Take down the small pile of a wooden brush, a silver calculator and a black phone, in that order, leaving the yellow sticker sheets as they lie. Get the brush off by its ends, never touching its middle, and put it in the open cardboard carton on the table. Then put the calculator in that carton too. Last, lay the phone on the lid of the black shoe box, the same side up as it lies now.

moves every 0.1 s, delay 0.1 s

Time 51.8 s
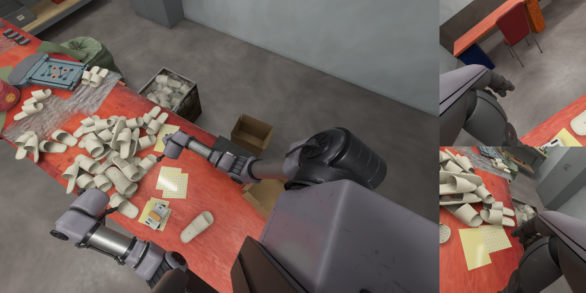C568 R428703330494600502450496587096t515488623i526605624m505606625r484606622l460602603e522645282 L381668234493600504553500585096t515512623i526395624m505394625r484394622l460398603e460640202

hold
Lt500502500i500498499m500499500
Lt500508497i501490495m500494497r500497499l500499500
Lt500516492i502480488m500487492r499489494l499494496
Lt500520488i503475482m500480486r498481487l498489492
Lt500517487i502481483m500481485r498480485l496482485
Li501491489m500489490r499488490l496483484
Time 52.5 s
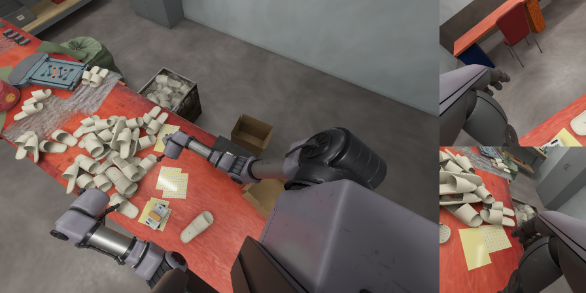C568 R428703330494600502450496587096t515488623i526605624m505606625r484606622l460602603e522645282 L381668234493600504553500585096t515533611i529372609m505373612r482375610l458388596e460640202

Lm500493494r499494494
Lr500496495
Lm500498498l499497496
hold
L498502498499500502500
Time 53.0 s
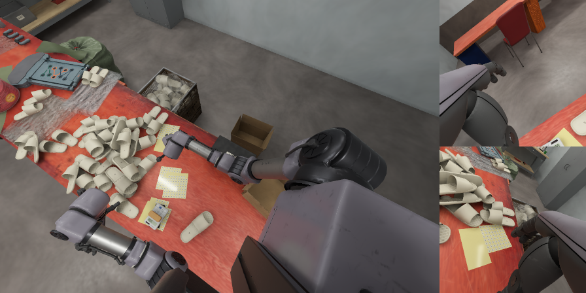C568 R428703330494600502450496587096t515488623i526605624m505606625r484606622l460602603e522645282 L381668234493600504553500585096t515537607i529368605m505367605r481368602l455376583e460640202

L495504496498500504500
L493507494496499506500
L490508491495499509500
L488510489494500511500
L486511487492502514500
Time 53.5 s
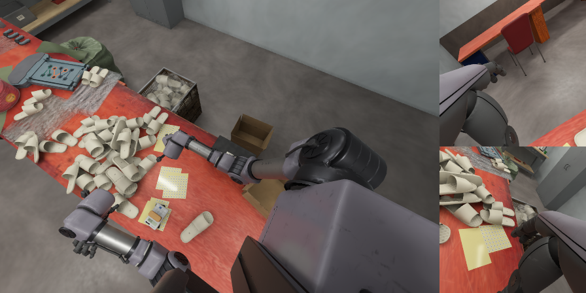C568 R428703330494600502450496587096t515488623i526605624m505606625r484606622l460602603e522645282 L377671231482598498552511585096t515537607i529368605m505367605r481367601l455375582e462641201

L485512487490503516500
L486512487489505518500
L486511489489507519500
L488511492487511519500
L490512498486515519500
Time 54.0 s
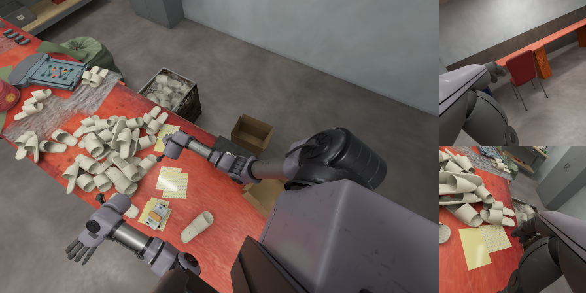C568 R428703330494600501450496587096t515488623i526605624m505606625r484606622l460602603e522645282 L367677224450585483552545573096t515537607i529368605m505367605r481367601l455375582e471645199

L494514504487519518500
L499516512486524517500
L504515520487528516500
L506512529488531515500
L506506534490533514500
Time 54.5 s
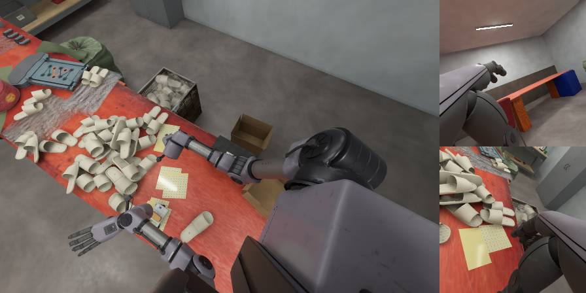C568 R428703330494600502450496587096t515488623i526605624m505606625r484606622l460602603e521645282 L365682230424565492557572540096t515537607i529368605m505367605r481367601l455375582e481648197

L505497538491533513500
L505492539493532510500
L507493538493531506500
L510499535491530501500
L514507530489528496500
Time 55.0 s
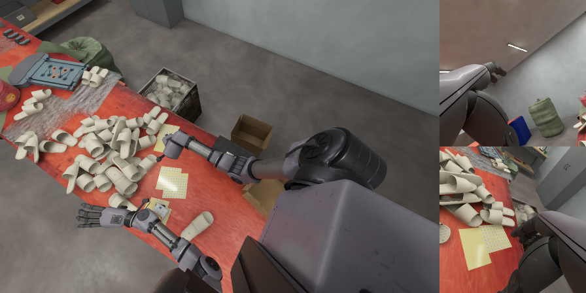C568 R428703330494600502450496587096t515488623i526605624m505606625r484606622l460602603e522645282 L369681253422554531554584490096t515537607i529368605m505367605r481367601l455375582e487649195

L516515524487525492500e502500499
L518521515485521489500e502500500
L518525508483516486500
L517527498481511485500
L515527490481507484500
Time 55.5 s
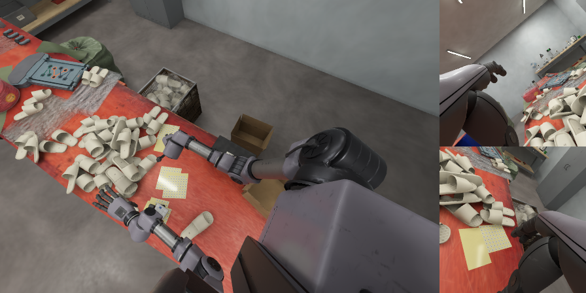C568 R428703330494600502450496587096t515488623i526605624m505606625r484606622l460602603e522645282 L380694259448578535559562449096t515537607i529368605m505367605r481367601l455375582e488649195

L513525483481502485500
L511523478481498486500
L511521475481495487500
L508516472482494489500
L506511472483492492500
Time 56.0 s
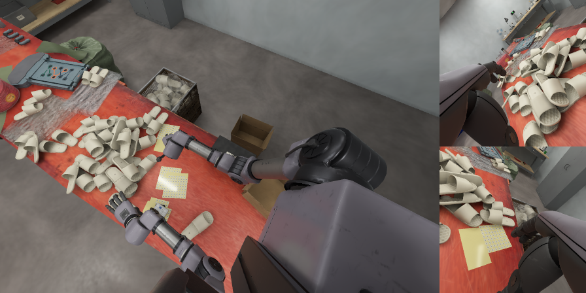C568 R428703330494600501450496587096t515488623i526605624m505606625r484606622l460602603e522645282 L386706247469595505572527436096t515537607i529368605m505367605r481367601l455375582e489650195

L505507473485491493500
L505505476487491495500
L503502479489492497500
L502501482490493498500
L502500487493495498500
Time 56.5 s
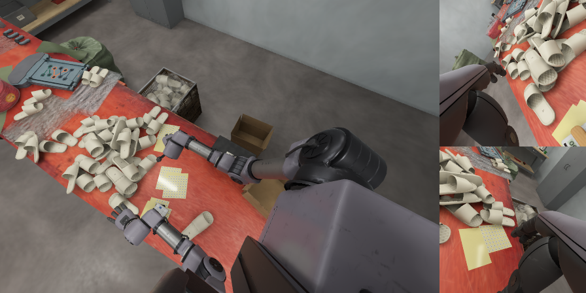C568 R428703330494600501450496587096t515488623i526605624m505606625r484606622l460602603e522645282 L388708234478596481582508444096t515537607i529368605m505367605r481367601l455375582e489650195

L501499491495496499500
hold
L500500499
L500500500
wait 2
R507495508502501501500 Lt500497502i500503503m500502503r500502503l501502503
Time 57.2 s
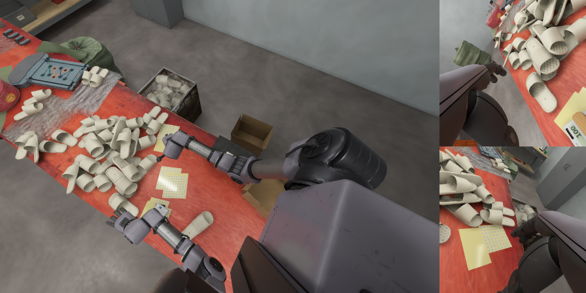C568 R428703330494600502450496587096t515488623i526605624m505606625r484606622l460602603e522645282 L389708231480595474585504447096t515537607i529368605m505367605r481367601l455375582e489650195

R515489517505501502500 Lt500494505i499506506m500506506r501506506l501505507
R525482526509502504500 Lt500492508i499509508m500509508r501509508l502508509
R530476529511502505500 Lt500489508i499510508m500510508r501510508l502509509
R534470528512501505500 Lt500489506i499511508m500511508r501510508l502509509
R535466525513501504500 Lt500489505i499511507m500511507r501510508l502509508
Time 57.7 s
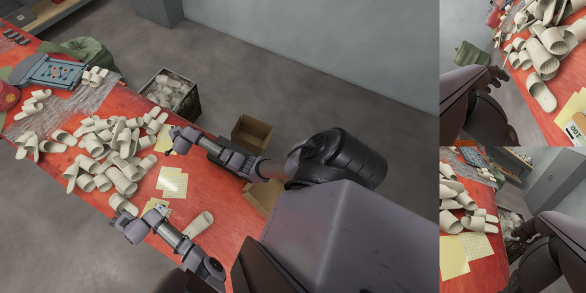C568 R440693342488598517454479586096t515488623i526605624m505606625r484606622l460602603e536649284 L389708231480595474585504447096t515525617i527381616m505379616r482379612l458386594e489650195

R534462520514500504500 Lt500495503i500502501m500503502r501506504l501504503
R533459515514499505500 Li500502500r500504502l501502502
R533456509514497505500 Lt500510495i500500501m500500501l500501501
R533454503514496505500 Lt500506497i500502502m500504503r500503502l501503502
R530452496513495505500 Lt500500499i500503502m500505503
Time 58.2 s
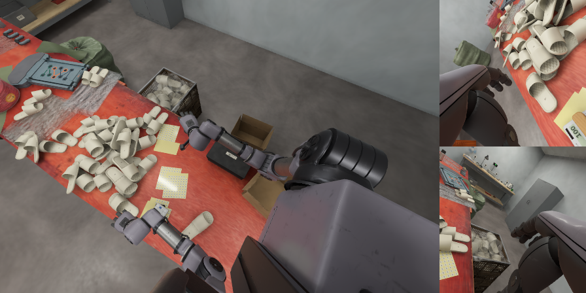C568 R456673349480590538454457578096t515488623i526605624m505606625r484606622l460602603e553651286 L389708231480595474585504447096t515524618i527385619m505383620r483386617l459391599e489650195

R527452491513494504500 Li500504502m500504502
R522459487511494504500 Lt500496501
R518465486509495503500 Lt500496502
R513473487507496503500 Lt500494502i500502501m500502501
R508482491504497502500 Lt500483505i500508503m500506502
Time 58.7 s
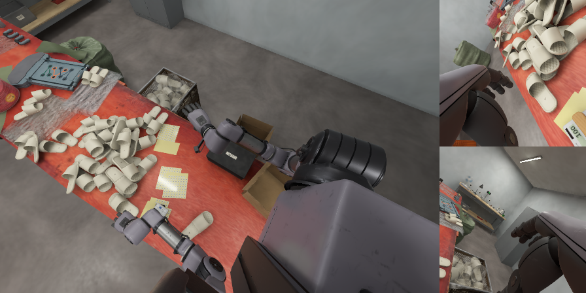C568 R468651344469580552451440563096t515488623i526605624m505606625r484606622l460602603e573648288 L389708231480595474585504447096t515519619i527389621m505388622r483389619l459394600e489650195

R504491495502498501500 Lt500499501i500499500m500499500
Lt500493502i500502501m500501500
Lt500507498i500496499m500497499
R500500500
hold
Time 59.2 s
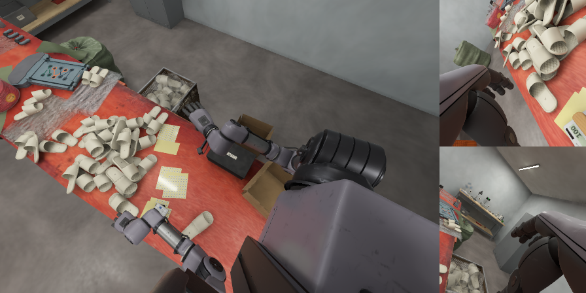C568 R469647342467578554450437560096t515488623i526605624m505606625r484606622l460602603e577647289 L389708231480595474585504447096t515515621i526390622m505389623r483389619l459394600e489650195

R500503500e499504499 L500503500e500503500
R500508500e499509499 L500508500e500509500
R500515500e499515500 L500514500e500515500
R500520500e500520499 L500520500e500519500
R500525500e500522497 L500525500e499522500
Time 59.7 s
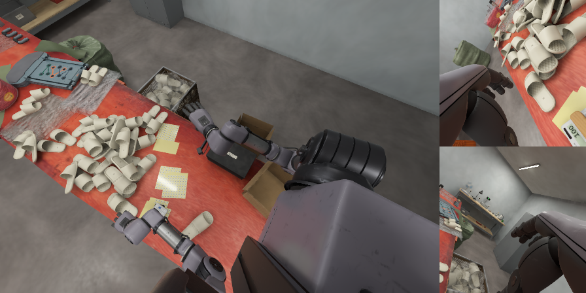C568 R469648343467578554450437560096t515488623i526605624m505606625r484606622l460602603e577646289 L389708231480595474585504447096t515517620i526390622m505389623r483389619l459394600e489649195

R500527500e500523496 L500528500e499522500
R500524500e500522498 L500524500e499521500
R500523500e500522499 L500522500e500522500
R500521500e500522500 L500521500e500522500
R500522500e500522500 L500522500e500522500
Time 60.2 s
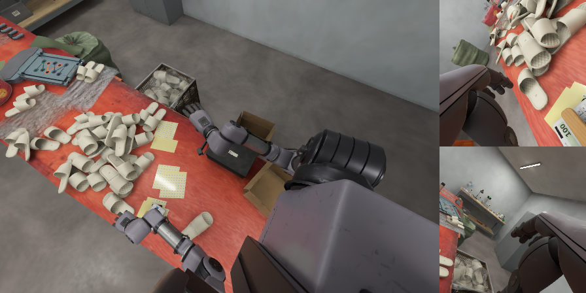C568 R469649342467578554450437560096t515488623i526605624m505606625r484606622l460602603e577646288 L389710231480595474585504447096t515517620i526390622m505389623r483389619l459394600e489649195

R501522500e500521500 L500522500e500521500
R500521500e500521500 L500521500e500522500
R500521500e500522500 L500521500e500522500
R500520500e499522500 L500520500e500521500
R500521500e500522500 L500521500e500522500
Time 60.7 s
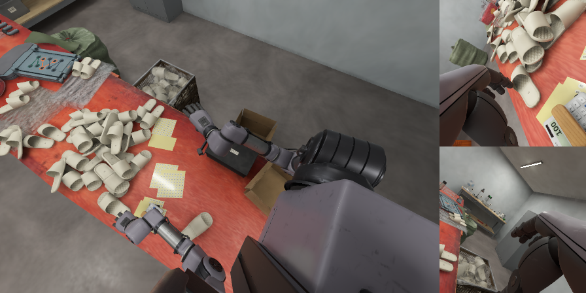C568 R469649342467578554450437560096t515488623i526605624m505606625r484606622l460602603e577647288 L389710231480595474585504447096t515517620i526390622m505389623r483389619l459394600e489650195

R500522500e500522500 L500522500e500522500
R500522501e500522500 L500522500e500522500
R500521500e500521500 L500521500e500521500
R500519500e500521500 L500519500e500521500
R500520500e500522501 L500520500e501522500
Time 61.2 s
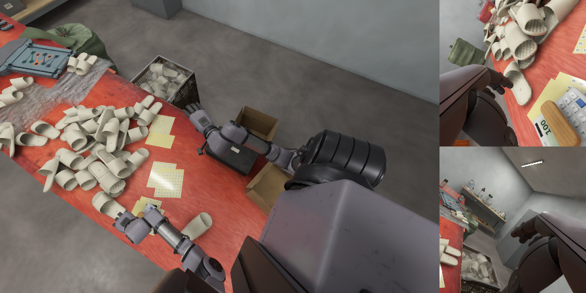C568 R469649342467578554450437560096t515488623i526605624m505606625r484606622l460602603e577647288 L389710231480595474585504447096t515517620i526390622m505389623r483389619l459394600e489650195

R500517500e499521503 L500517500e501522501
R500512500e499517503 L500512500e501518501
L500506500
R500501500
hold
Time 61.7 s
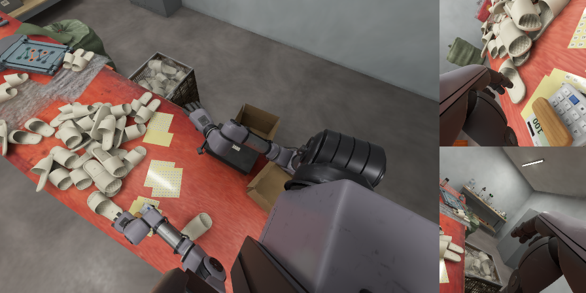C568 R469647342467578554450437560096t515488623i526605624m505606625r484606622l460602603e577647289 L389708231480595474585504447096t515517620i526390622m505389623r483389619l459394600e489650195

hold
hold
L500508502
L501518505
L501528505
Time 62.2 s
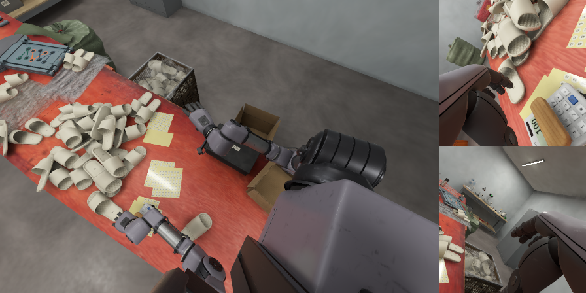C568 R469647342467578554450437560096t515488623i526605624m505606625r484606622l460602603e577647289 L389711232480595474585504447096t515517620i526390622m505389623r483389619l459394600e489650195

L500532504
L500530502
L500527501t500499501i500504502m500501501r500501501l500501501
L501521500t500496503i499507503m500505503r500504503l501504503
L500514500r500505503
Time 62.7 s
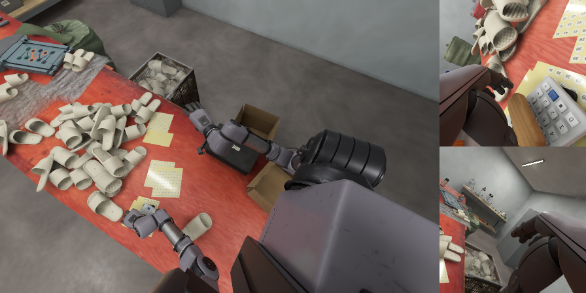C568 R469647342467578554450437560096t515488623i526605624m505606625r484606622l460602603e577647289 L389725233480594474585503447096t515517621i526391623m505389623r483389619l459394601e484649196

Lt500494502i500505501m500506501r501506502l501505503
L500502500t500494502i500502501m500506500r501506500l501504502
Lt500497501i500504500m500505500
Li499506500m500506500r500505500
Lt500498500i500501500m500506500r500505500l500499500
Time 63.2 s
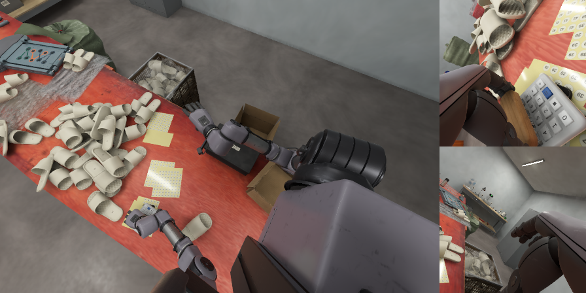C568 R469647342467578554450437560096t515488623i526605624m505606625r484606622l460602603e577647289 L389727233480595474585504447096t515510624i525399626m505399625r484398621l461401604e482649195

Lt500502499i500496499m500505500r501506500
Lt500498500i500500501m500501500r500505500l500501501
Lt500489503i499507502m500502501l501504502
Lt500480504i499512502m500504500l501506503
Lt500480503i499510501m500506500l501505502
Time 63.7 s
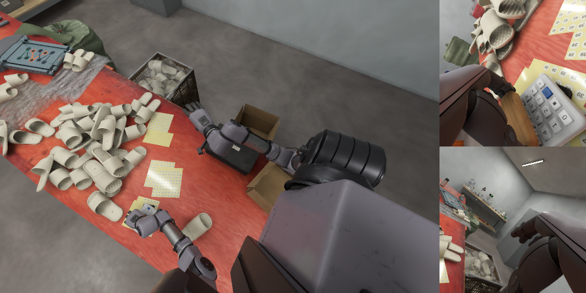C568 R469647342467578554450437560096t515488623i526605624m505606625r484606622l460602603e577647289 L389727233480595474585504447093t515508624i525401626m505401625r485406622l461403606e482649195

L500500500t501480504i499511501m500510500r500501500
Li499512501m500511500r500503500l501503501
hold
Li499511501m500510500
L500499500
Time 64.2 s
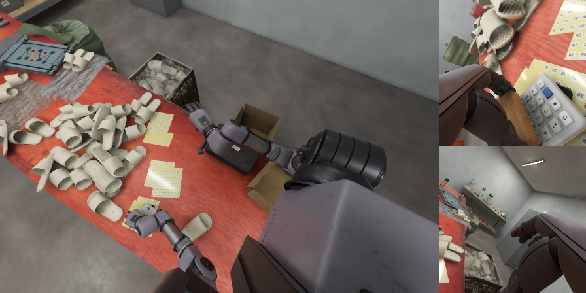C568 R469647342467578554450437560096t515488623i526605624m505606625r484606622l460602603e577647289 L389727233480595474585503447092t514508624i525402626m505401625r485408622l463409608e482649196

L500494500500500500500
L500486500
L500476500500502500500
L500468500500504500500
L499462501500508500500
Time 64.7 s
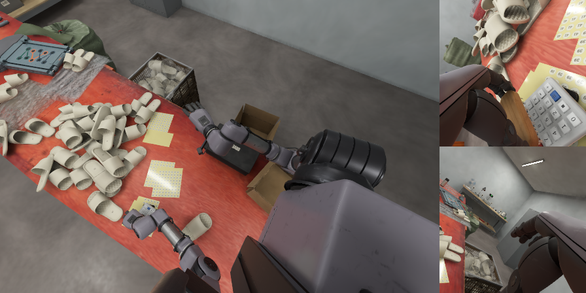C568 R469647342467578554450437560096t515488623i526605624m505606625r484606622l460602603e577647289 L389718233480595475584503445091t515508624i525402625m505401625r485409622l463409608e486649195

L498459501499511500500
L495456502499514500500
L494454502500517500500
L491451503500519500500
L490452504500519500500
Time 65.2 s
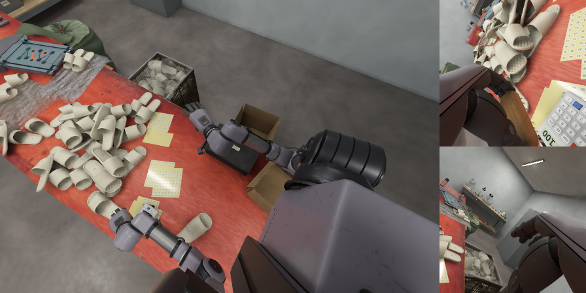C568 R469647342467578554450437560096t515488623i526605624m505606625r484606622l460602603e577647289 L387698234474594480569504427091t515508624i525402625m505401625r485409622l463409608e489650194

L487451506500519500500t502481503
L485451506500519499500
L484454506500517499500
L485460506500514500500
L488469506500509500500
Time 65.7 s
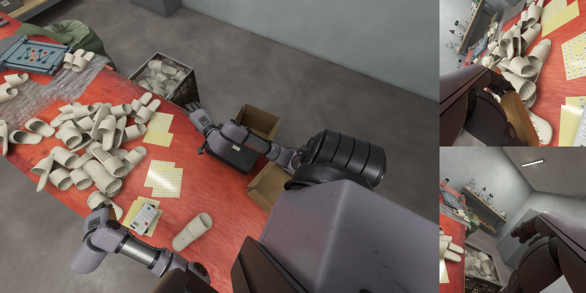C568 R469647342467578554450437560096t515488623i526605624m505606625r484606622l460602603e577647289 L380673237469594489542503409090t515507625i525402625m505401625r485409622l463409608e477649192

L490476505500506499500
L494487502500503499500
L497495500
hold
hold
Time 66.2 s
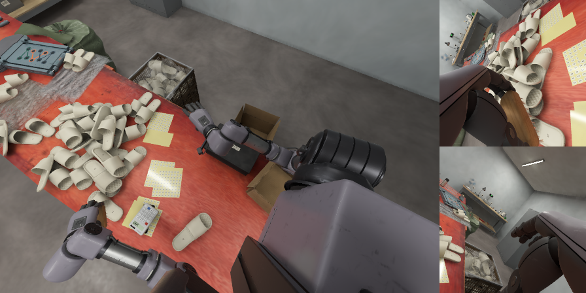C568 R469647342467578554450437560096t515488623i526605624m505606625r484606622l460602603e577647289 L377665239469595492534503406090t516507625i525402625m505401625r485409622l463409608e468646192

hold
B499499503
B498496507
B496493512
B495490517
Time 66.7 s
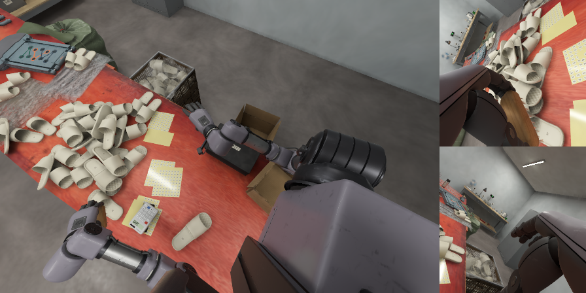C568 R469647342467578554450437560096t515488623i526605624m505606625r484606622l460602603e577647289 L377665239469595492534503406090t516507625i525402625m505401625r485409622l463409608e468646192

Lt500482503i499512502 B493488523
B492485528
B491482533
B489479538
B488477542
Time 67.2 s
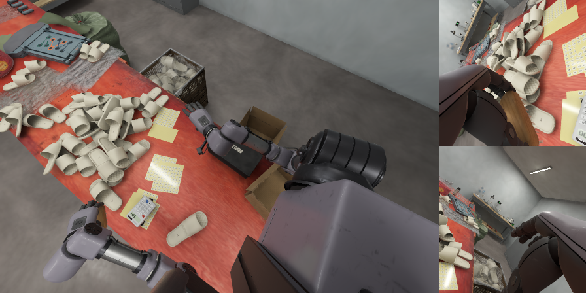C568 R469647342467578554450437560096t515488623i526605624m505606625r484606622l460602603e577647289 L377665239469595492534503406091t515507624i525402626m505402625r485409622l463409608e468646192

B487474548
B486472551
B484469556
B483466560
B483465564
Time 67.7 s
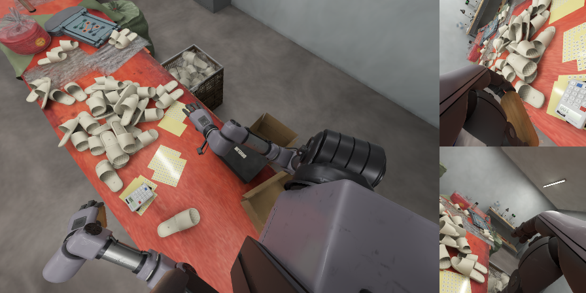C568 R469648342467578554450437560096t515488623i526605624m505606625r484606622l460602603e577647289 L377665239469595492534503406091t515507624i525402626m505402625r485409622l463409608e468646192

B483463567
B481460572
B480458574
B479457578
B479455580
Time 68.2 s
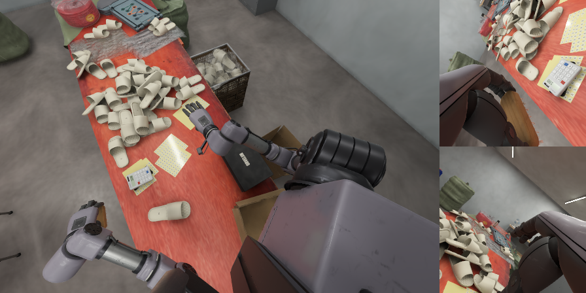C568 R469648342467578554450437560096t515488623i526605624m505606625r484606622l460602603e577647286 L377665239469595492534503406091t515507624i525402626m505402625r485409622l463409608e465646193

B479454582
B478453584
Lt501483503 B478452586
B477451588
B477451588
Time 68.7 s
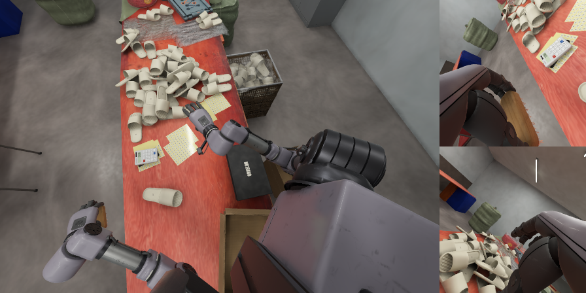C568 R469648342467578554450437560096t515488623i526605624m505606625r484606622l460602603e577647289 L377665239469595492534503406091t515507624i525402626m505402625r485409622l463409608e468646192

B477450589
B477449590
B477449592
B477450591
B477450589
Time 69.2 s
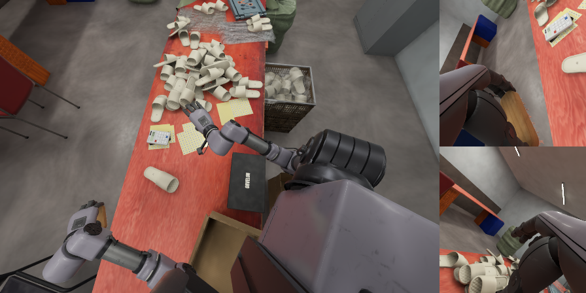C568 R469647342467578554450437560096t515488623i526605624m505606625r484606622l460602603e577647286 L377665239469595492534503406091t515507624i525402626m505402625r485409622l463409608e465646193

B477450589
B477449590
B478451587
B478452585
B478453585
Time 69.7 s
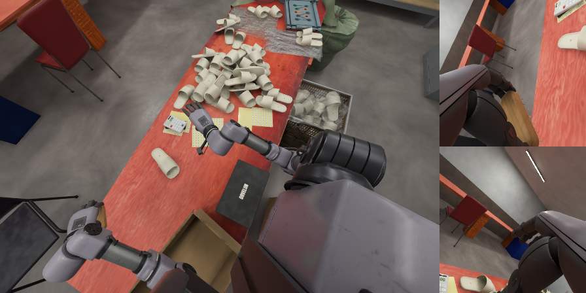C568 R469648342467578554450437560096t515488623i526605624m505606625r484606622l460602603e577647286 L377665239469595492534503406091t515507624i525402626m505402625r485409622l463409608e465646193

B479455581
B479456580
B480458576
B481459573
B481460571
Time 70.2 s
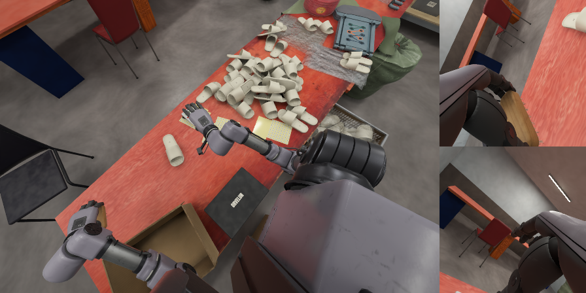C568 R469647342467578554450437560096t515488623i526605624m505606625r484606622l460602603e577647289 L377665239469595492534503406091t515507624i525402626m505402625r485409622l463409608e468646192

B482463566
B483466563
B484467560
B485470555
B486472551
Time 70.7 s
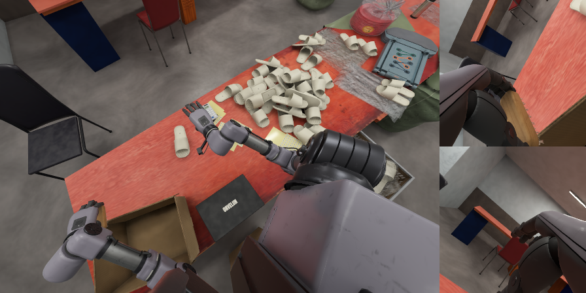C568 R469647342467578554450437560096t515488623i526605624m505606625r484606622l460602603e577647287 L377665239469595492534503406091t515507624i525402626m505402625r485409622l463409608e466646192

B487475546
L499499500 B488477542
B489480537
B491483531
B492485526
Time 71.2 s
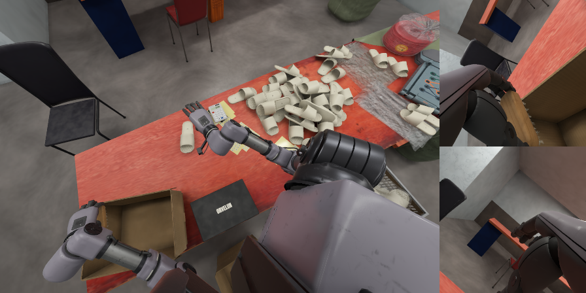C568 R469647342467578554450437560096t515488623i526605624m505606625r484606622l460602603e577647288 L377665239469595492534503406091t515507624i525402626m505402625r485409622l463409608e467646192

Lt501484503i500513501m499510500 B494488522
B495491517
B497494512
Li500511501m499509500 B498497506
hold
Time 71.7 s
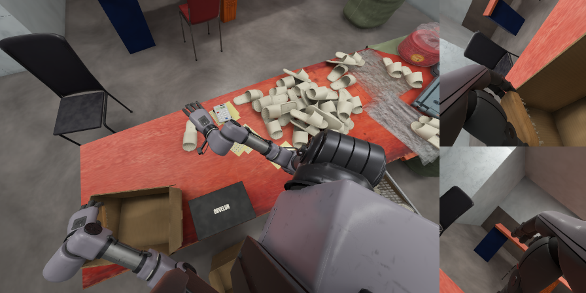C568 R469647342467578554450437560096t515488623i526605624m505606625r484606622l460602603e577647289 L377665239469595492534503406091t515508624i525403626m505403625r485409622l463409608e468646192

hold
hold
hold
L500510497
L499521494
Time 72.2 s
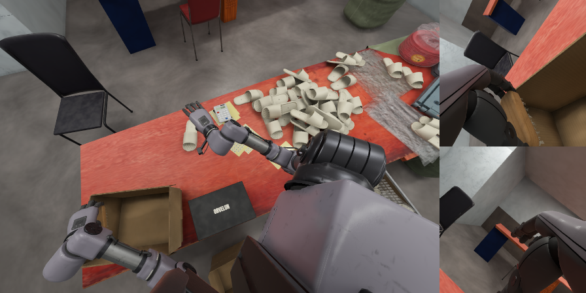C568 R469647342467578554450437560096t515488623i526605624m505606625r484606622l460602603e577647289 L377666239469595492534503406091t515508624i525403626m505403625r485409622l463409608e468646192

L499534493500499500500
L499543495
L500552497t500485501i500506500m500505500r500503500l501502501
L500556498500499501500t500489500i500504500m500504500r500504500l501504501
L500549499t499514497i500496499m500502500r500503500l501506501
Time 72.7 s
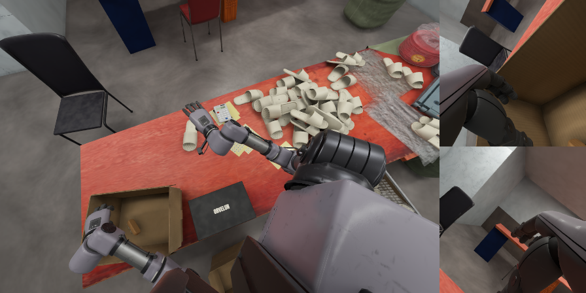C568 R469647342467578554450437560096t515488623i526605624m505606625r484606622l460602603e577647289 L376686237469595491535503407059t516488627i524415627m505412625r485410622l463410609e471648188

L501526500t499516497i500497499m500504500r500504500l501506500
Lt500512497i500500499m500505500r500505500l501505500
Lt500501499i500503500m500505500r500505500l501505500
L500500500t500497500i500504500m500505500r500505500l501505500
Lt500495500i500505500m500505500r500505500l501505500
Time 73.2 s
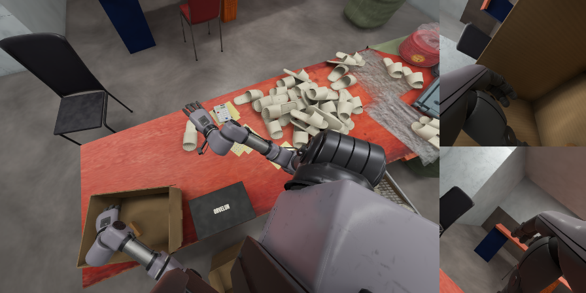C568 R469647342467578554450437560096t515488623i526605624m505606625r484606622l460602603e577647289 L376696236468594491536504407066t515499625i524416626m505420625r486418622l465421609e473648187

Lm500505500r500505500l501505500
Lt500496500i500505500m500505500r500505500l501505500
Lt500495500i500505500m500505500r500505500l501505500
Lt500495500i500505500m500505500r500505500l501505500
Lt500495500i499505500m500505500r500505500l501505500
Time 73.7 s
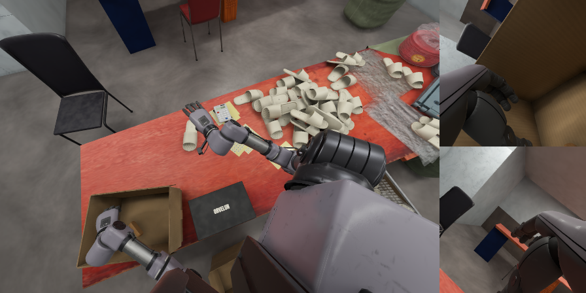C568 R469647342467578554450437560096t515488623i526605624m505606625r484606622l460602603e577647289 L376696236468594491536504407052t515492625i523423626m505427625r487425622l467428609e473648187

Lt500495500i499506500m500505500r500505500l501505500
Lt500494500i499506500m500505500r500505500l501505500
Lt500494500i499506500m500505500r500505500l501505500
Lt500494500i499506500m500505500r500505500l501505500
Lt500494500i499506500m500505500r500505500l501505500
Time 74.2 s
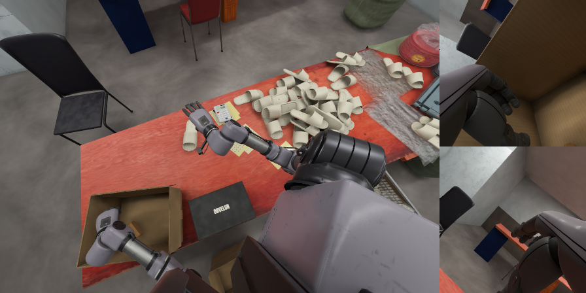C568 R469647342467578554450437560096t515488623i526605624m505606625r484606622l460602603e577647289 L376696236468594491536504407034t515483625i522433626m505436625r488434622l469437609e473648187

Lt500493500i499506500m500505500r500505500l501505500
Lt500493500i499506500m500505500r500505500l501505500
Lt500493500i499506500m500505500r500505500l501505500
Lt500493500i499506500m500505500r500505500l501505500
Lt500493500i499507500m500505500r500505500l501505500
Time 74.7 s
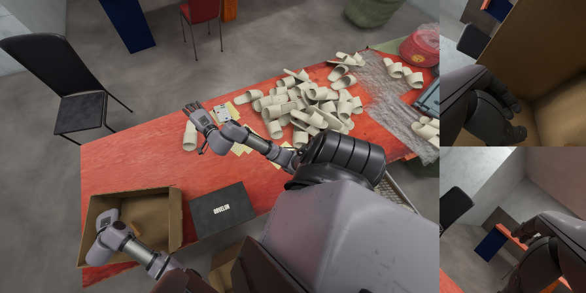C568 R469647342467578554450437560096t515488623i526605624m505606625r484606622l460602603e577647289 L376696236468594491536504407016t515474625i521442626m505443625r488441622l470444610e473648187

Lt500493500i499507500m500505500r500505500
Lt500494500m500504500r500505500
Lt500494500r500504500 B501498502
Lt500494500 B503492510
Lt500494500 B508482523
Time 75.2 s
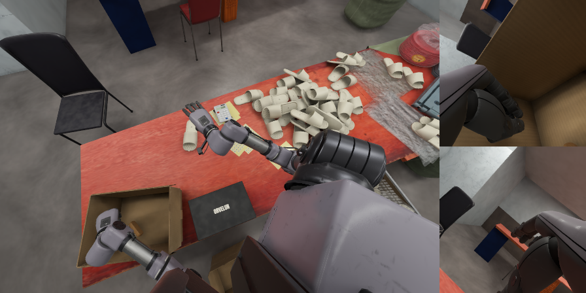C568 R469648342467578554450437560096t515488623i526605624m505606625r484606622l460602603e577647289 L376696236468594491536503407000t515463625i521449626m505449625r489449622l471448609e473648187

Lt500496499i500501499 B514470537
Lt501490497i500505498m500502499 B519460550
Lt501485494i499508497m500504498 B523452560
Lt501488495i499507497m500503498 B526446569
Lt501498499i500503499m500501500 B529442574
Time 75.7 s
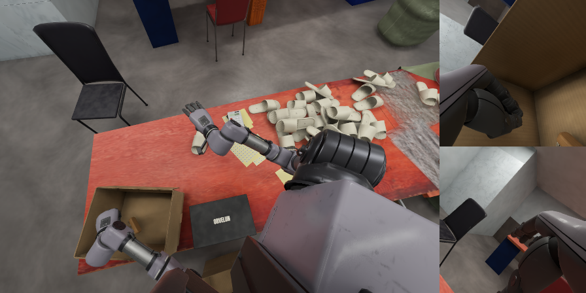C568 R469648342467578554450437560096t515488623i526605624m505606625r484606622l460602603e577647289 L376696236468594491536504407000t515458624i521449626m505450625r489449622l471448609e473648187

B530440577
Lt501498499i500502499 B531439578
Lt500497499 B529442575
B528444571
B524451562
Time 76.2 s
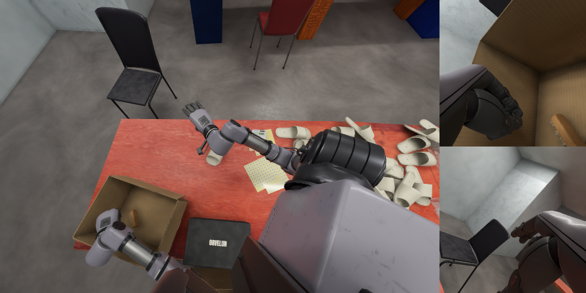C568 R469647343467577554450437560096t515488623i526605624m505606625r484606622l460602603e577647289 L376696237468594492536504407000t515459624i521449625m505451625r489449622l471448609e473648187

B521457555
Li500503499 B516467543
B511477530
B505488515
Lt501496499
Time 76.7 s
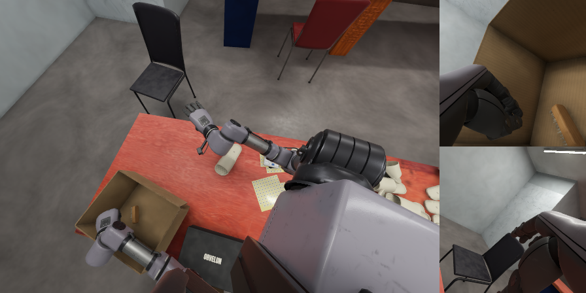C568 R469647343467578554450437560096t515488623i526605624m505606625r484606622l460602603e577647289 L376696237468594492536504407000t515459624i521449625m505451625r489449622l471448609e473648187

hold
hold
hold
hold
hold
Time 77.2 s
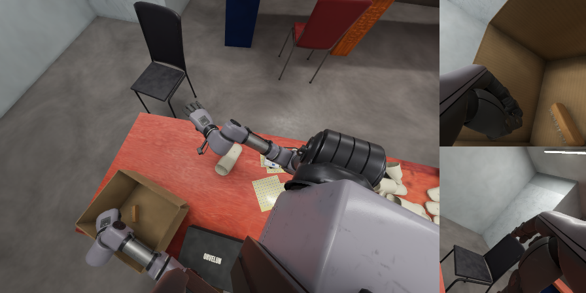C568 R469647342467578554450437560096t515488623i526605624m505606625r484606622l460602603e577647289 L376696236468594491536504407000t515459624i521449625m505451625r489449622l471448609e473648187

L500501500
L500505501499501500500t500504501i500496501m500493501r499493502l499493501
L500509501499502501500t499527503i503472503m500470504r498473504l494471501
L501512501498503501500t499547500i505449499m500447500r496452501l491456495
L501513501498503502500t500550495i505450495m500450496r496455497l491458490
L501516502497504502500t501534493
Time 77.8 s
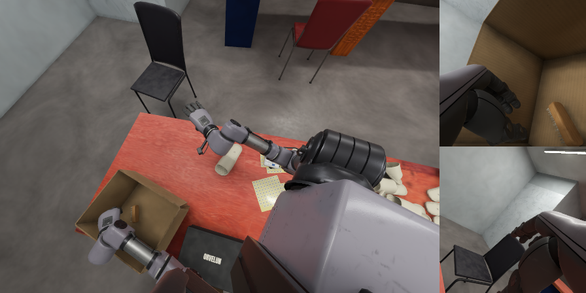C568 R469647342467578554450437560096t515488623i526605624m505606625r484606622l460602603e577647289 L376699237467594490534502406050t514484627i523420629m505420629r486421626l465420610e472648188

L501518503497505502500t501515495i501488496m500488496r499488496l497488494
L501517503497505503500m500496498r499493497
L501517502497505503500i500499499
L501516501497504502500
L500514501498504502500
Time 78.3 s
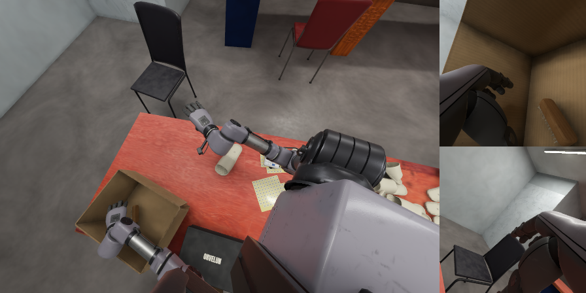C568 R469647342467578554450437560096t515488623i526605624m505606625r484606622l460602603e577647289 L377709238462592488525498403096t515517620i526390622m505389623r483389620l459393600e472648190

L500512502498503502500
L500511501498503502500
L501509501
L501508501499502501500
L500505501
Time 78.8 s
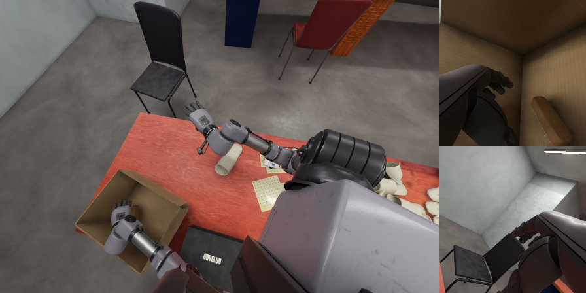C568 R469647342467578554450437560096t515488623i526605624m505606625r484606622l460602603e577647289 L377714238458590487521496402096t515517620i526389622m505388623r483389619l459393600e471647191

hold
hold
hold
L500508500
L500518500
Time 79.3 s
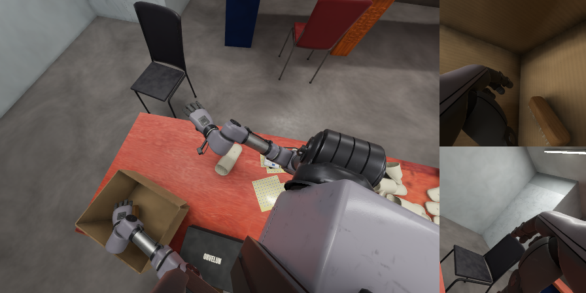C568 R469647342467578554450437560096t515488623i526605624m505606625r484606622l460602603e577647289 L377716239458590487519496402096t515517620i526389622m505388623r483389619l459393600e471647191

L500527500
L500529500
L500527500
L500522500t500499501i500502501m500502501r500502501l501506504
L500515500t500496503i499505503m500505503r501505502l502508505
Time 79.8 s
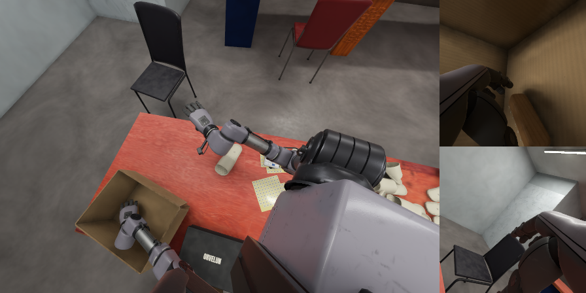C568 R469647342467578554450437560096t515488623i526605624m505606625r484606622l460602603e577647289 L377730239458590487520496402096t515517620i526390622m505389623r483390620l459394601e464644195

L501510500
L500505500t500495502i499506502m500505501r500505501
Lt500495502i499505502m500506500l501504502
Lr501506500
Lt500497501i500504500m500506500r501506500l501504502
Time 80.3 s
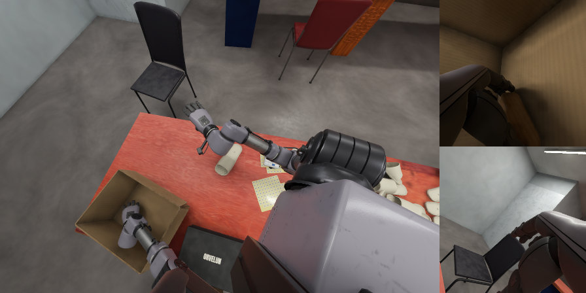C568 R469647342467578554450437560096t515488623i526605624m505606625r484606622l460602603e577647289 L377733239458590487519495402096t515511624i526397625m505397625r484396621l461403606e462643196

Lt500496501i500504500m500505500r501506500l501504502
Lt500494500i500504499m500505500r501506500l501504502
Lt500495501i500501500m500501500l500501500
Lt500488503i500505502m500503501
Lt500480504i499510503m500505501
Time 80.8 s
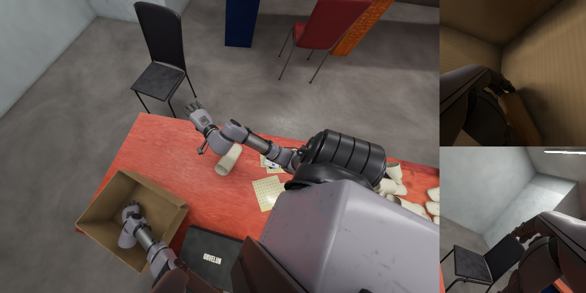C568 R469647342467578554450437560096t515488623i526605624m505606625r484606622l460602603e577647289 L377733239458590487520495402093t515508624i525400625m505400625r485406621l462408608e462643196

Lt500479503i499511502m500507500
Li499511502m500508500
Lt502482503
Li499512502
hold
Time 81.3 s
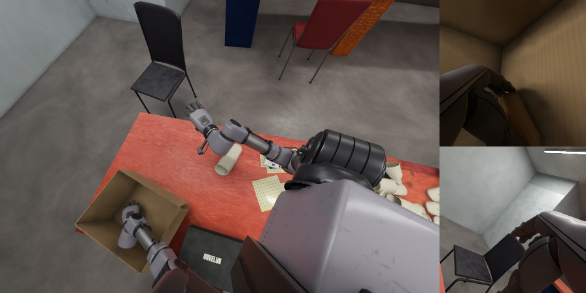C568 R469647342467578554450437560096t515488623i526605624m505606625r484606622l460602603e577647289 L377733239458590487520495402089t514505625i525401626m505401625r485406621l462407607e462643196

hold
L501497500
L501493500
L500487500500501500500
L500482502
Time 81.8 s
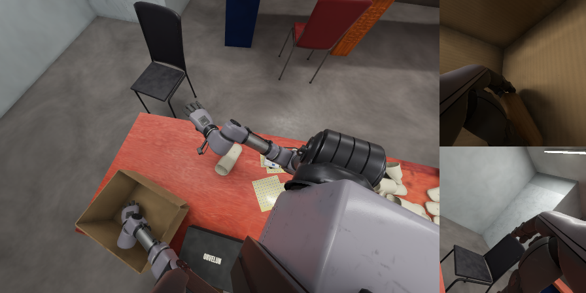C568 R469647342467578554450437560096t515488623i526605624m505606625r484606622l460602603e577647289 L377731239458590487519495402090t515506625i525401626m505401625r485406621l462407607e463644195

L501480507500502500500
L503482513500503500500
L503492518500504500500
L504504519500504500500
L503513514500503500500
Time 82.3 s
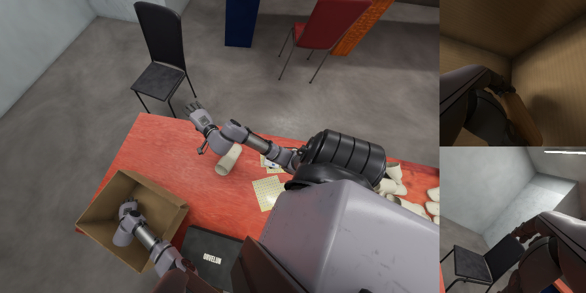C568 R469647342467578554450437560096t515488623i526605624m505606625r484606622l460602603e577647289 L378724244457590489514495401090t515506625i525401626m505401625r485406621l462407607e467645196

L502517508500502500500
L501517503500502500500
L500514501
L500510500
L500507500
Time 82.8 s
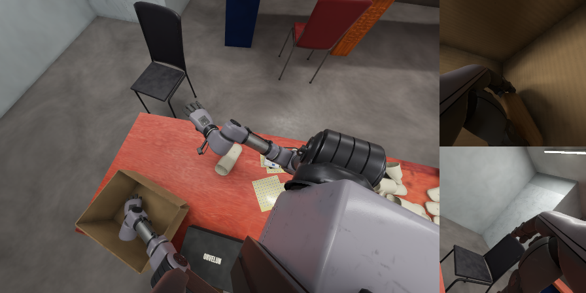C568 R469647342467578554450437560096t515488623i526605624m505606625r484606622l460602603e577647289 L379732248457590491511495401090t515506625i525401626m505401625r485406621l462407607e460640201

hold
hold
hold
Lt502486502i499508501m500505500l500501501
L500499500t501495501i500503500m500502500l500500501
Lt500501500i500499500m500499500
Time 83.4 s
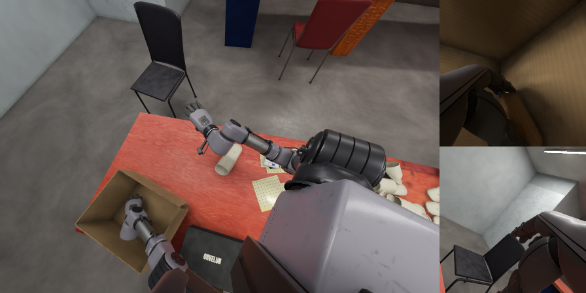C568 R469647342467578554450437560096t515488623i526605624m505606625r484606622l460602603e577647289 L379733248457590490511495401089t515505625i525402626m505401625r485406621l462407607e460640201

Lr500499500l500499500
Li500499500m500498500r500498500l499497499
L500499500t500501500i500499500l499497499
L500493500t500503499i500497500m500497500r500496500l499497498
L500485500t500507497i501494498m500492499r499492500l499495498
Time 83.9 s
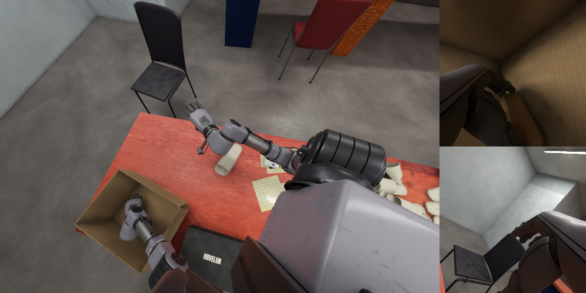C568 R469647342467578554450437560096t515488623i526605624m505606625r484606622l460602603e577647289 L379732248457590491511495401094t515508624i525399626m505399625r485404621l462405607e460640201

L501471500t500507497i501494497m500492498r499490500l499494497
L501460500i501494497r499490498l499493497
L500452500i501493497l499494496
L499448500l499497498
L499446500r500499500l499496497
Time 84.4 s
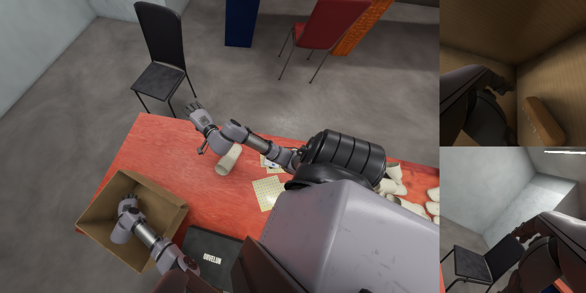C568 R469647342467578554450437560096t515488623i526605624m505606625r484606622l460602603e577647289 L379713248457590491511495401096t515516621i526395624m505390623r484391620l460398603e471646196

L499446500i500496498m500499500r500499500l499497498
L499445500t500503499i501492496m500497499r500497499l499496497
L499446500
L499447500
L499452501l500499500
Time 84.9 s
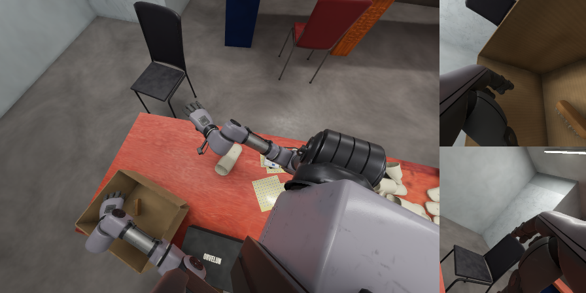C568 R469647342467578554450437560096t515488623i526605624m505606625r484606622l460602603e577647289 L379685247457590491511495401096t515518620i526391623m505387622r483388619l459393599e473646197

L499459501
L500469500
L500482500
hold
hold
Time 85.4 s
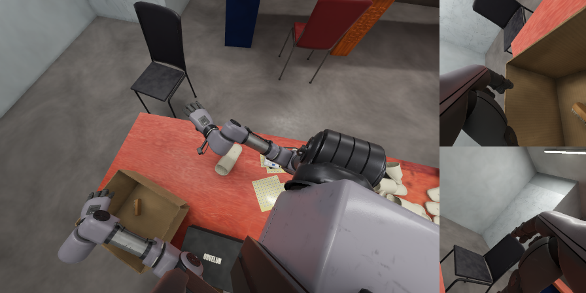C568 R469647342467578554450437560096t515488623i526605624m505606625r484606622l460602603e577647289 L379669248457590491511495401096t515519620i526390623m505387622r483387619l459392599e471645200

hold
hold
hold
B499500496
B499500491
B498500483
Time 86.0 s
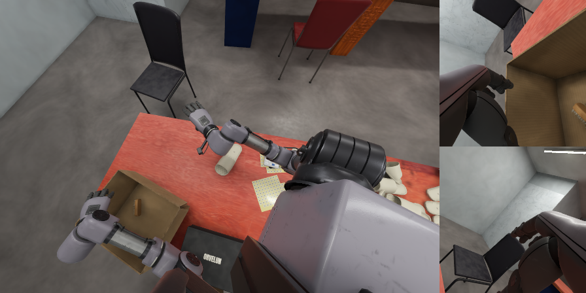C568 R469647342467578554450437560096t515488623i526605624m505606625r484606622l460602603e577647289 L379669248457590491511495401096t515519620i526390623m505387622r483387619l459392599e471645200

B497499476
B496499470
B495498464
B494498456
B493498450
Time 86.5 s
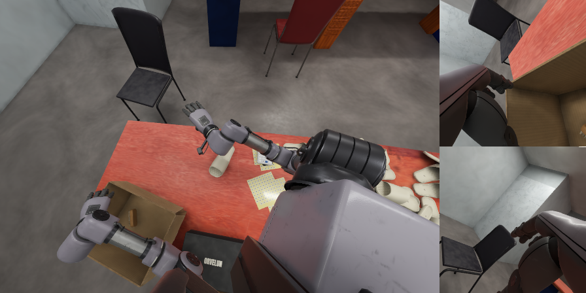C568 R469647342467578554450437560096t515488623i526605624m505606625r484606622l460602603e576647290 L379669248457590491511495401096t515519620i526390623m505387622r483387619l459392599e471645199

B493498445
B492498441
B492498435
B491497429
B490497425
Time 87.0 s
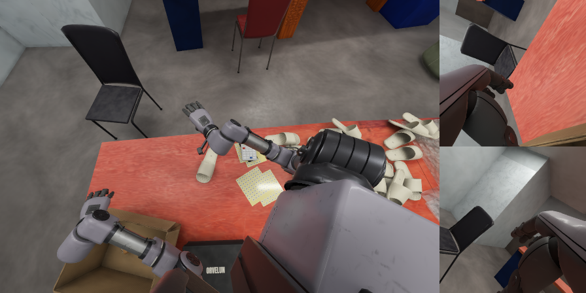C568 R469647342467578554450437560096t515488623i526605624m505606625r484606622l460602603e577647289 L379669248457590491511495401096t515519620i526390623m505387622r483387619l459392599e471645200

B489497421
B489497419
B489497417
B489497414
B488497412
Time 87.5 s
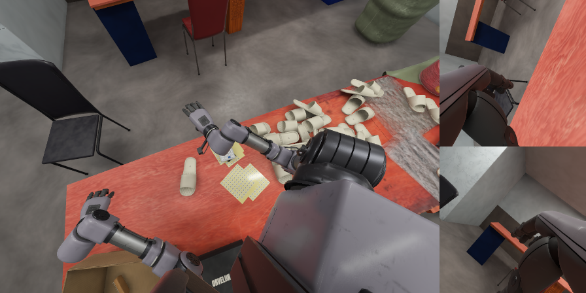C568 R469647342467578553450437560096t515488623i526605624m505606625r484606622l460602603e577647289 L379669248457590491511495401096t515519620i526390623m505387622r483387619l459392599e471645200

B488497414
B488497411
B489497412
B489497413
B488497415
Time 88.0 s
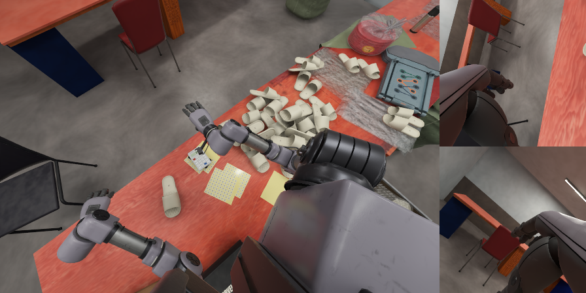C568 R469647342467578553450437560096t515488623i526605624m505606625r484606622l460602603e577647289 L379669248457590491511495401096t515519620i526390622m505387622r483387619l459392599e471645200

B488497416
B489498418
B490498420
B490497425
B491497428
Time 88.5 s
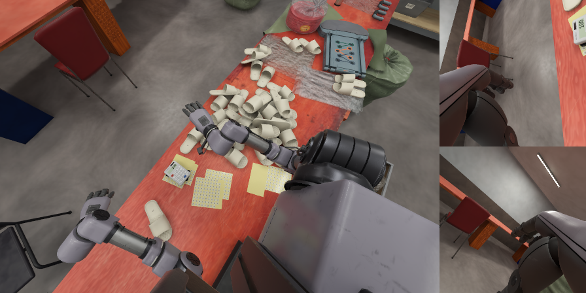C568 R469647342467578553450437560096t515488623i526605624m505606625r484606622l460602603e577647289 L379669248457590490511495401096t515519620i526390622m505387622r483387619l459392599e471645200

B491497434
B492498438
B492498443
B493498448
B494498455
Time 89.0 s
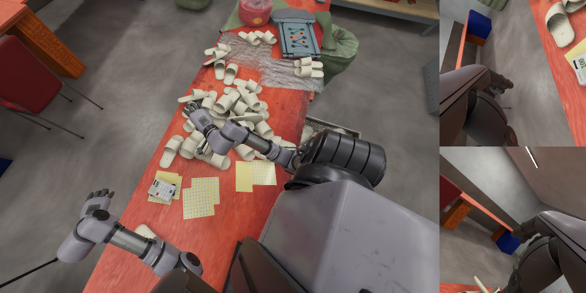C568 R469647342467578554450437560096t515488623i526605624m505606625r484606622l460602603e576647290 L379669248457590491511495401096t515519620i526390622m505387622r483387619l459392599e471645199

B495499460
B496499466
B497499473
B498499480
B498499488
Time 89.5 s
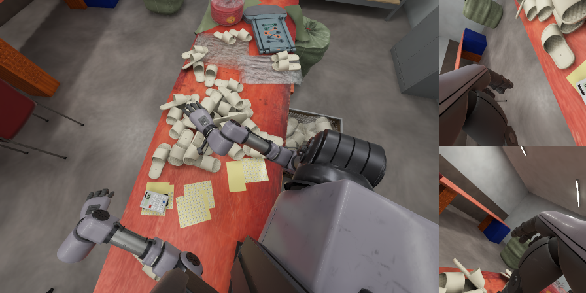C568 R469647342467578554450437560096t515488623i526605624m505606625r484606622l460602603e577647289 L379669248457590491511495401096t515519620i526390622m505387622r483387619l459392599e471645199

hold
hold
hold
hold
hold
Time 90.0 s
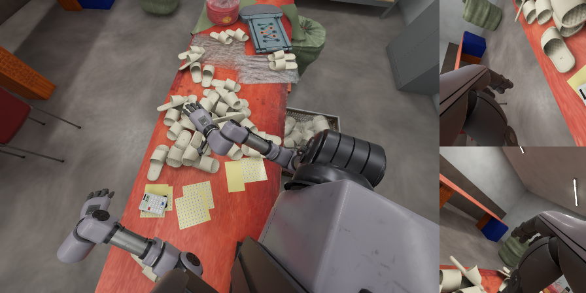C568 R469647342467578554450437560096t515488623i526605624m505606625r484606622l460602603e577647289 L379669248457590491511495401096t515519620i526390622m505387622r483387619l459392599e471645200

L506510501500502500500
L512522503501504499500
L520535504502506498500
L524543505503508498500
L525547505503510498500
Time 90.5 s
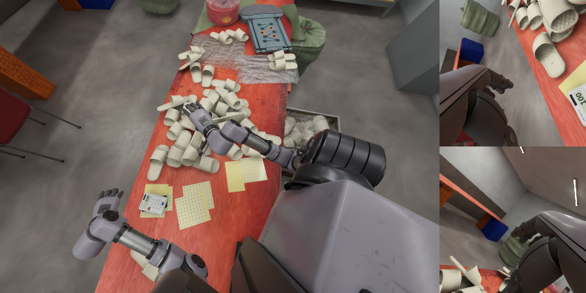C568 R469647342467578554450437560096t515488623i526605624m505606625r484606622l460602603e577647289 L386682249458591496503497400096t515519620i526389622m505387622r483387619l459392599e477647197

L524548505503512497500
L523551504504513496500
L521550503504512497500
L518547503503510497500
L514543503502508497500
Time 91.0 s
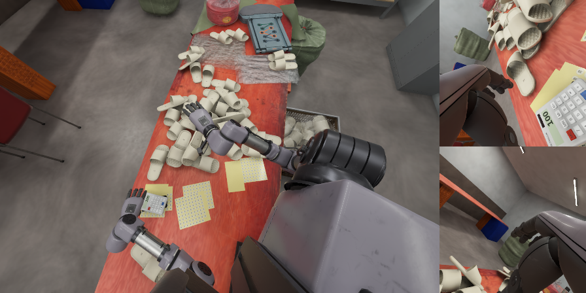C568 R469647342467578554450437560096t515488623i526605624m505606625r484606622l460602603e577647289 L397705252463592509484503401096t515519620i526389622m505387622r483387619l459392599e480649192

L508534502501506498500
L504524500501504499500
L502513500
hold
hold
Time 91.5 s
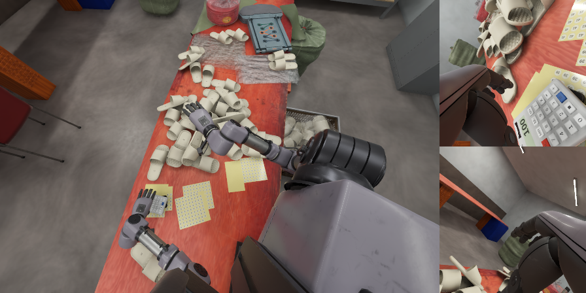C568 R469647342467578554450437560096t515488623i526605624m505606625r484606622l460602603e577647289 L400719252466593513476505403096t515519620i526389622m505387622r483387619l459392599e477649191

hold
L500508500
L500518500
L500526500
L500529500
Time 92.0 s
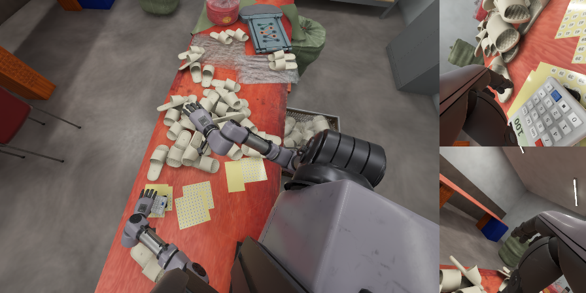C568 R469647342467578554450437560096t515488623i526605624m505606625r484606622l460602603e577647289 L400725253466593513476505403096t515519620i527389622m505387622r483387619l459392599e474648192

L500528499
L500523499t501496501i499506502m500503501r500503501l501505504
L500515500t501493503i499510503m500506503r501506503l502508505
L500510500m500506503
L500506500t500497502i500499500m500505502r500505502l501504502
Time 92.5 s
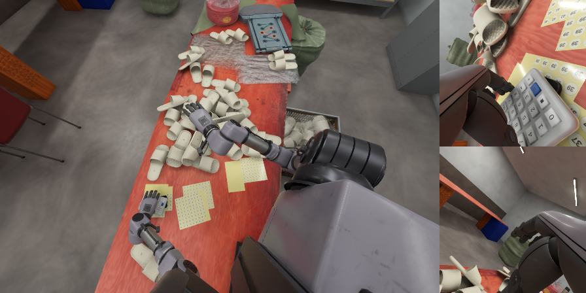C568 R469647342467578554450437560096t515488623i526605624m505606625r484606622l460602603e577647289 L400735253466593513476505403096t515516621i525399626m505392625r484392621l461401605e468645195

Lt500500499m500506500r500505501l501504502
Lr500505500l501505502
Lm500505500r500504500l501505502
Lt500511495m500506500r500504500l501503501
Lm500506500r500505500l501502501
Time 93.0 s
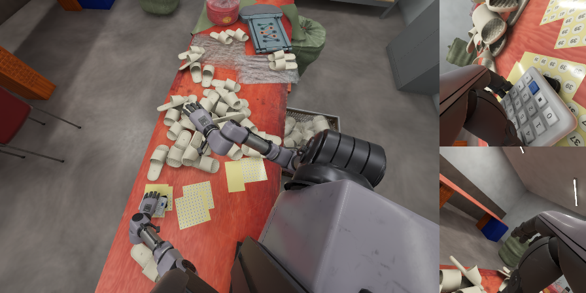C568 R469647342467578554450437560096t515488623i526605624m505606625r484606622l460602603e577647289 L400736252466593513476505403096t514520619i526396625m505400625r484399622l462408608e467645195

Lm500501500l500499500
Lt500495502i500505501m500501500l499497499
Lt500484508i499511503m500504501r500502500
Lt500477510i499513503m500507501
hold
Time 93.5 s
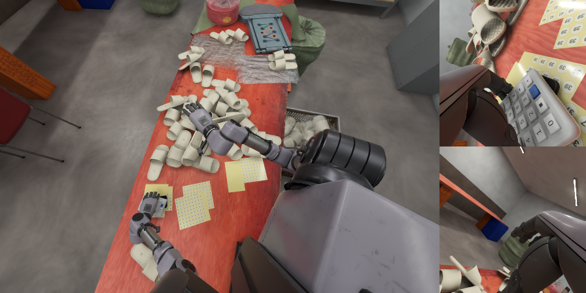C568 R469647342467578554450437560096t515488623i526605624m505606625r484606622l460602603e577647289 L400736252466593513476505403096t514523618i525402627m505405626r485404622l462406607e467645195

Lt501475506i499518500m500513499r500503500l500502501
Lt502473505i499519499r501506500l501505502
Lr500507500l502507502
Lt500479503i499516500m500516498r500506501
L501500500
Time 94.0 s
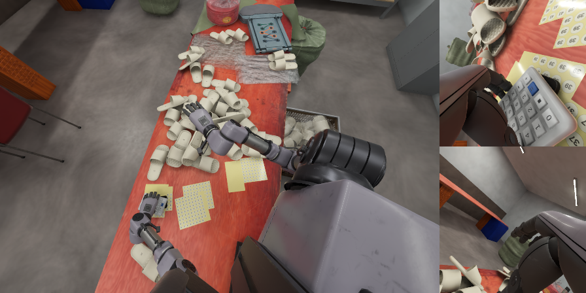C568 R469647342467578554450437560096t515488623i526605624m505606625r484606622l460602603e577647289 L400736252466593513476505403096t516514622i525404625m505403625r485403621l464413609e468645195

Lt497483502i499518501m500518499
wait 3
Lt497484502i499519501r501507501
hold
Lt496485502i499519501
hold
hold
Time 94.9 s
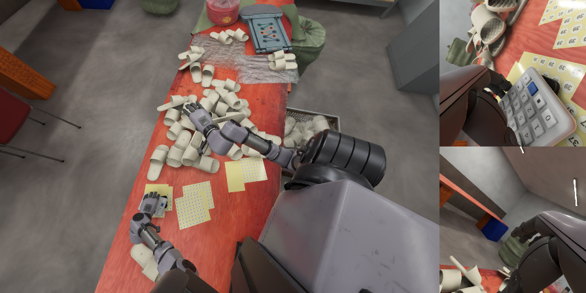C568 R469647342467578554450437560096t515488623i526605624m505606625r484606622l460602603e577647289 L400736252466593513476505403096t515514622i525404625m505403625r485403622l464413609e468645195

L500495500t497486502i499519501
L500487500
L501476499500502500500
L500466498500503500500
L500456494500506500500
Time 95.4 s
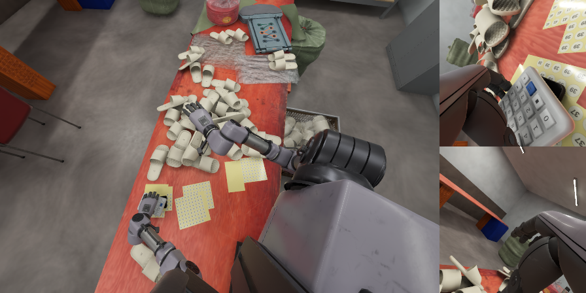C568 R469647342467578554450437560096t515488623i526605624m505606625r484606622l460602603e577647289 L400731252466593513475505403096t514514622i525404625m505403625r485404622l464413609e471647193

L502451488500510500500
L503449481500512500500
L505451476500514500500
L506455471500515499500
L506458467500515499500
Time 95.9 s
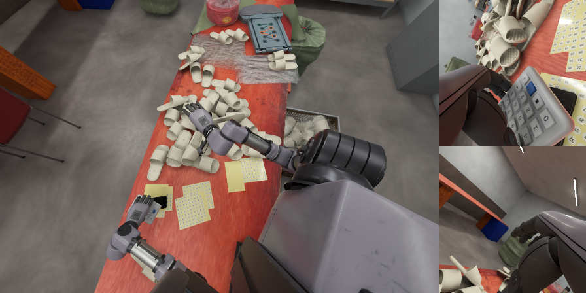C568 R469647342467578554450437560096t515488623i526605624m505606625r484606622l460602603e577647289 L402706245469593519459505409096t514514622i525404625m505403625r485404622l464413609e477650183

L507461463500515499500t499486502i499520501m500519499
L508463460500516500500
L509467459500516499500
L509468457500516499500
L509470456500515499500
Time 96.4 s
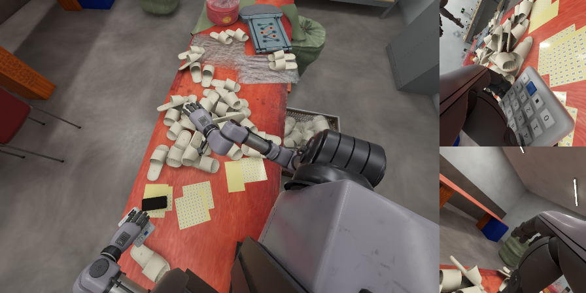C568 R469647342467578554450437560096t515488623i526605624m505606625r484606622l460602603e577647289 L407684224476593527433505425096t515514622i525404625m505403625r485404622l464413609e469646155

L509472456500513499500
L508476460501511499500
L507480465501509499500
L505485473500506499500
L504488480500504500500t498485502i499520501m500518499r500504501
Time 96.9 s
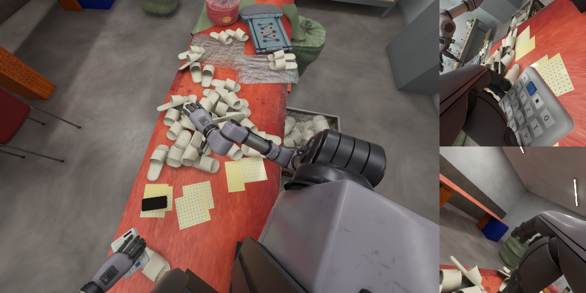C568 R469647342467578554450437560096t515488623i526605624m505606625r484606622l460602603e577647289 L412672204482593532420505440096t515514622i525404625m505403626r485404622l464413609e462630127

L502493489
hold
L500500500i499520501r500504500
Li499520501
Li499520501
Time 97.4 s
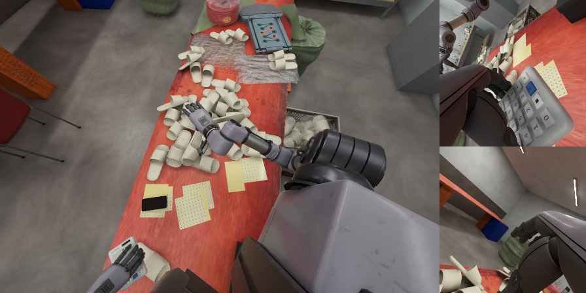C568 R469647342467578554450437560096t515488623i526605624m505606625r484606622l460602603e577647289 L412669200483593532418505442096t515514622i525404625m505403626r485404622l464413609e461626122

Li499520501 B495503505
Li499519501r500505501 B487508512
Li499519501 B477514521
B468520529
B459524537
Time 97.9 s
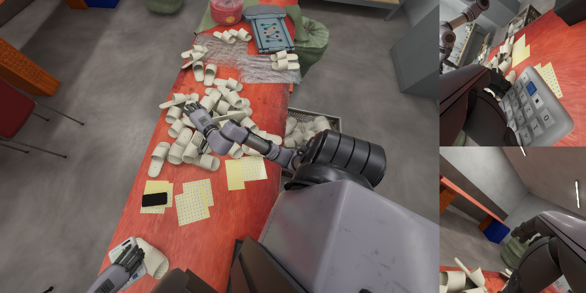C568 R469647343467578554450437560096t515488623i526605624m505606625r484606622l460602603e577647289 L412669200483593532418505442096t515514622i525404625m505403626r485404622l464413609e461626122

B453528543
B447531549
B442534553
B440534554
B440534554
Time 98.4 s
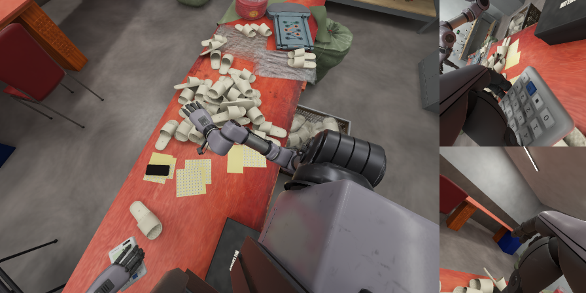C568 R469647342467578554450437560096t515488623i526605624m505606625r484606622l460602603e577647289 L412669200483593532418505442096t515514622i525404625m505403626r485404622l464413609e461626122

B440534555
B443533552
B448530548
B454527543
B460524537
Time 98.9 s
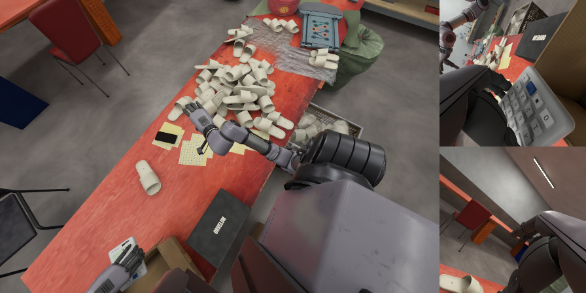C568 R469648342467578554450437560096t515488623i526605624m505606625r484606622l460602603e577647287 L412669200483593532418505442096t515514622i525404625m505403626r485404622l464413609e463626119

B469519528
B479513520
B488507512
hold
hold
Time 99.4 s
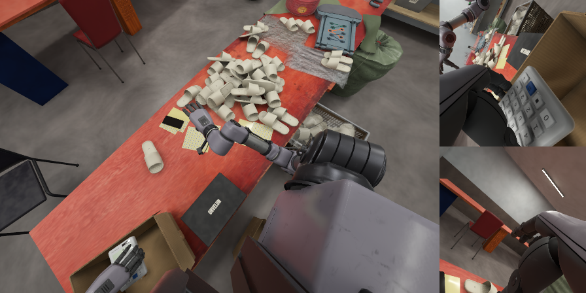C568 R469648342467578554450437560096t515488623i526605624m505606625r484606622l460602603e577647289 L412669200483593532418505442096t515514622i525404625m505403626r485404622l464413609e461626122

hold
hold
hold
hold
hold
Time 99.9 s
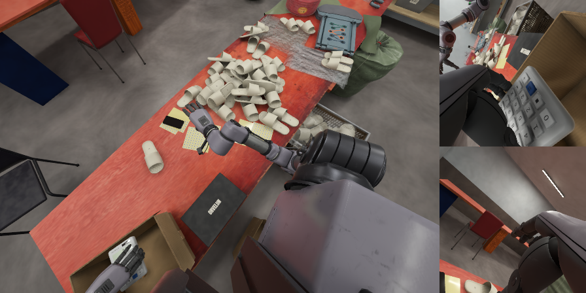C568 R469647342467578554450437560096t515488623i526605624m505606625r484606622l460602603e577647289 L412669200483593532418505442096t515514622i525404625m505403626r485404622l464413609e461626122

L502509497
L504520494
L504533494
L503543495500499500500
L502550497
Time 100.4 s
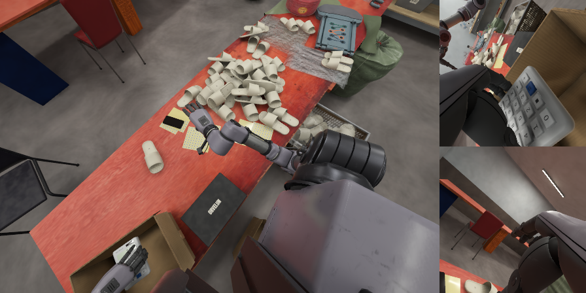C568 R469647342467578554450437560096t515488623i526605624m505606625r484606622l460602603e577647289 L413679198483593532418505442096t515514622i525404625m505403626r485404622l464413609e466632126

L502554498
L500555499
L500557500
L500556500
L500554500
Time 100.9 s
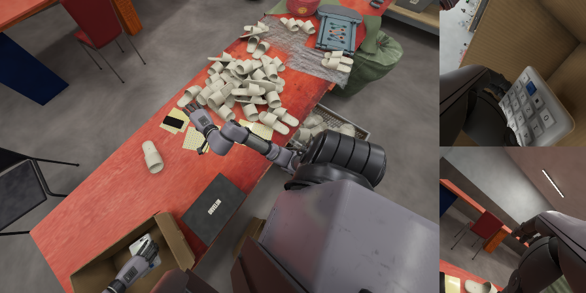C568 R469647342467578554450437560096t515488623i526605624m505606625r484606622l460602603e577647289 L414705197483593532419506442096t515514622i525404625m505403626r485404622l464413609e471641139

L500550500
L500545500
L500535500
L500527499
L499519499
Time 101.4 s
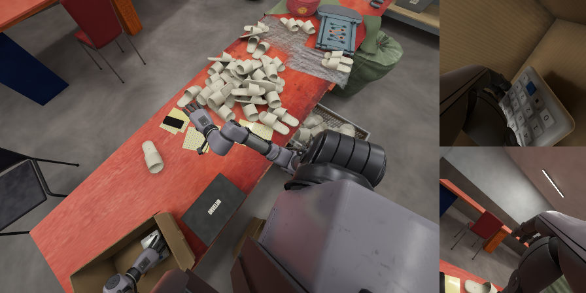C568 R469647342467578554450437560096t515488623i526605624m505606625r484606622l460602603e577647289 L414732197483593532419506442096t515514622i525404625m505403626r485404622l464413609e466646157

L500512500
L500506500
Lt497484502i499519501r500504501
hold
hold
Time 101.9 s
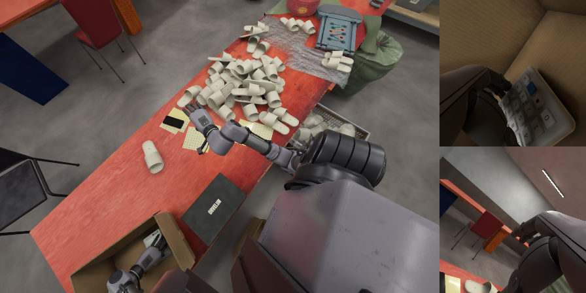C568 R469648342467578554450437560096t515488623i526605624m505606625r484606622l460602603e577647289 L414736197483593533419506442095t514513622i525404625m505403626r485403622l464413609e465645159

L500501500t498490502i500514501m500513500r500503500
L500500500500500500500t500496501i500505501m500505500r500501500
L500499500t501500500i500499500m500499500r500499500
Lt500500499l500499500
Lt500501499r500499500
L500498499i500500501m500499500r500499500l500501501
L500491500t500503498i500497500m500497500r500497500l500498500
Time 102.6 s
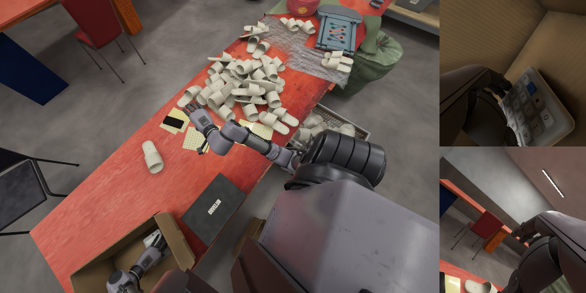C568 R469647342467578554450437560096t515488623i526605624m505606625r484606622l460602603e577647289 L414736197484593533419506442096t515516621i525402625m505401626r485402622l463412609e464645159

L500481500t500507497i501493499m500492499r499491499l498492497
L500466500t500507497i501489496m500488496r499488497l498489496
L500454499i501491496r499490497l498490496
L500447499t500501500m500495498l498490495
L500446500t500498501r500498499l498491494
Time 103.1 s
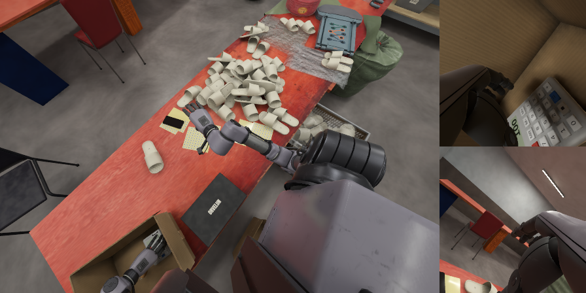C568 R469647342467578554450437560096t515488623i526605624m505606625r484606622l460602603e577647289 L414722197483593532419505442096t515523617i526391622m505389622r483390620l461402605e470645149

L500444500l498492495
L500445500t500497501l499494496
L499444500t500497501l499496497
L499445500t500497502i500501501m500502501r500503501l501506504
L499446500t500495503i500504503m500505503r501506503l502509505
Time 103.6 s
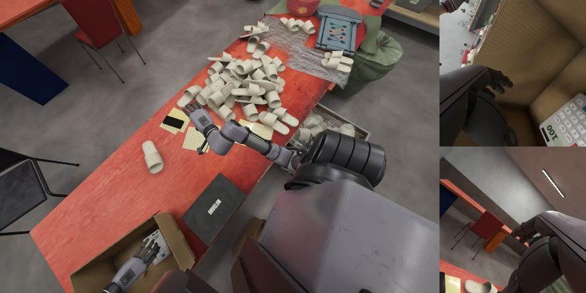C568 R469647342467578554450437560096t515488623i526605624m505606625r484606622l460602603e577647289 L414691197483593532419505442096t515519619i527389621m505388622r483388619l459393600e468634128

L500451500t500492504i499508504m500508503r501509503
L499458500t500490504i499510503m500510502r501510502l501503502
L499468500t500489503m500510501r501506500l500501501
L499482500t500496501m500504500r500504500
Lt500498500i500503500m500503500r500503500
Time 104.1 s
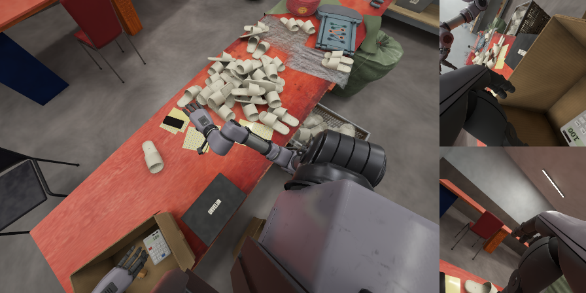C568 R469647342467578554450437560096t515488623i526605624m505606625r484606622l460602603e577647289 L414670197483593532419505442094t515508624i525399625m505400625r484400622l461403606e461622118

Li500502500m500500499
L500500501t500492502i500505501m500502500
Lt500498500i500501500m500501500 B501499499
L500500500t500496501i500503501m500502501 B505497494
Lt500490501i500505501m500503500 B513493483
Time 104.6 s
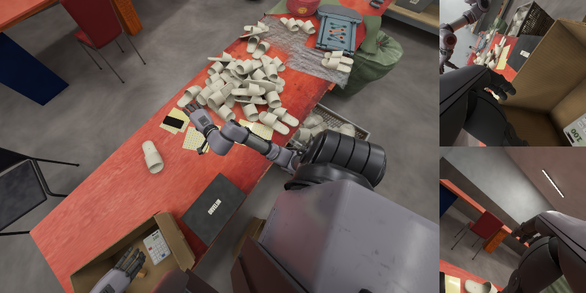C568 R469647342467578554450437560096t515488623i526605624m505606625r484606622l460602603e577647289 L414669197484593532419506442084t515502625i525404626m505403625r485403622l462405607e460621117

Lt500502499i500499500m500499500 B523488471
Lm500499500 B533482458
B542477448
B548472439
B553469432
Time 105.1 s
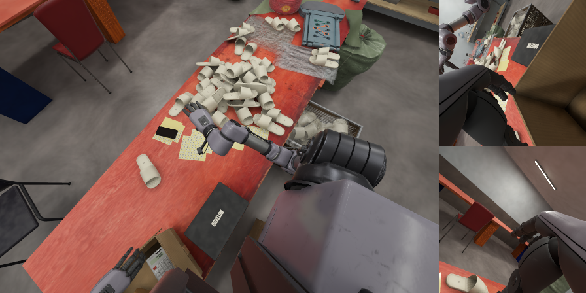C568 R469648342467578554450437560096t515488623i526605624m505606625r484606622l460602603e577647289 L414669197483593532419506442085t515503624i525403626m505403625r485403622l462405607e460621117

B557466425
B560464422
B561463421
B558465425
B556466427
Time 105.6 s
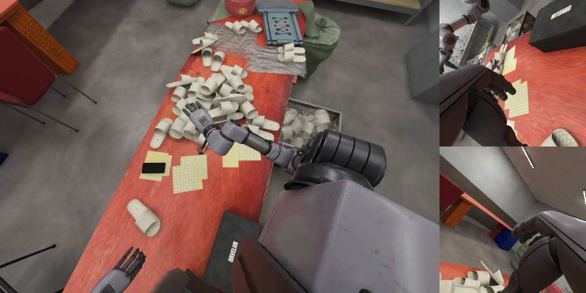C568 R469647343467577554450437560096t515488623i526605624m505606625r484606622l460602603e578647291 L414669197483593533419506442086t515504624i525403626m505403625r485403622l462405607e456621122

B553468431
B546473440
B539478449
B532482459
B523487471
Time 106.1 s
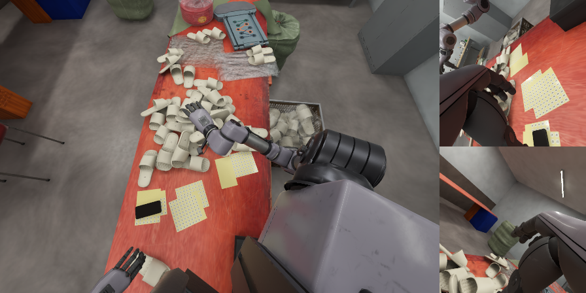C568 R469647343467578554450437560096t515488623i526605624m505606625r484606622l460602603e577647289 L414669197484593532419506442086t515504624i525403626m505403625r485403622l462405607e460621117

B513493483
hold
hold
hold
hold
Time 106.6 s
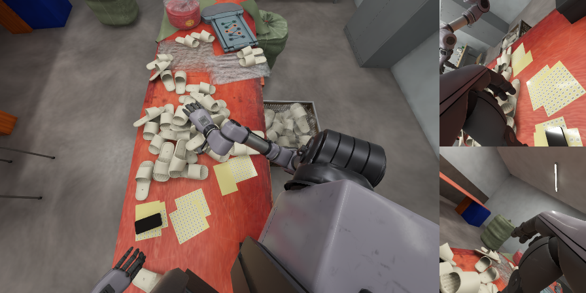C568 R469648342467578554450437560096t515488623i526605624m505606625r484606622l460602603e577647289 L414669197484593532419506442086t515504624i525403626m505403625r485403622l462405607e460621117

hold
hold
L497507505500496500500
L493514511500492500500
L490521516501487500500
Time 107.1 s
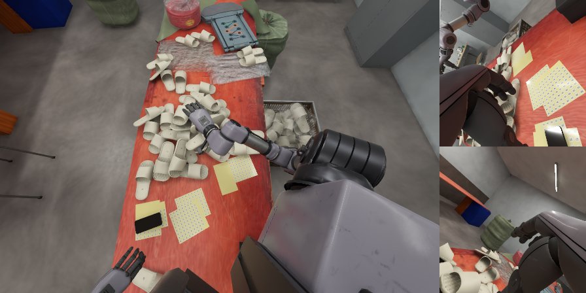C568 R469647342467578554450437560096t515488623i526605624m505606625r484606622l460602603e577647289 L413671198482593532421506439086t515504624i525403626m505403625r485403622l462405607e462625120

L488523517501484501500
L488524517500482501500
L490522517500482501500
L491521516500482501500
L491521515500482501500
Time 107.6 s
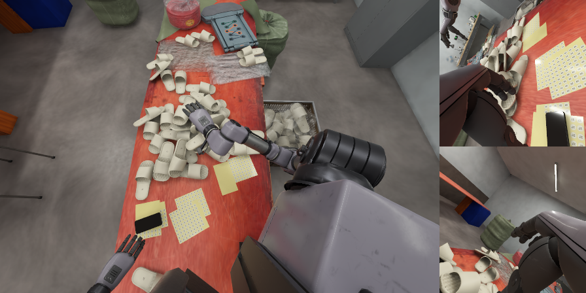C568 R469647342467578554450437560096t515488623i526605624m505606625r484606622l460602603e577647289 L407681206474593527439506421086t515504624i525403626m505403625r485403622l462405607e469636131

L491521515501482501500
L491520514501481501500
L491520514500481501500
L491520513500482501500
L491521514500482502500
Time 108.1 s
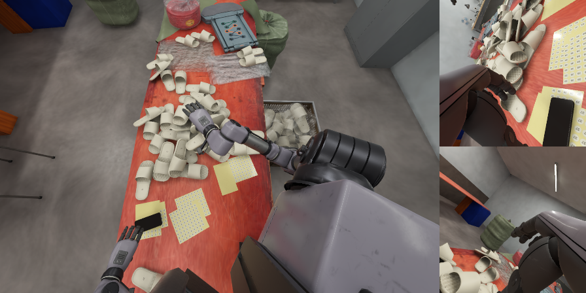C568 R469647342467578554450437560096t515488623i526605624m505606625r484606622l460602603e577647289 L402692213466592518468507405086t515504624i525403626m505403625r485403622l462405607e479645144

L491521513500482502500
L492521513500481501500
L491522514500481501500
L491524514499482502500
L491526513499482502500
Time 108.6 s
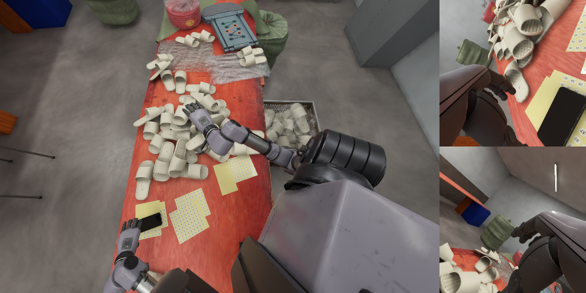C568 R469647342467578554450437560096t515488623i526605624m505606625r484606622l460602603e577647289 L398703220461592506501507400086t515504624i525403626m505403625r485403622l462405607e487651161

L493527512500483501500
L493526510500485501500
L495522507500489501500
L497518504500492501500
L499510501499496501500
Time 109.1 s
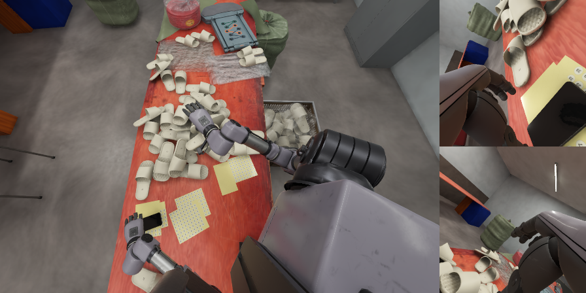C568 R469647342467578554450437560096t515488623i526605624m505606625r484606622l460602603e577647289 L394717226460591494530507405086t515504624i525403626m505403625r485403622l462405607e490652176

L500504500
hold
hold
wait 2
L500501499
L500501499500499500500
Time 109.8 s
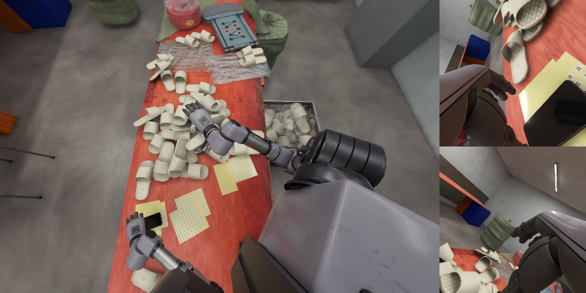C568 R469647342467578554450437560096t515488623i526605624m505606625r484606622l460602603e577647289 L394719226459591492532506405086t515504624i525403626m505403625r485403622l462405607e490652177

hold
hold
L500508500
L500518499
L500526499
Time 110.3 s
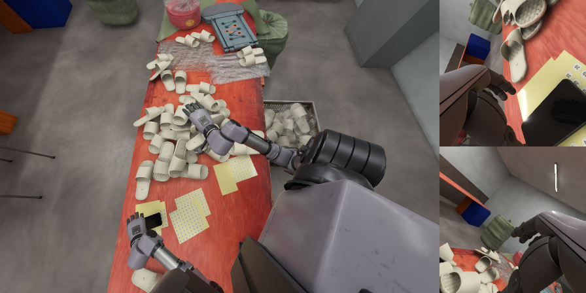C568 R469647342467578554450437560096t515488623i526605624m505606625r484606622l460602603e577647289 L394723225460591492533506406086t515504624i525403626m505403625r485403622l462405607e489652178

L500530500500501500500
L500529501
L500524500
L500518500
L500512500
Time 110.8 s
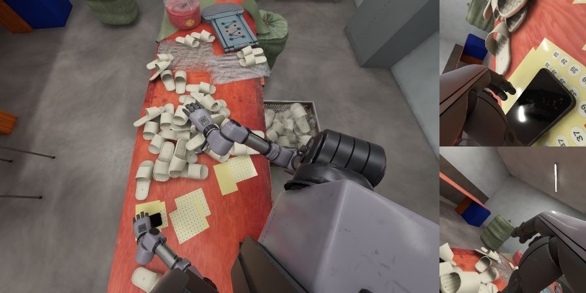C568 R469647342467578554450437560096t515488623i526605624m505606625r484606622l460602603e577647289 L394736225460591492532506405086t515504624i525403626m505403625r485403622l462405607e483651181

L500506500
hold
Lt501497501
L501503498501500500500
Lt502497501
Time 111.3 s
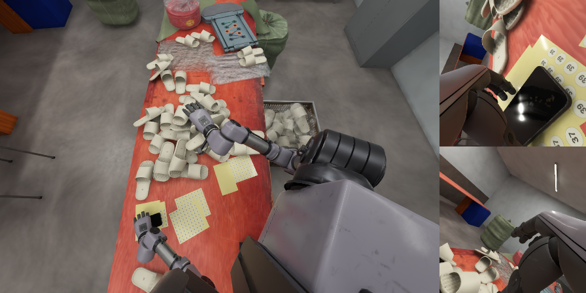C568 R469647342467578554450437560096t515488623i526605624m505606625r484606622l460602603e577647289 L393737226460591491532506406088t514505624i525403626m505403625r485403622l462405607e483651181

Lt502496501m500501500r500501500l500502501
L501502499t501494501i500504500m500505500r500505500l501505502
L501500499t501495500
Lt501495500i500504500m500505500r500505500l501504501
Lt501495500i500504500m500505500r500505500l501505501
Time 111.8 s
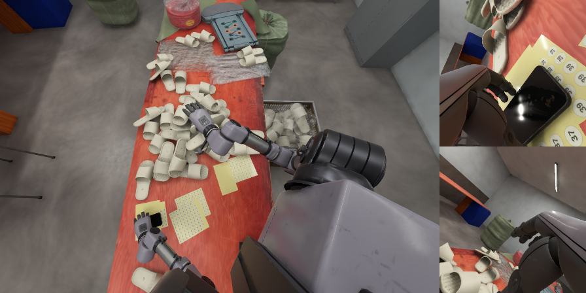C568 R469648342467578554450437560096t515488623i526605624m505606625r484606622l460602603e577647289 L394737225460591491532505406081t514503624i525406626m505407625r485407622l463410609e483651181

Lt501493501i500504500m500505500r500505500l501505500
Li500504500m500505500r500505500l501505500
Lt501493501i500504500m500505500r500505500l501505500
Lt501495500i500504500m500505500r500505500l501505500
Li500499500m500505500r500505500l501505500
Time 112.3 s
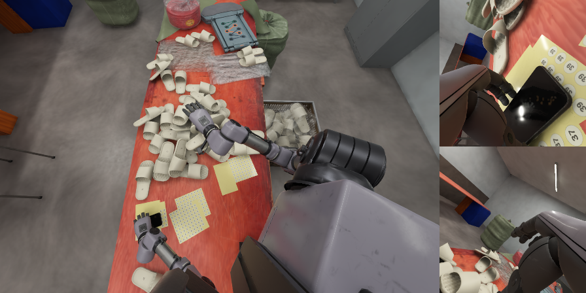C568 R469647342467578554450437560096t515488623i526605624m505606625r484606622l460602603e577647289 L393737225459591492532506406071t513499624i524412626m505415626r486415622l465419609e483651181

Lt502495500m500505500r500505500l501505500
Lt502500500m500505500r500505500l501505500
Lt501497501m500501500r500501500l499496500
Lt501490501i500504500m500502499r500499500
Lt502482500i499508500m500503499
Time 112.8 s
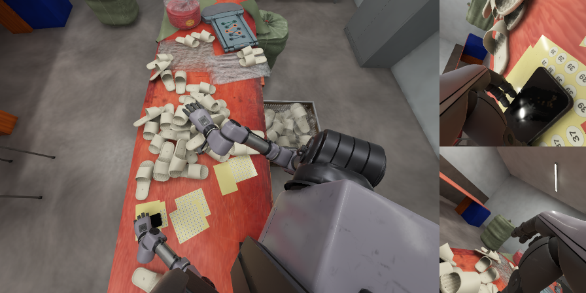C568 R469647342467578554450437560096t515488623i526605624m505606625r484606622l460602603e577647289 L393737225459591492532506406070t514499624i524410626m505418626r486421622l465422609e483651181

Lt502479500i499509500m500505499l500499500
Lm500507499
Lm500508499l500501500
Lt502482499
L501500501
L500493500
L500484499500500500500
L501471497500499500500
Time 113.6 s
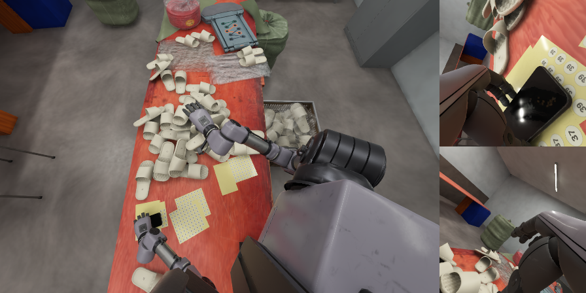C568 R469647342467578554450437560096t515488623i526605624m505606625r484606622l460602603e577647289 L394735225460591492532506406066t514495624i524412626m505416626r486420622l465420609e485652180

L504460496500497500500
L511454491500495500500
L518453485500494500500
L524457479500493500500
L528458475500492500500
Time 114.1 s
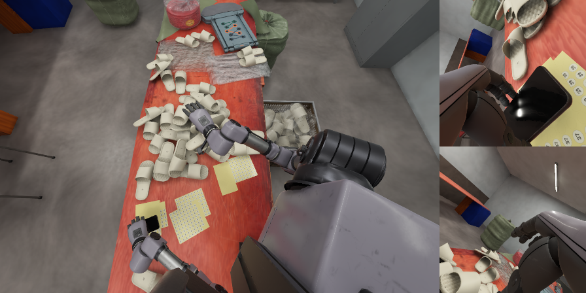C568 R469647342467578554450437560096t515488623i526605624m505606625r484606622l460602603e577647289 L399714220460591489539506408066t514495624i524412626m505416626r486420622l465420609e500652172

L531463473500491500500
L533466471500492500500
L531472473500493500500
L527477476500495500500
L521483482500496500500
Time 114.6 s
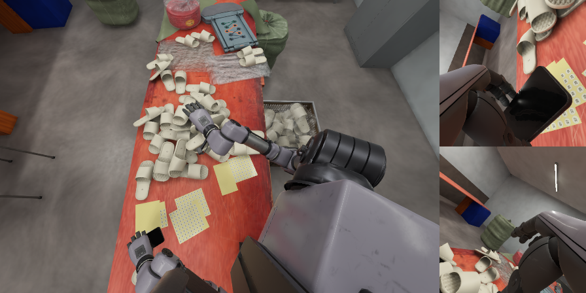C568 R469647342467578554450437560096t515488623i526605624m505606625r484606622l460602603e577647289 L414697207462591485550507414066t514495624i524412626m505416626r486420622l465420609e517649164

L516488486
L509494492
L503498497
L499499500500499500500
hold
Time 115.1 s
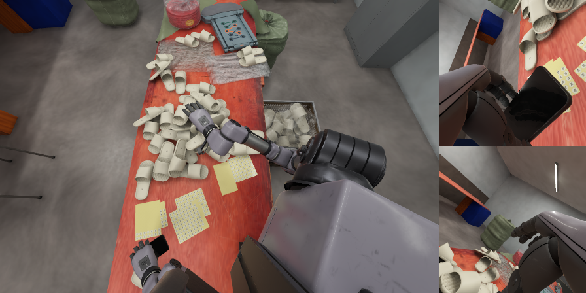C568 R469647342467578554450437560096t515488623i526605624m505606625r484606622l460602603e577647289 L421692201462591483553507416066t514495624i524412626m505416626r486420622l465420609e525646159

hold
B499500500
B495499501
Lt500483499i500509500m500509498 B489497503
B480494504
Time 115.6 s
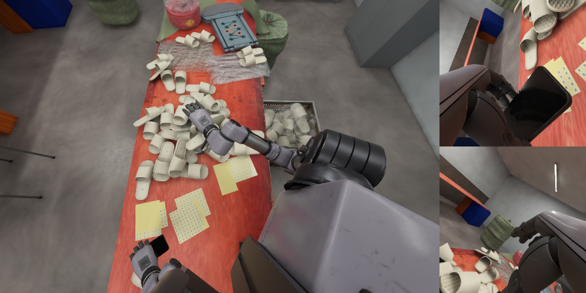C568 R469647342467578554450437560096t515488623i526605624m505606625r484606622l460602603e578647289 L420692201462591483554507416066t514495624i524412626m505416626r486420622l465420609e526646159

B472491506
B464488508
L502500500 B457486509
B450485510
B444483512
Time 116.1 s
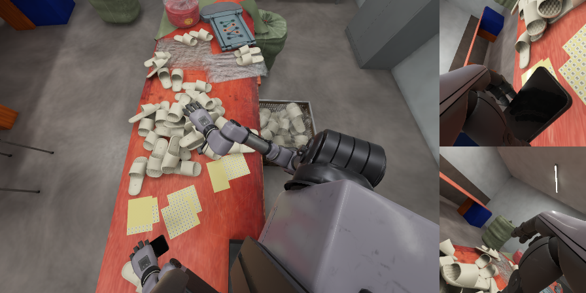C568 R469647342467578554450437560096t515488623i526605624m505606625r484606622l460602603e577647289 L420692201462591483554507416066t513495624i524412626m505416626r486420622l465420609e525646159

B440481513
B436479514
B432479514
B431479514
B431478515
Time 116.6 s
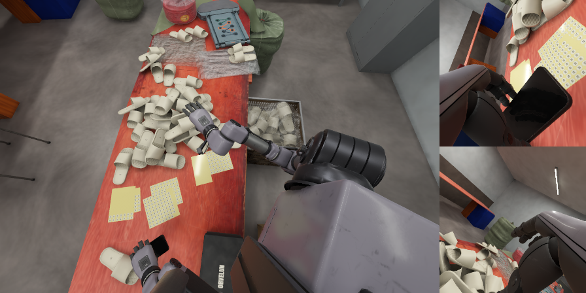C568 R469647342467578554450437560096t515488623i526605624m505606625r484606622l460602603e577647289 L421692201462591483554507416066t513495624i524412626m505416626r486420622l465420609e525646159

B430477515
B431478515
B435480514
B437480513
B443482512
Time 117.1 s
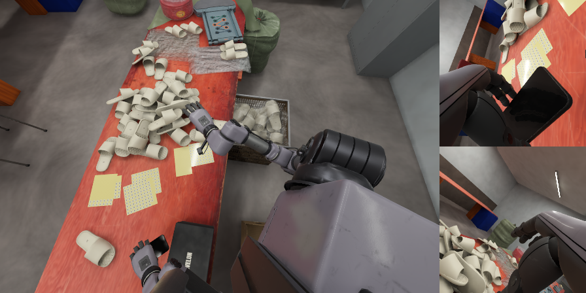C568 R469647342467578554450437560096t515488623i526605624m505606625r484606622l460602603e580647288 L421692201462591483554507416066t513495624i524412626m505416626r486420622l465420609e528646158

B447483511
B453485510
B459487509
Lt502483500 B467490507
B475492506
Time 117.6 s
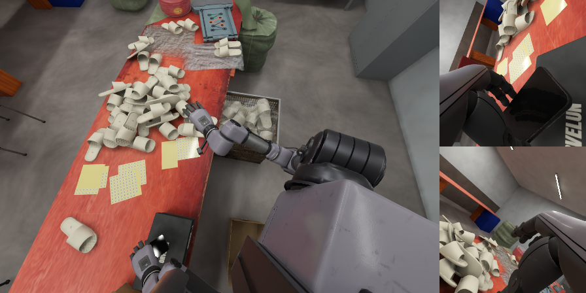C568 R469647342467578554450437560096t515488623i526605624m505606625r484606622l460602603e578647289 L421692201462591483554507416066t513495624i524412626m505416626r486420622l465420609e526646159

B483495504
B492498502
hold
hold
hold
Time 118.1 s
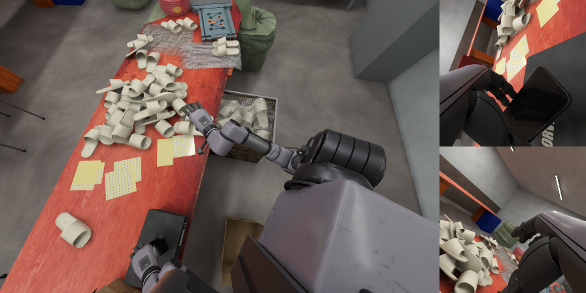C568 R469647342467578554450437560096t515488623i526605624m505606625r484606622l460602603e577647289 L421692201462591483554507416066t514495625i524412626m505416626r486420622l465420609e525646159

hold
hold
hold
L502507500
L504515501
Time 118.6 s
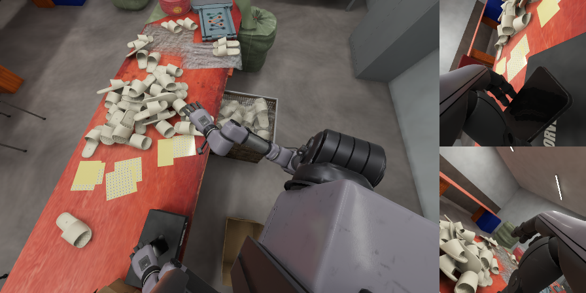C568 R469647342467578554450437560096t515488623i526605624m505606625r484606622l460602603e577647289 L421692201462591483554507416066t514495625i524412626m505416626r486420622l465420609e525646159

L504521501
L503524501
L501523500
L501520500
L500515500
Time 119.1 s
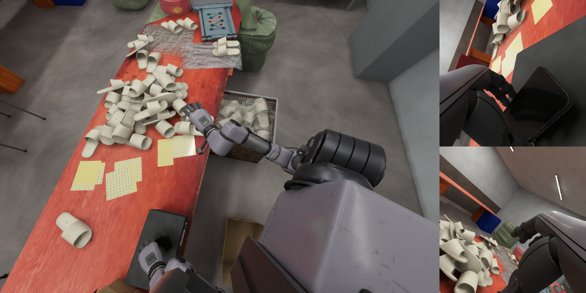C568 R469647342467578554450437560096t515488623i526605624m505606625r484606622l460602603e577647289 L422704201462591483554507416066t514495625i524412626m505416626r486420622l465420609e525646160

L500510500
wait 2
L500501499
hold
Lt501487500i500507500m500507499
L500500500t500496500i500502500m500502500
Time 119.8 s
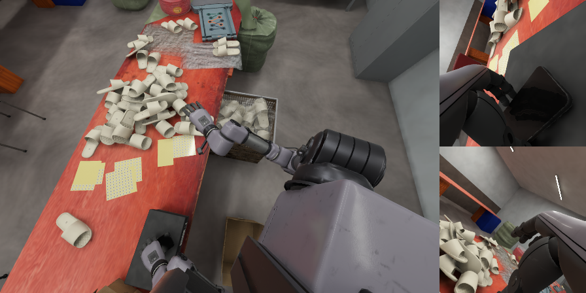C568 R469647342467578554450437560096t515488623i526605624m505606625r484606622l460602603e577647289 L422707201463591483554506416067t513495624i524412626m505416626r486420622l465420609e525646160

Lt500501500i500499500m500499500
L500499500r500499500l500499500
Lt500501500m500499500r500498500l500498500
Lt500501500i500499500m500498500r500498500
L500498500t500503500i500497500m500496500r500496500l499497500
L500488500t501506500i501493500m500492500r499492500l499495500
L501475500t501502500i500498500m500495500
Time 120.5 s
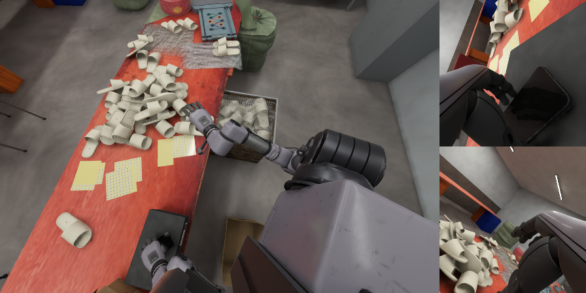C568 R469647342467578554450437560096t515488623i526605624m505606625r484606622l460602603e577647289 L422707201462591483554507416072t513498624i525409626m505413626r486417622l465418609e525646160

L504461502t501503500i500497500m500494500r499490500l499493499
L507451504t501505500i500495500m500493500r499490500l498492498
L511450505t501509499m500490499r499490500l498490496
L511457505t501510498i501491498m500490499r499492500l498492496
L507476503t500510496i501490496m500490498r499489498l498490494
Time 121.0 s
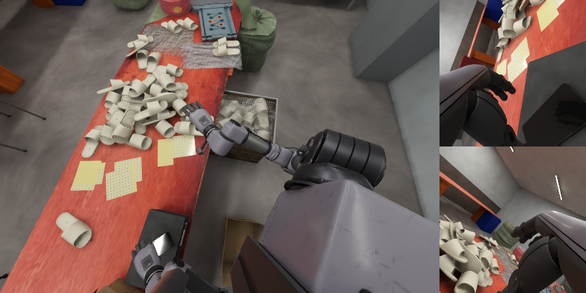C568 R469647342467578554450437560096t515488623i526605624m505606625r484606622l460602603e577647289 L425686203462591483554507416091t515506624i525401626m505401626r485402622l462406607e531644164

Lt500509496i501489496m500490497r499489497
L500499500t500505497i501494497
Lt500502499i500498499l499495497
hold
hold
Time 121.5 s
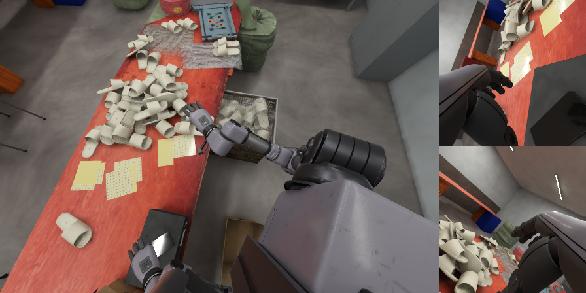C568 R469647342467578554450437560096t515488623i526605624m505606625r484606622l460602603e577647289 L427680203462591483554507416096t515517620i527389621m505388622r483388619l460399604e533644169

Ll499496498
hold
Ll499496498
L499500501
hold
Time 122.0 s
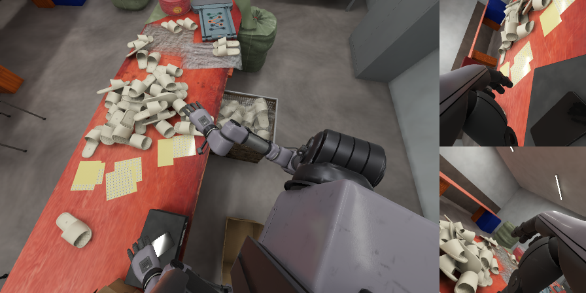C568 R469647342467578554450437560096t515488623i526605624m505606625r484606622l460602603e577647289 L427680204462591483554507416096t515517620i527389621m505388622r483388619l459394600e533644169

hold
hold
hold
hold
hold
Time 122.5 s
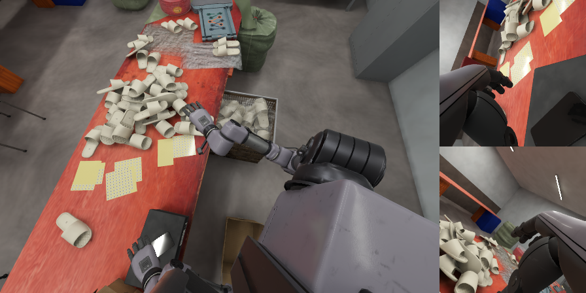C568 R469647342467578554450437560096t515488623i526605624m505606625r484606622l460602603e577647289 L427680204462591483554507416096t515517620i527389621m505388622r483388619l460395601e533644169

hold
hold
hold
hold
hold
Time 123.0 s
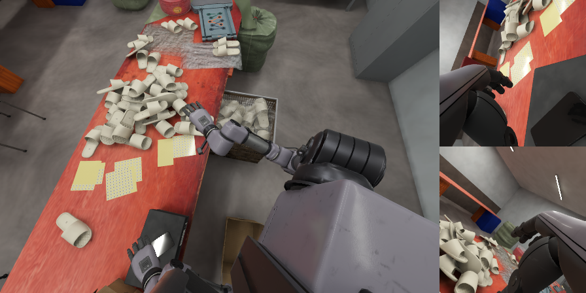C568 R469647342467578554450437560096t515488623i526605624m505606625r484606622l460602603e577647289 L427680204462591483554507416096t515517620i527389621m505388622r483388619l460395601e533644169

done
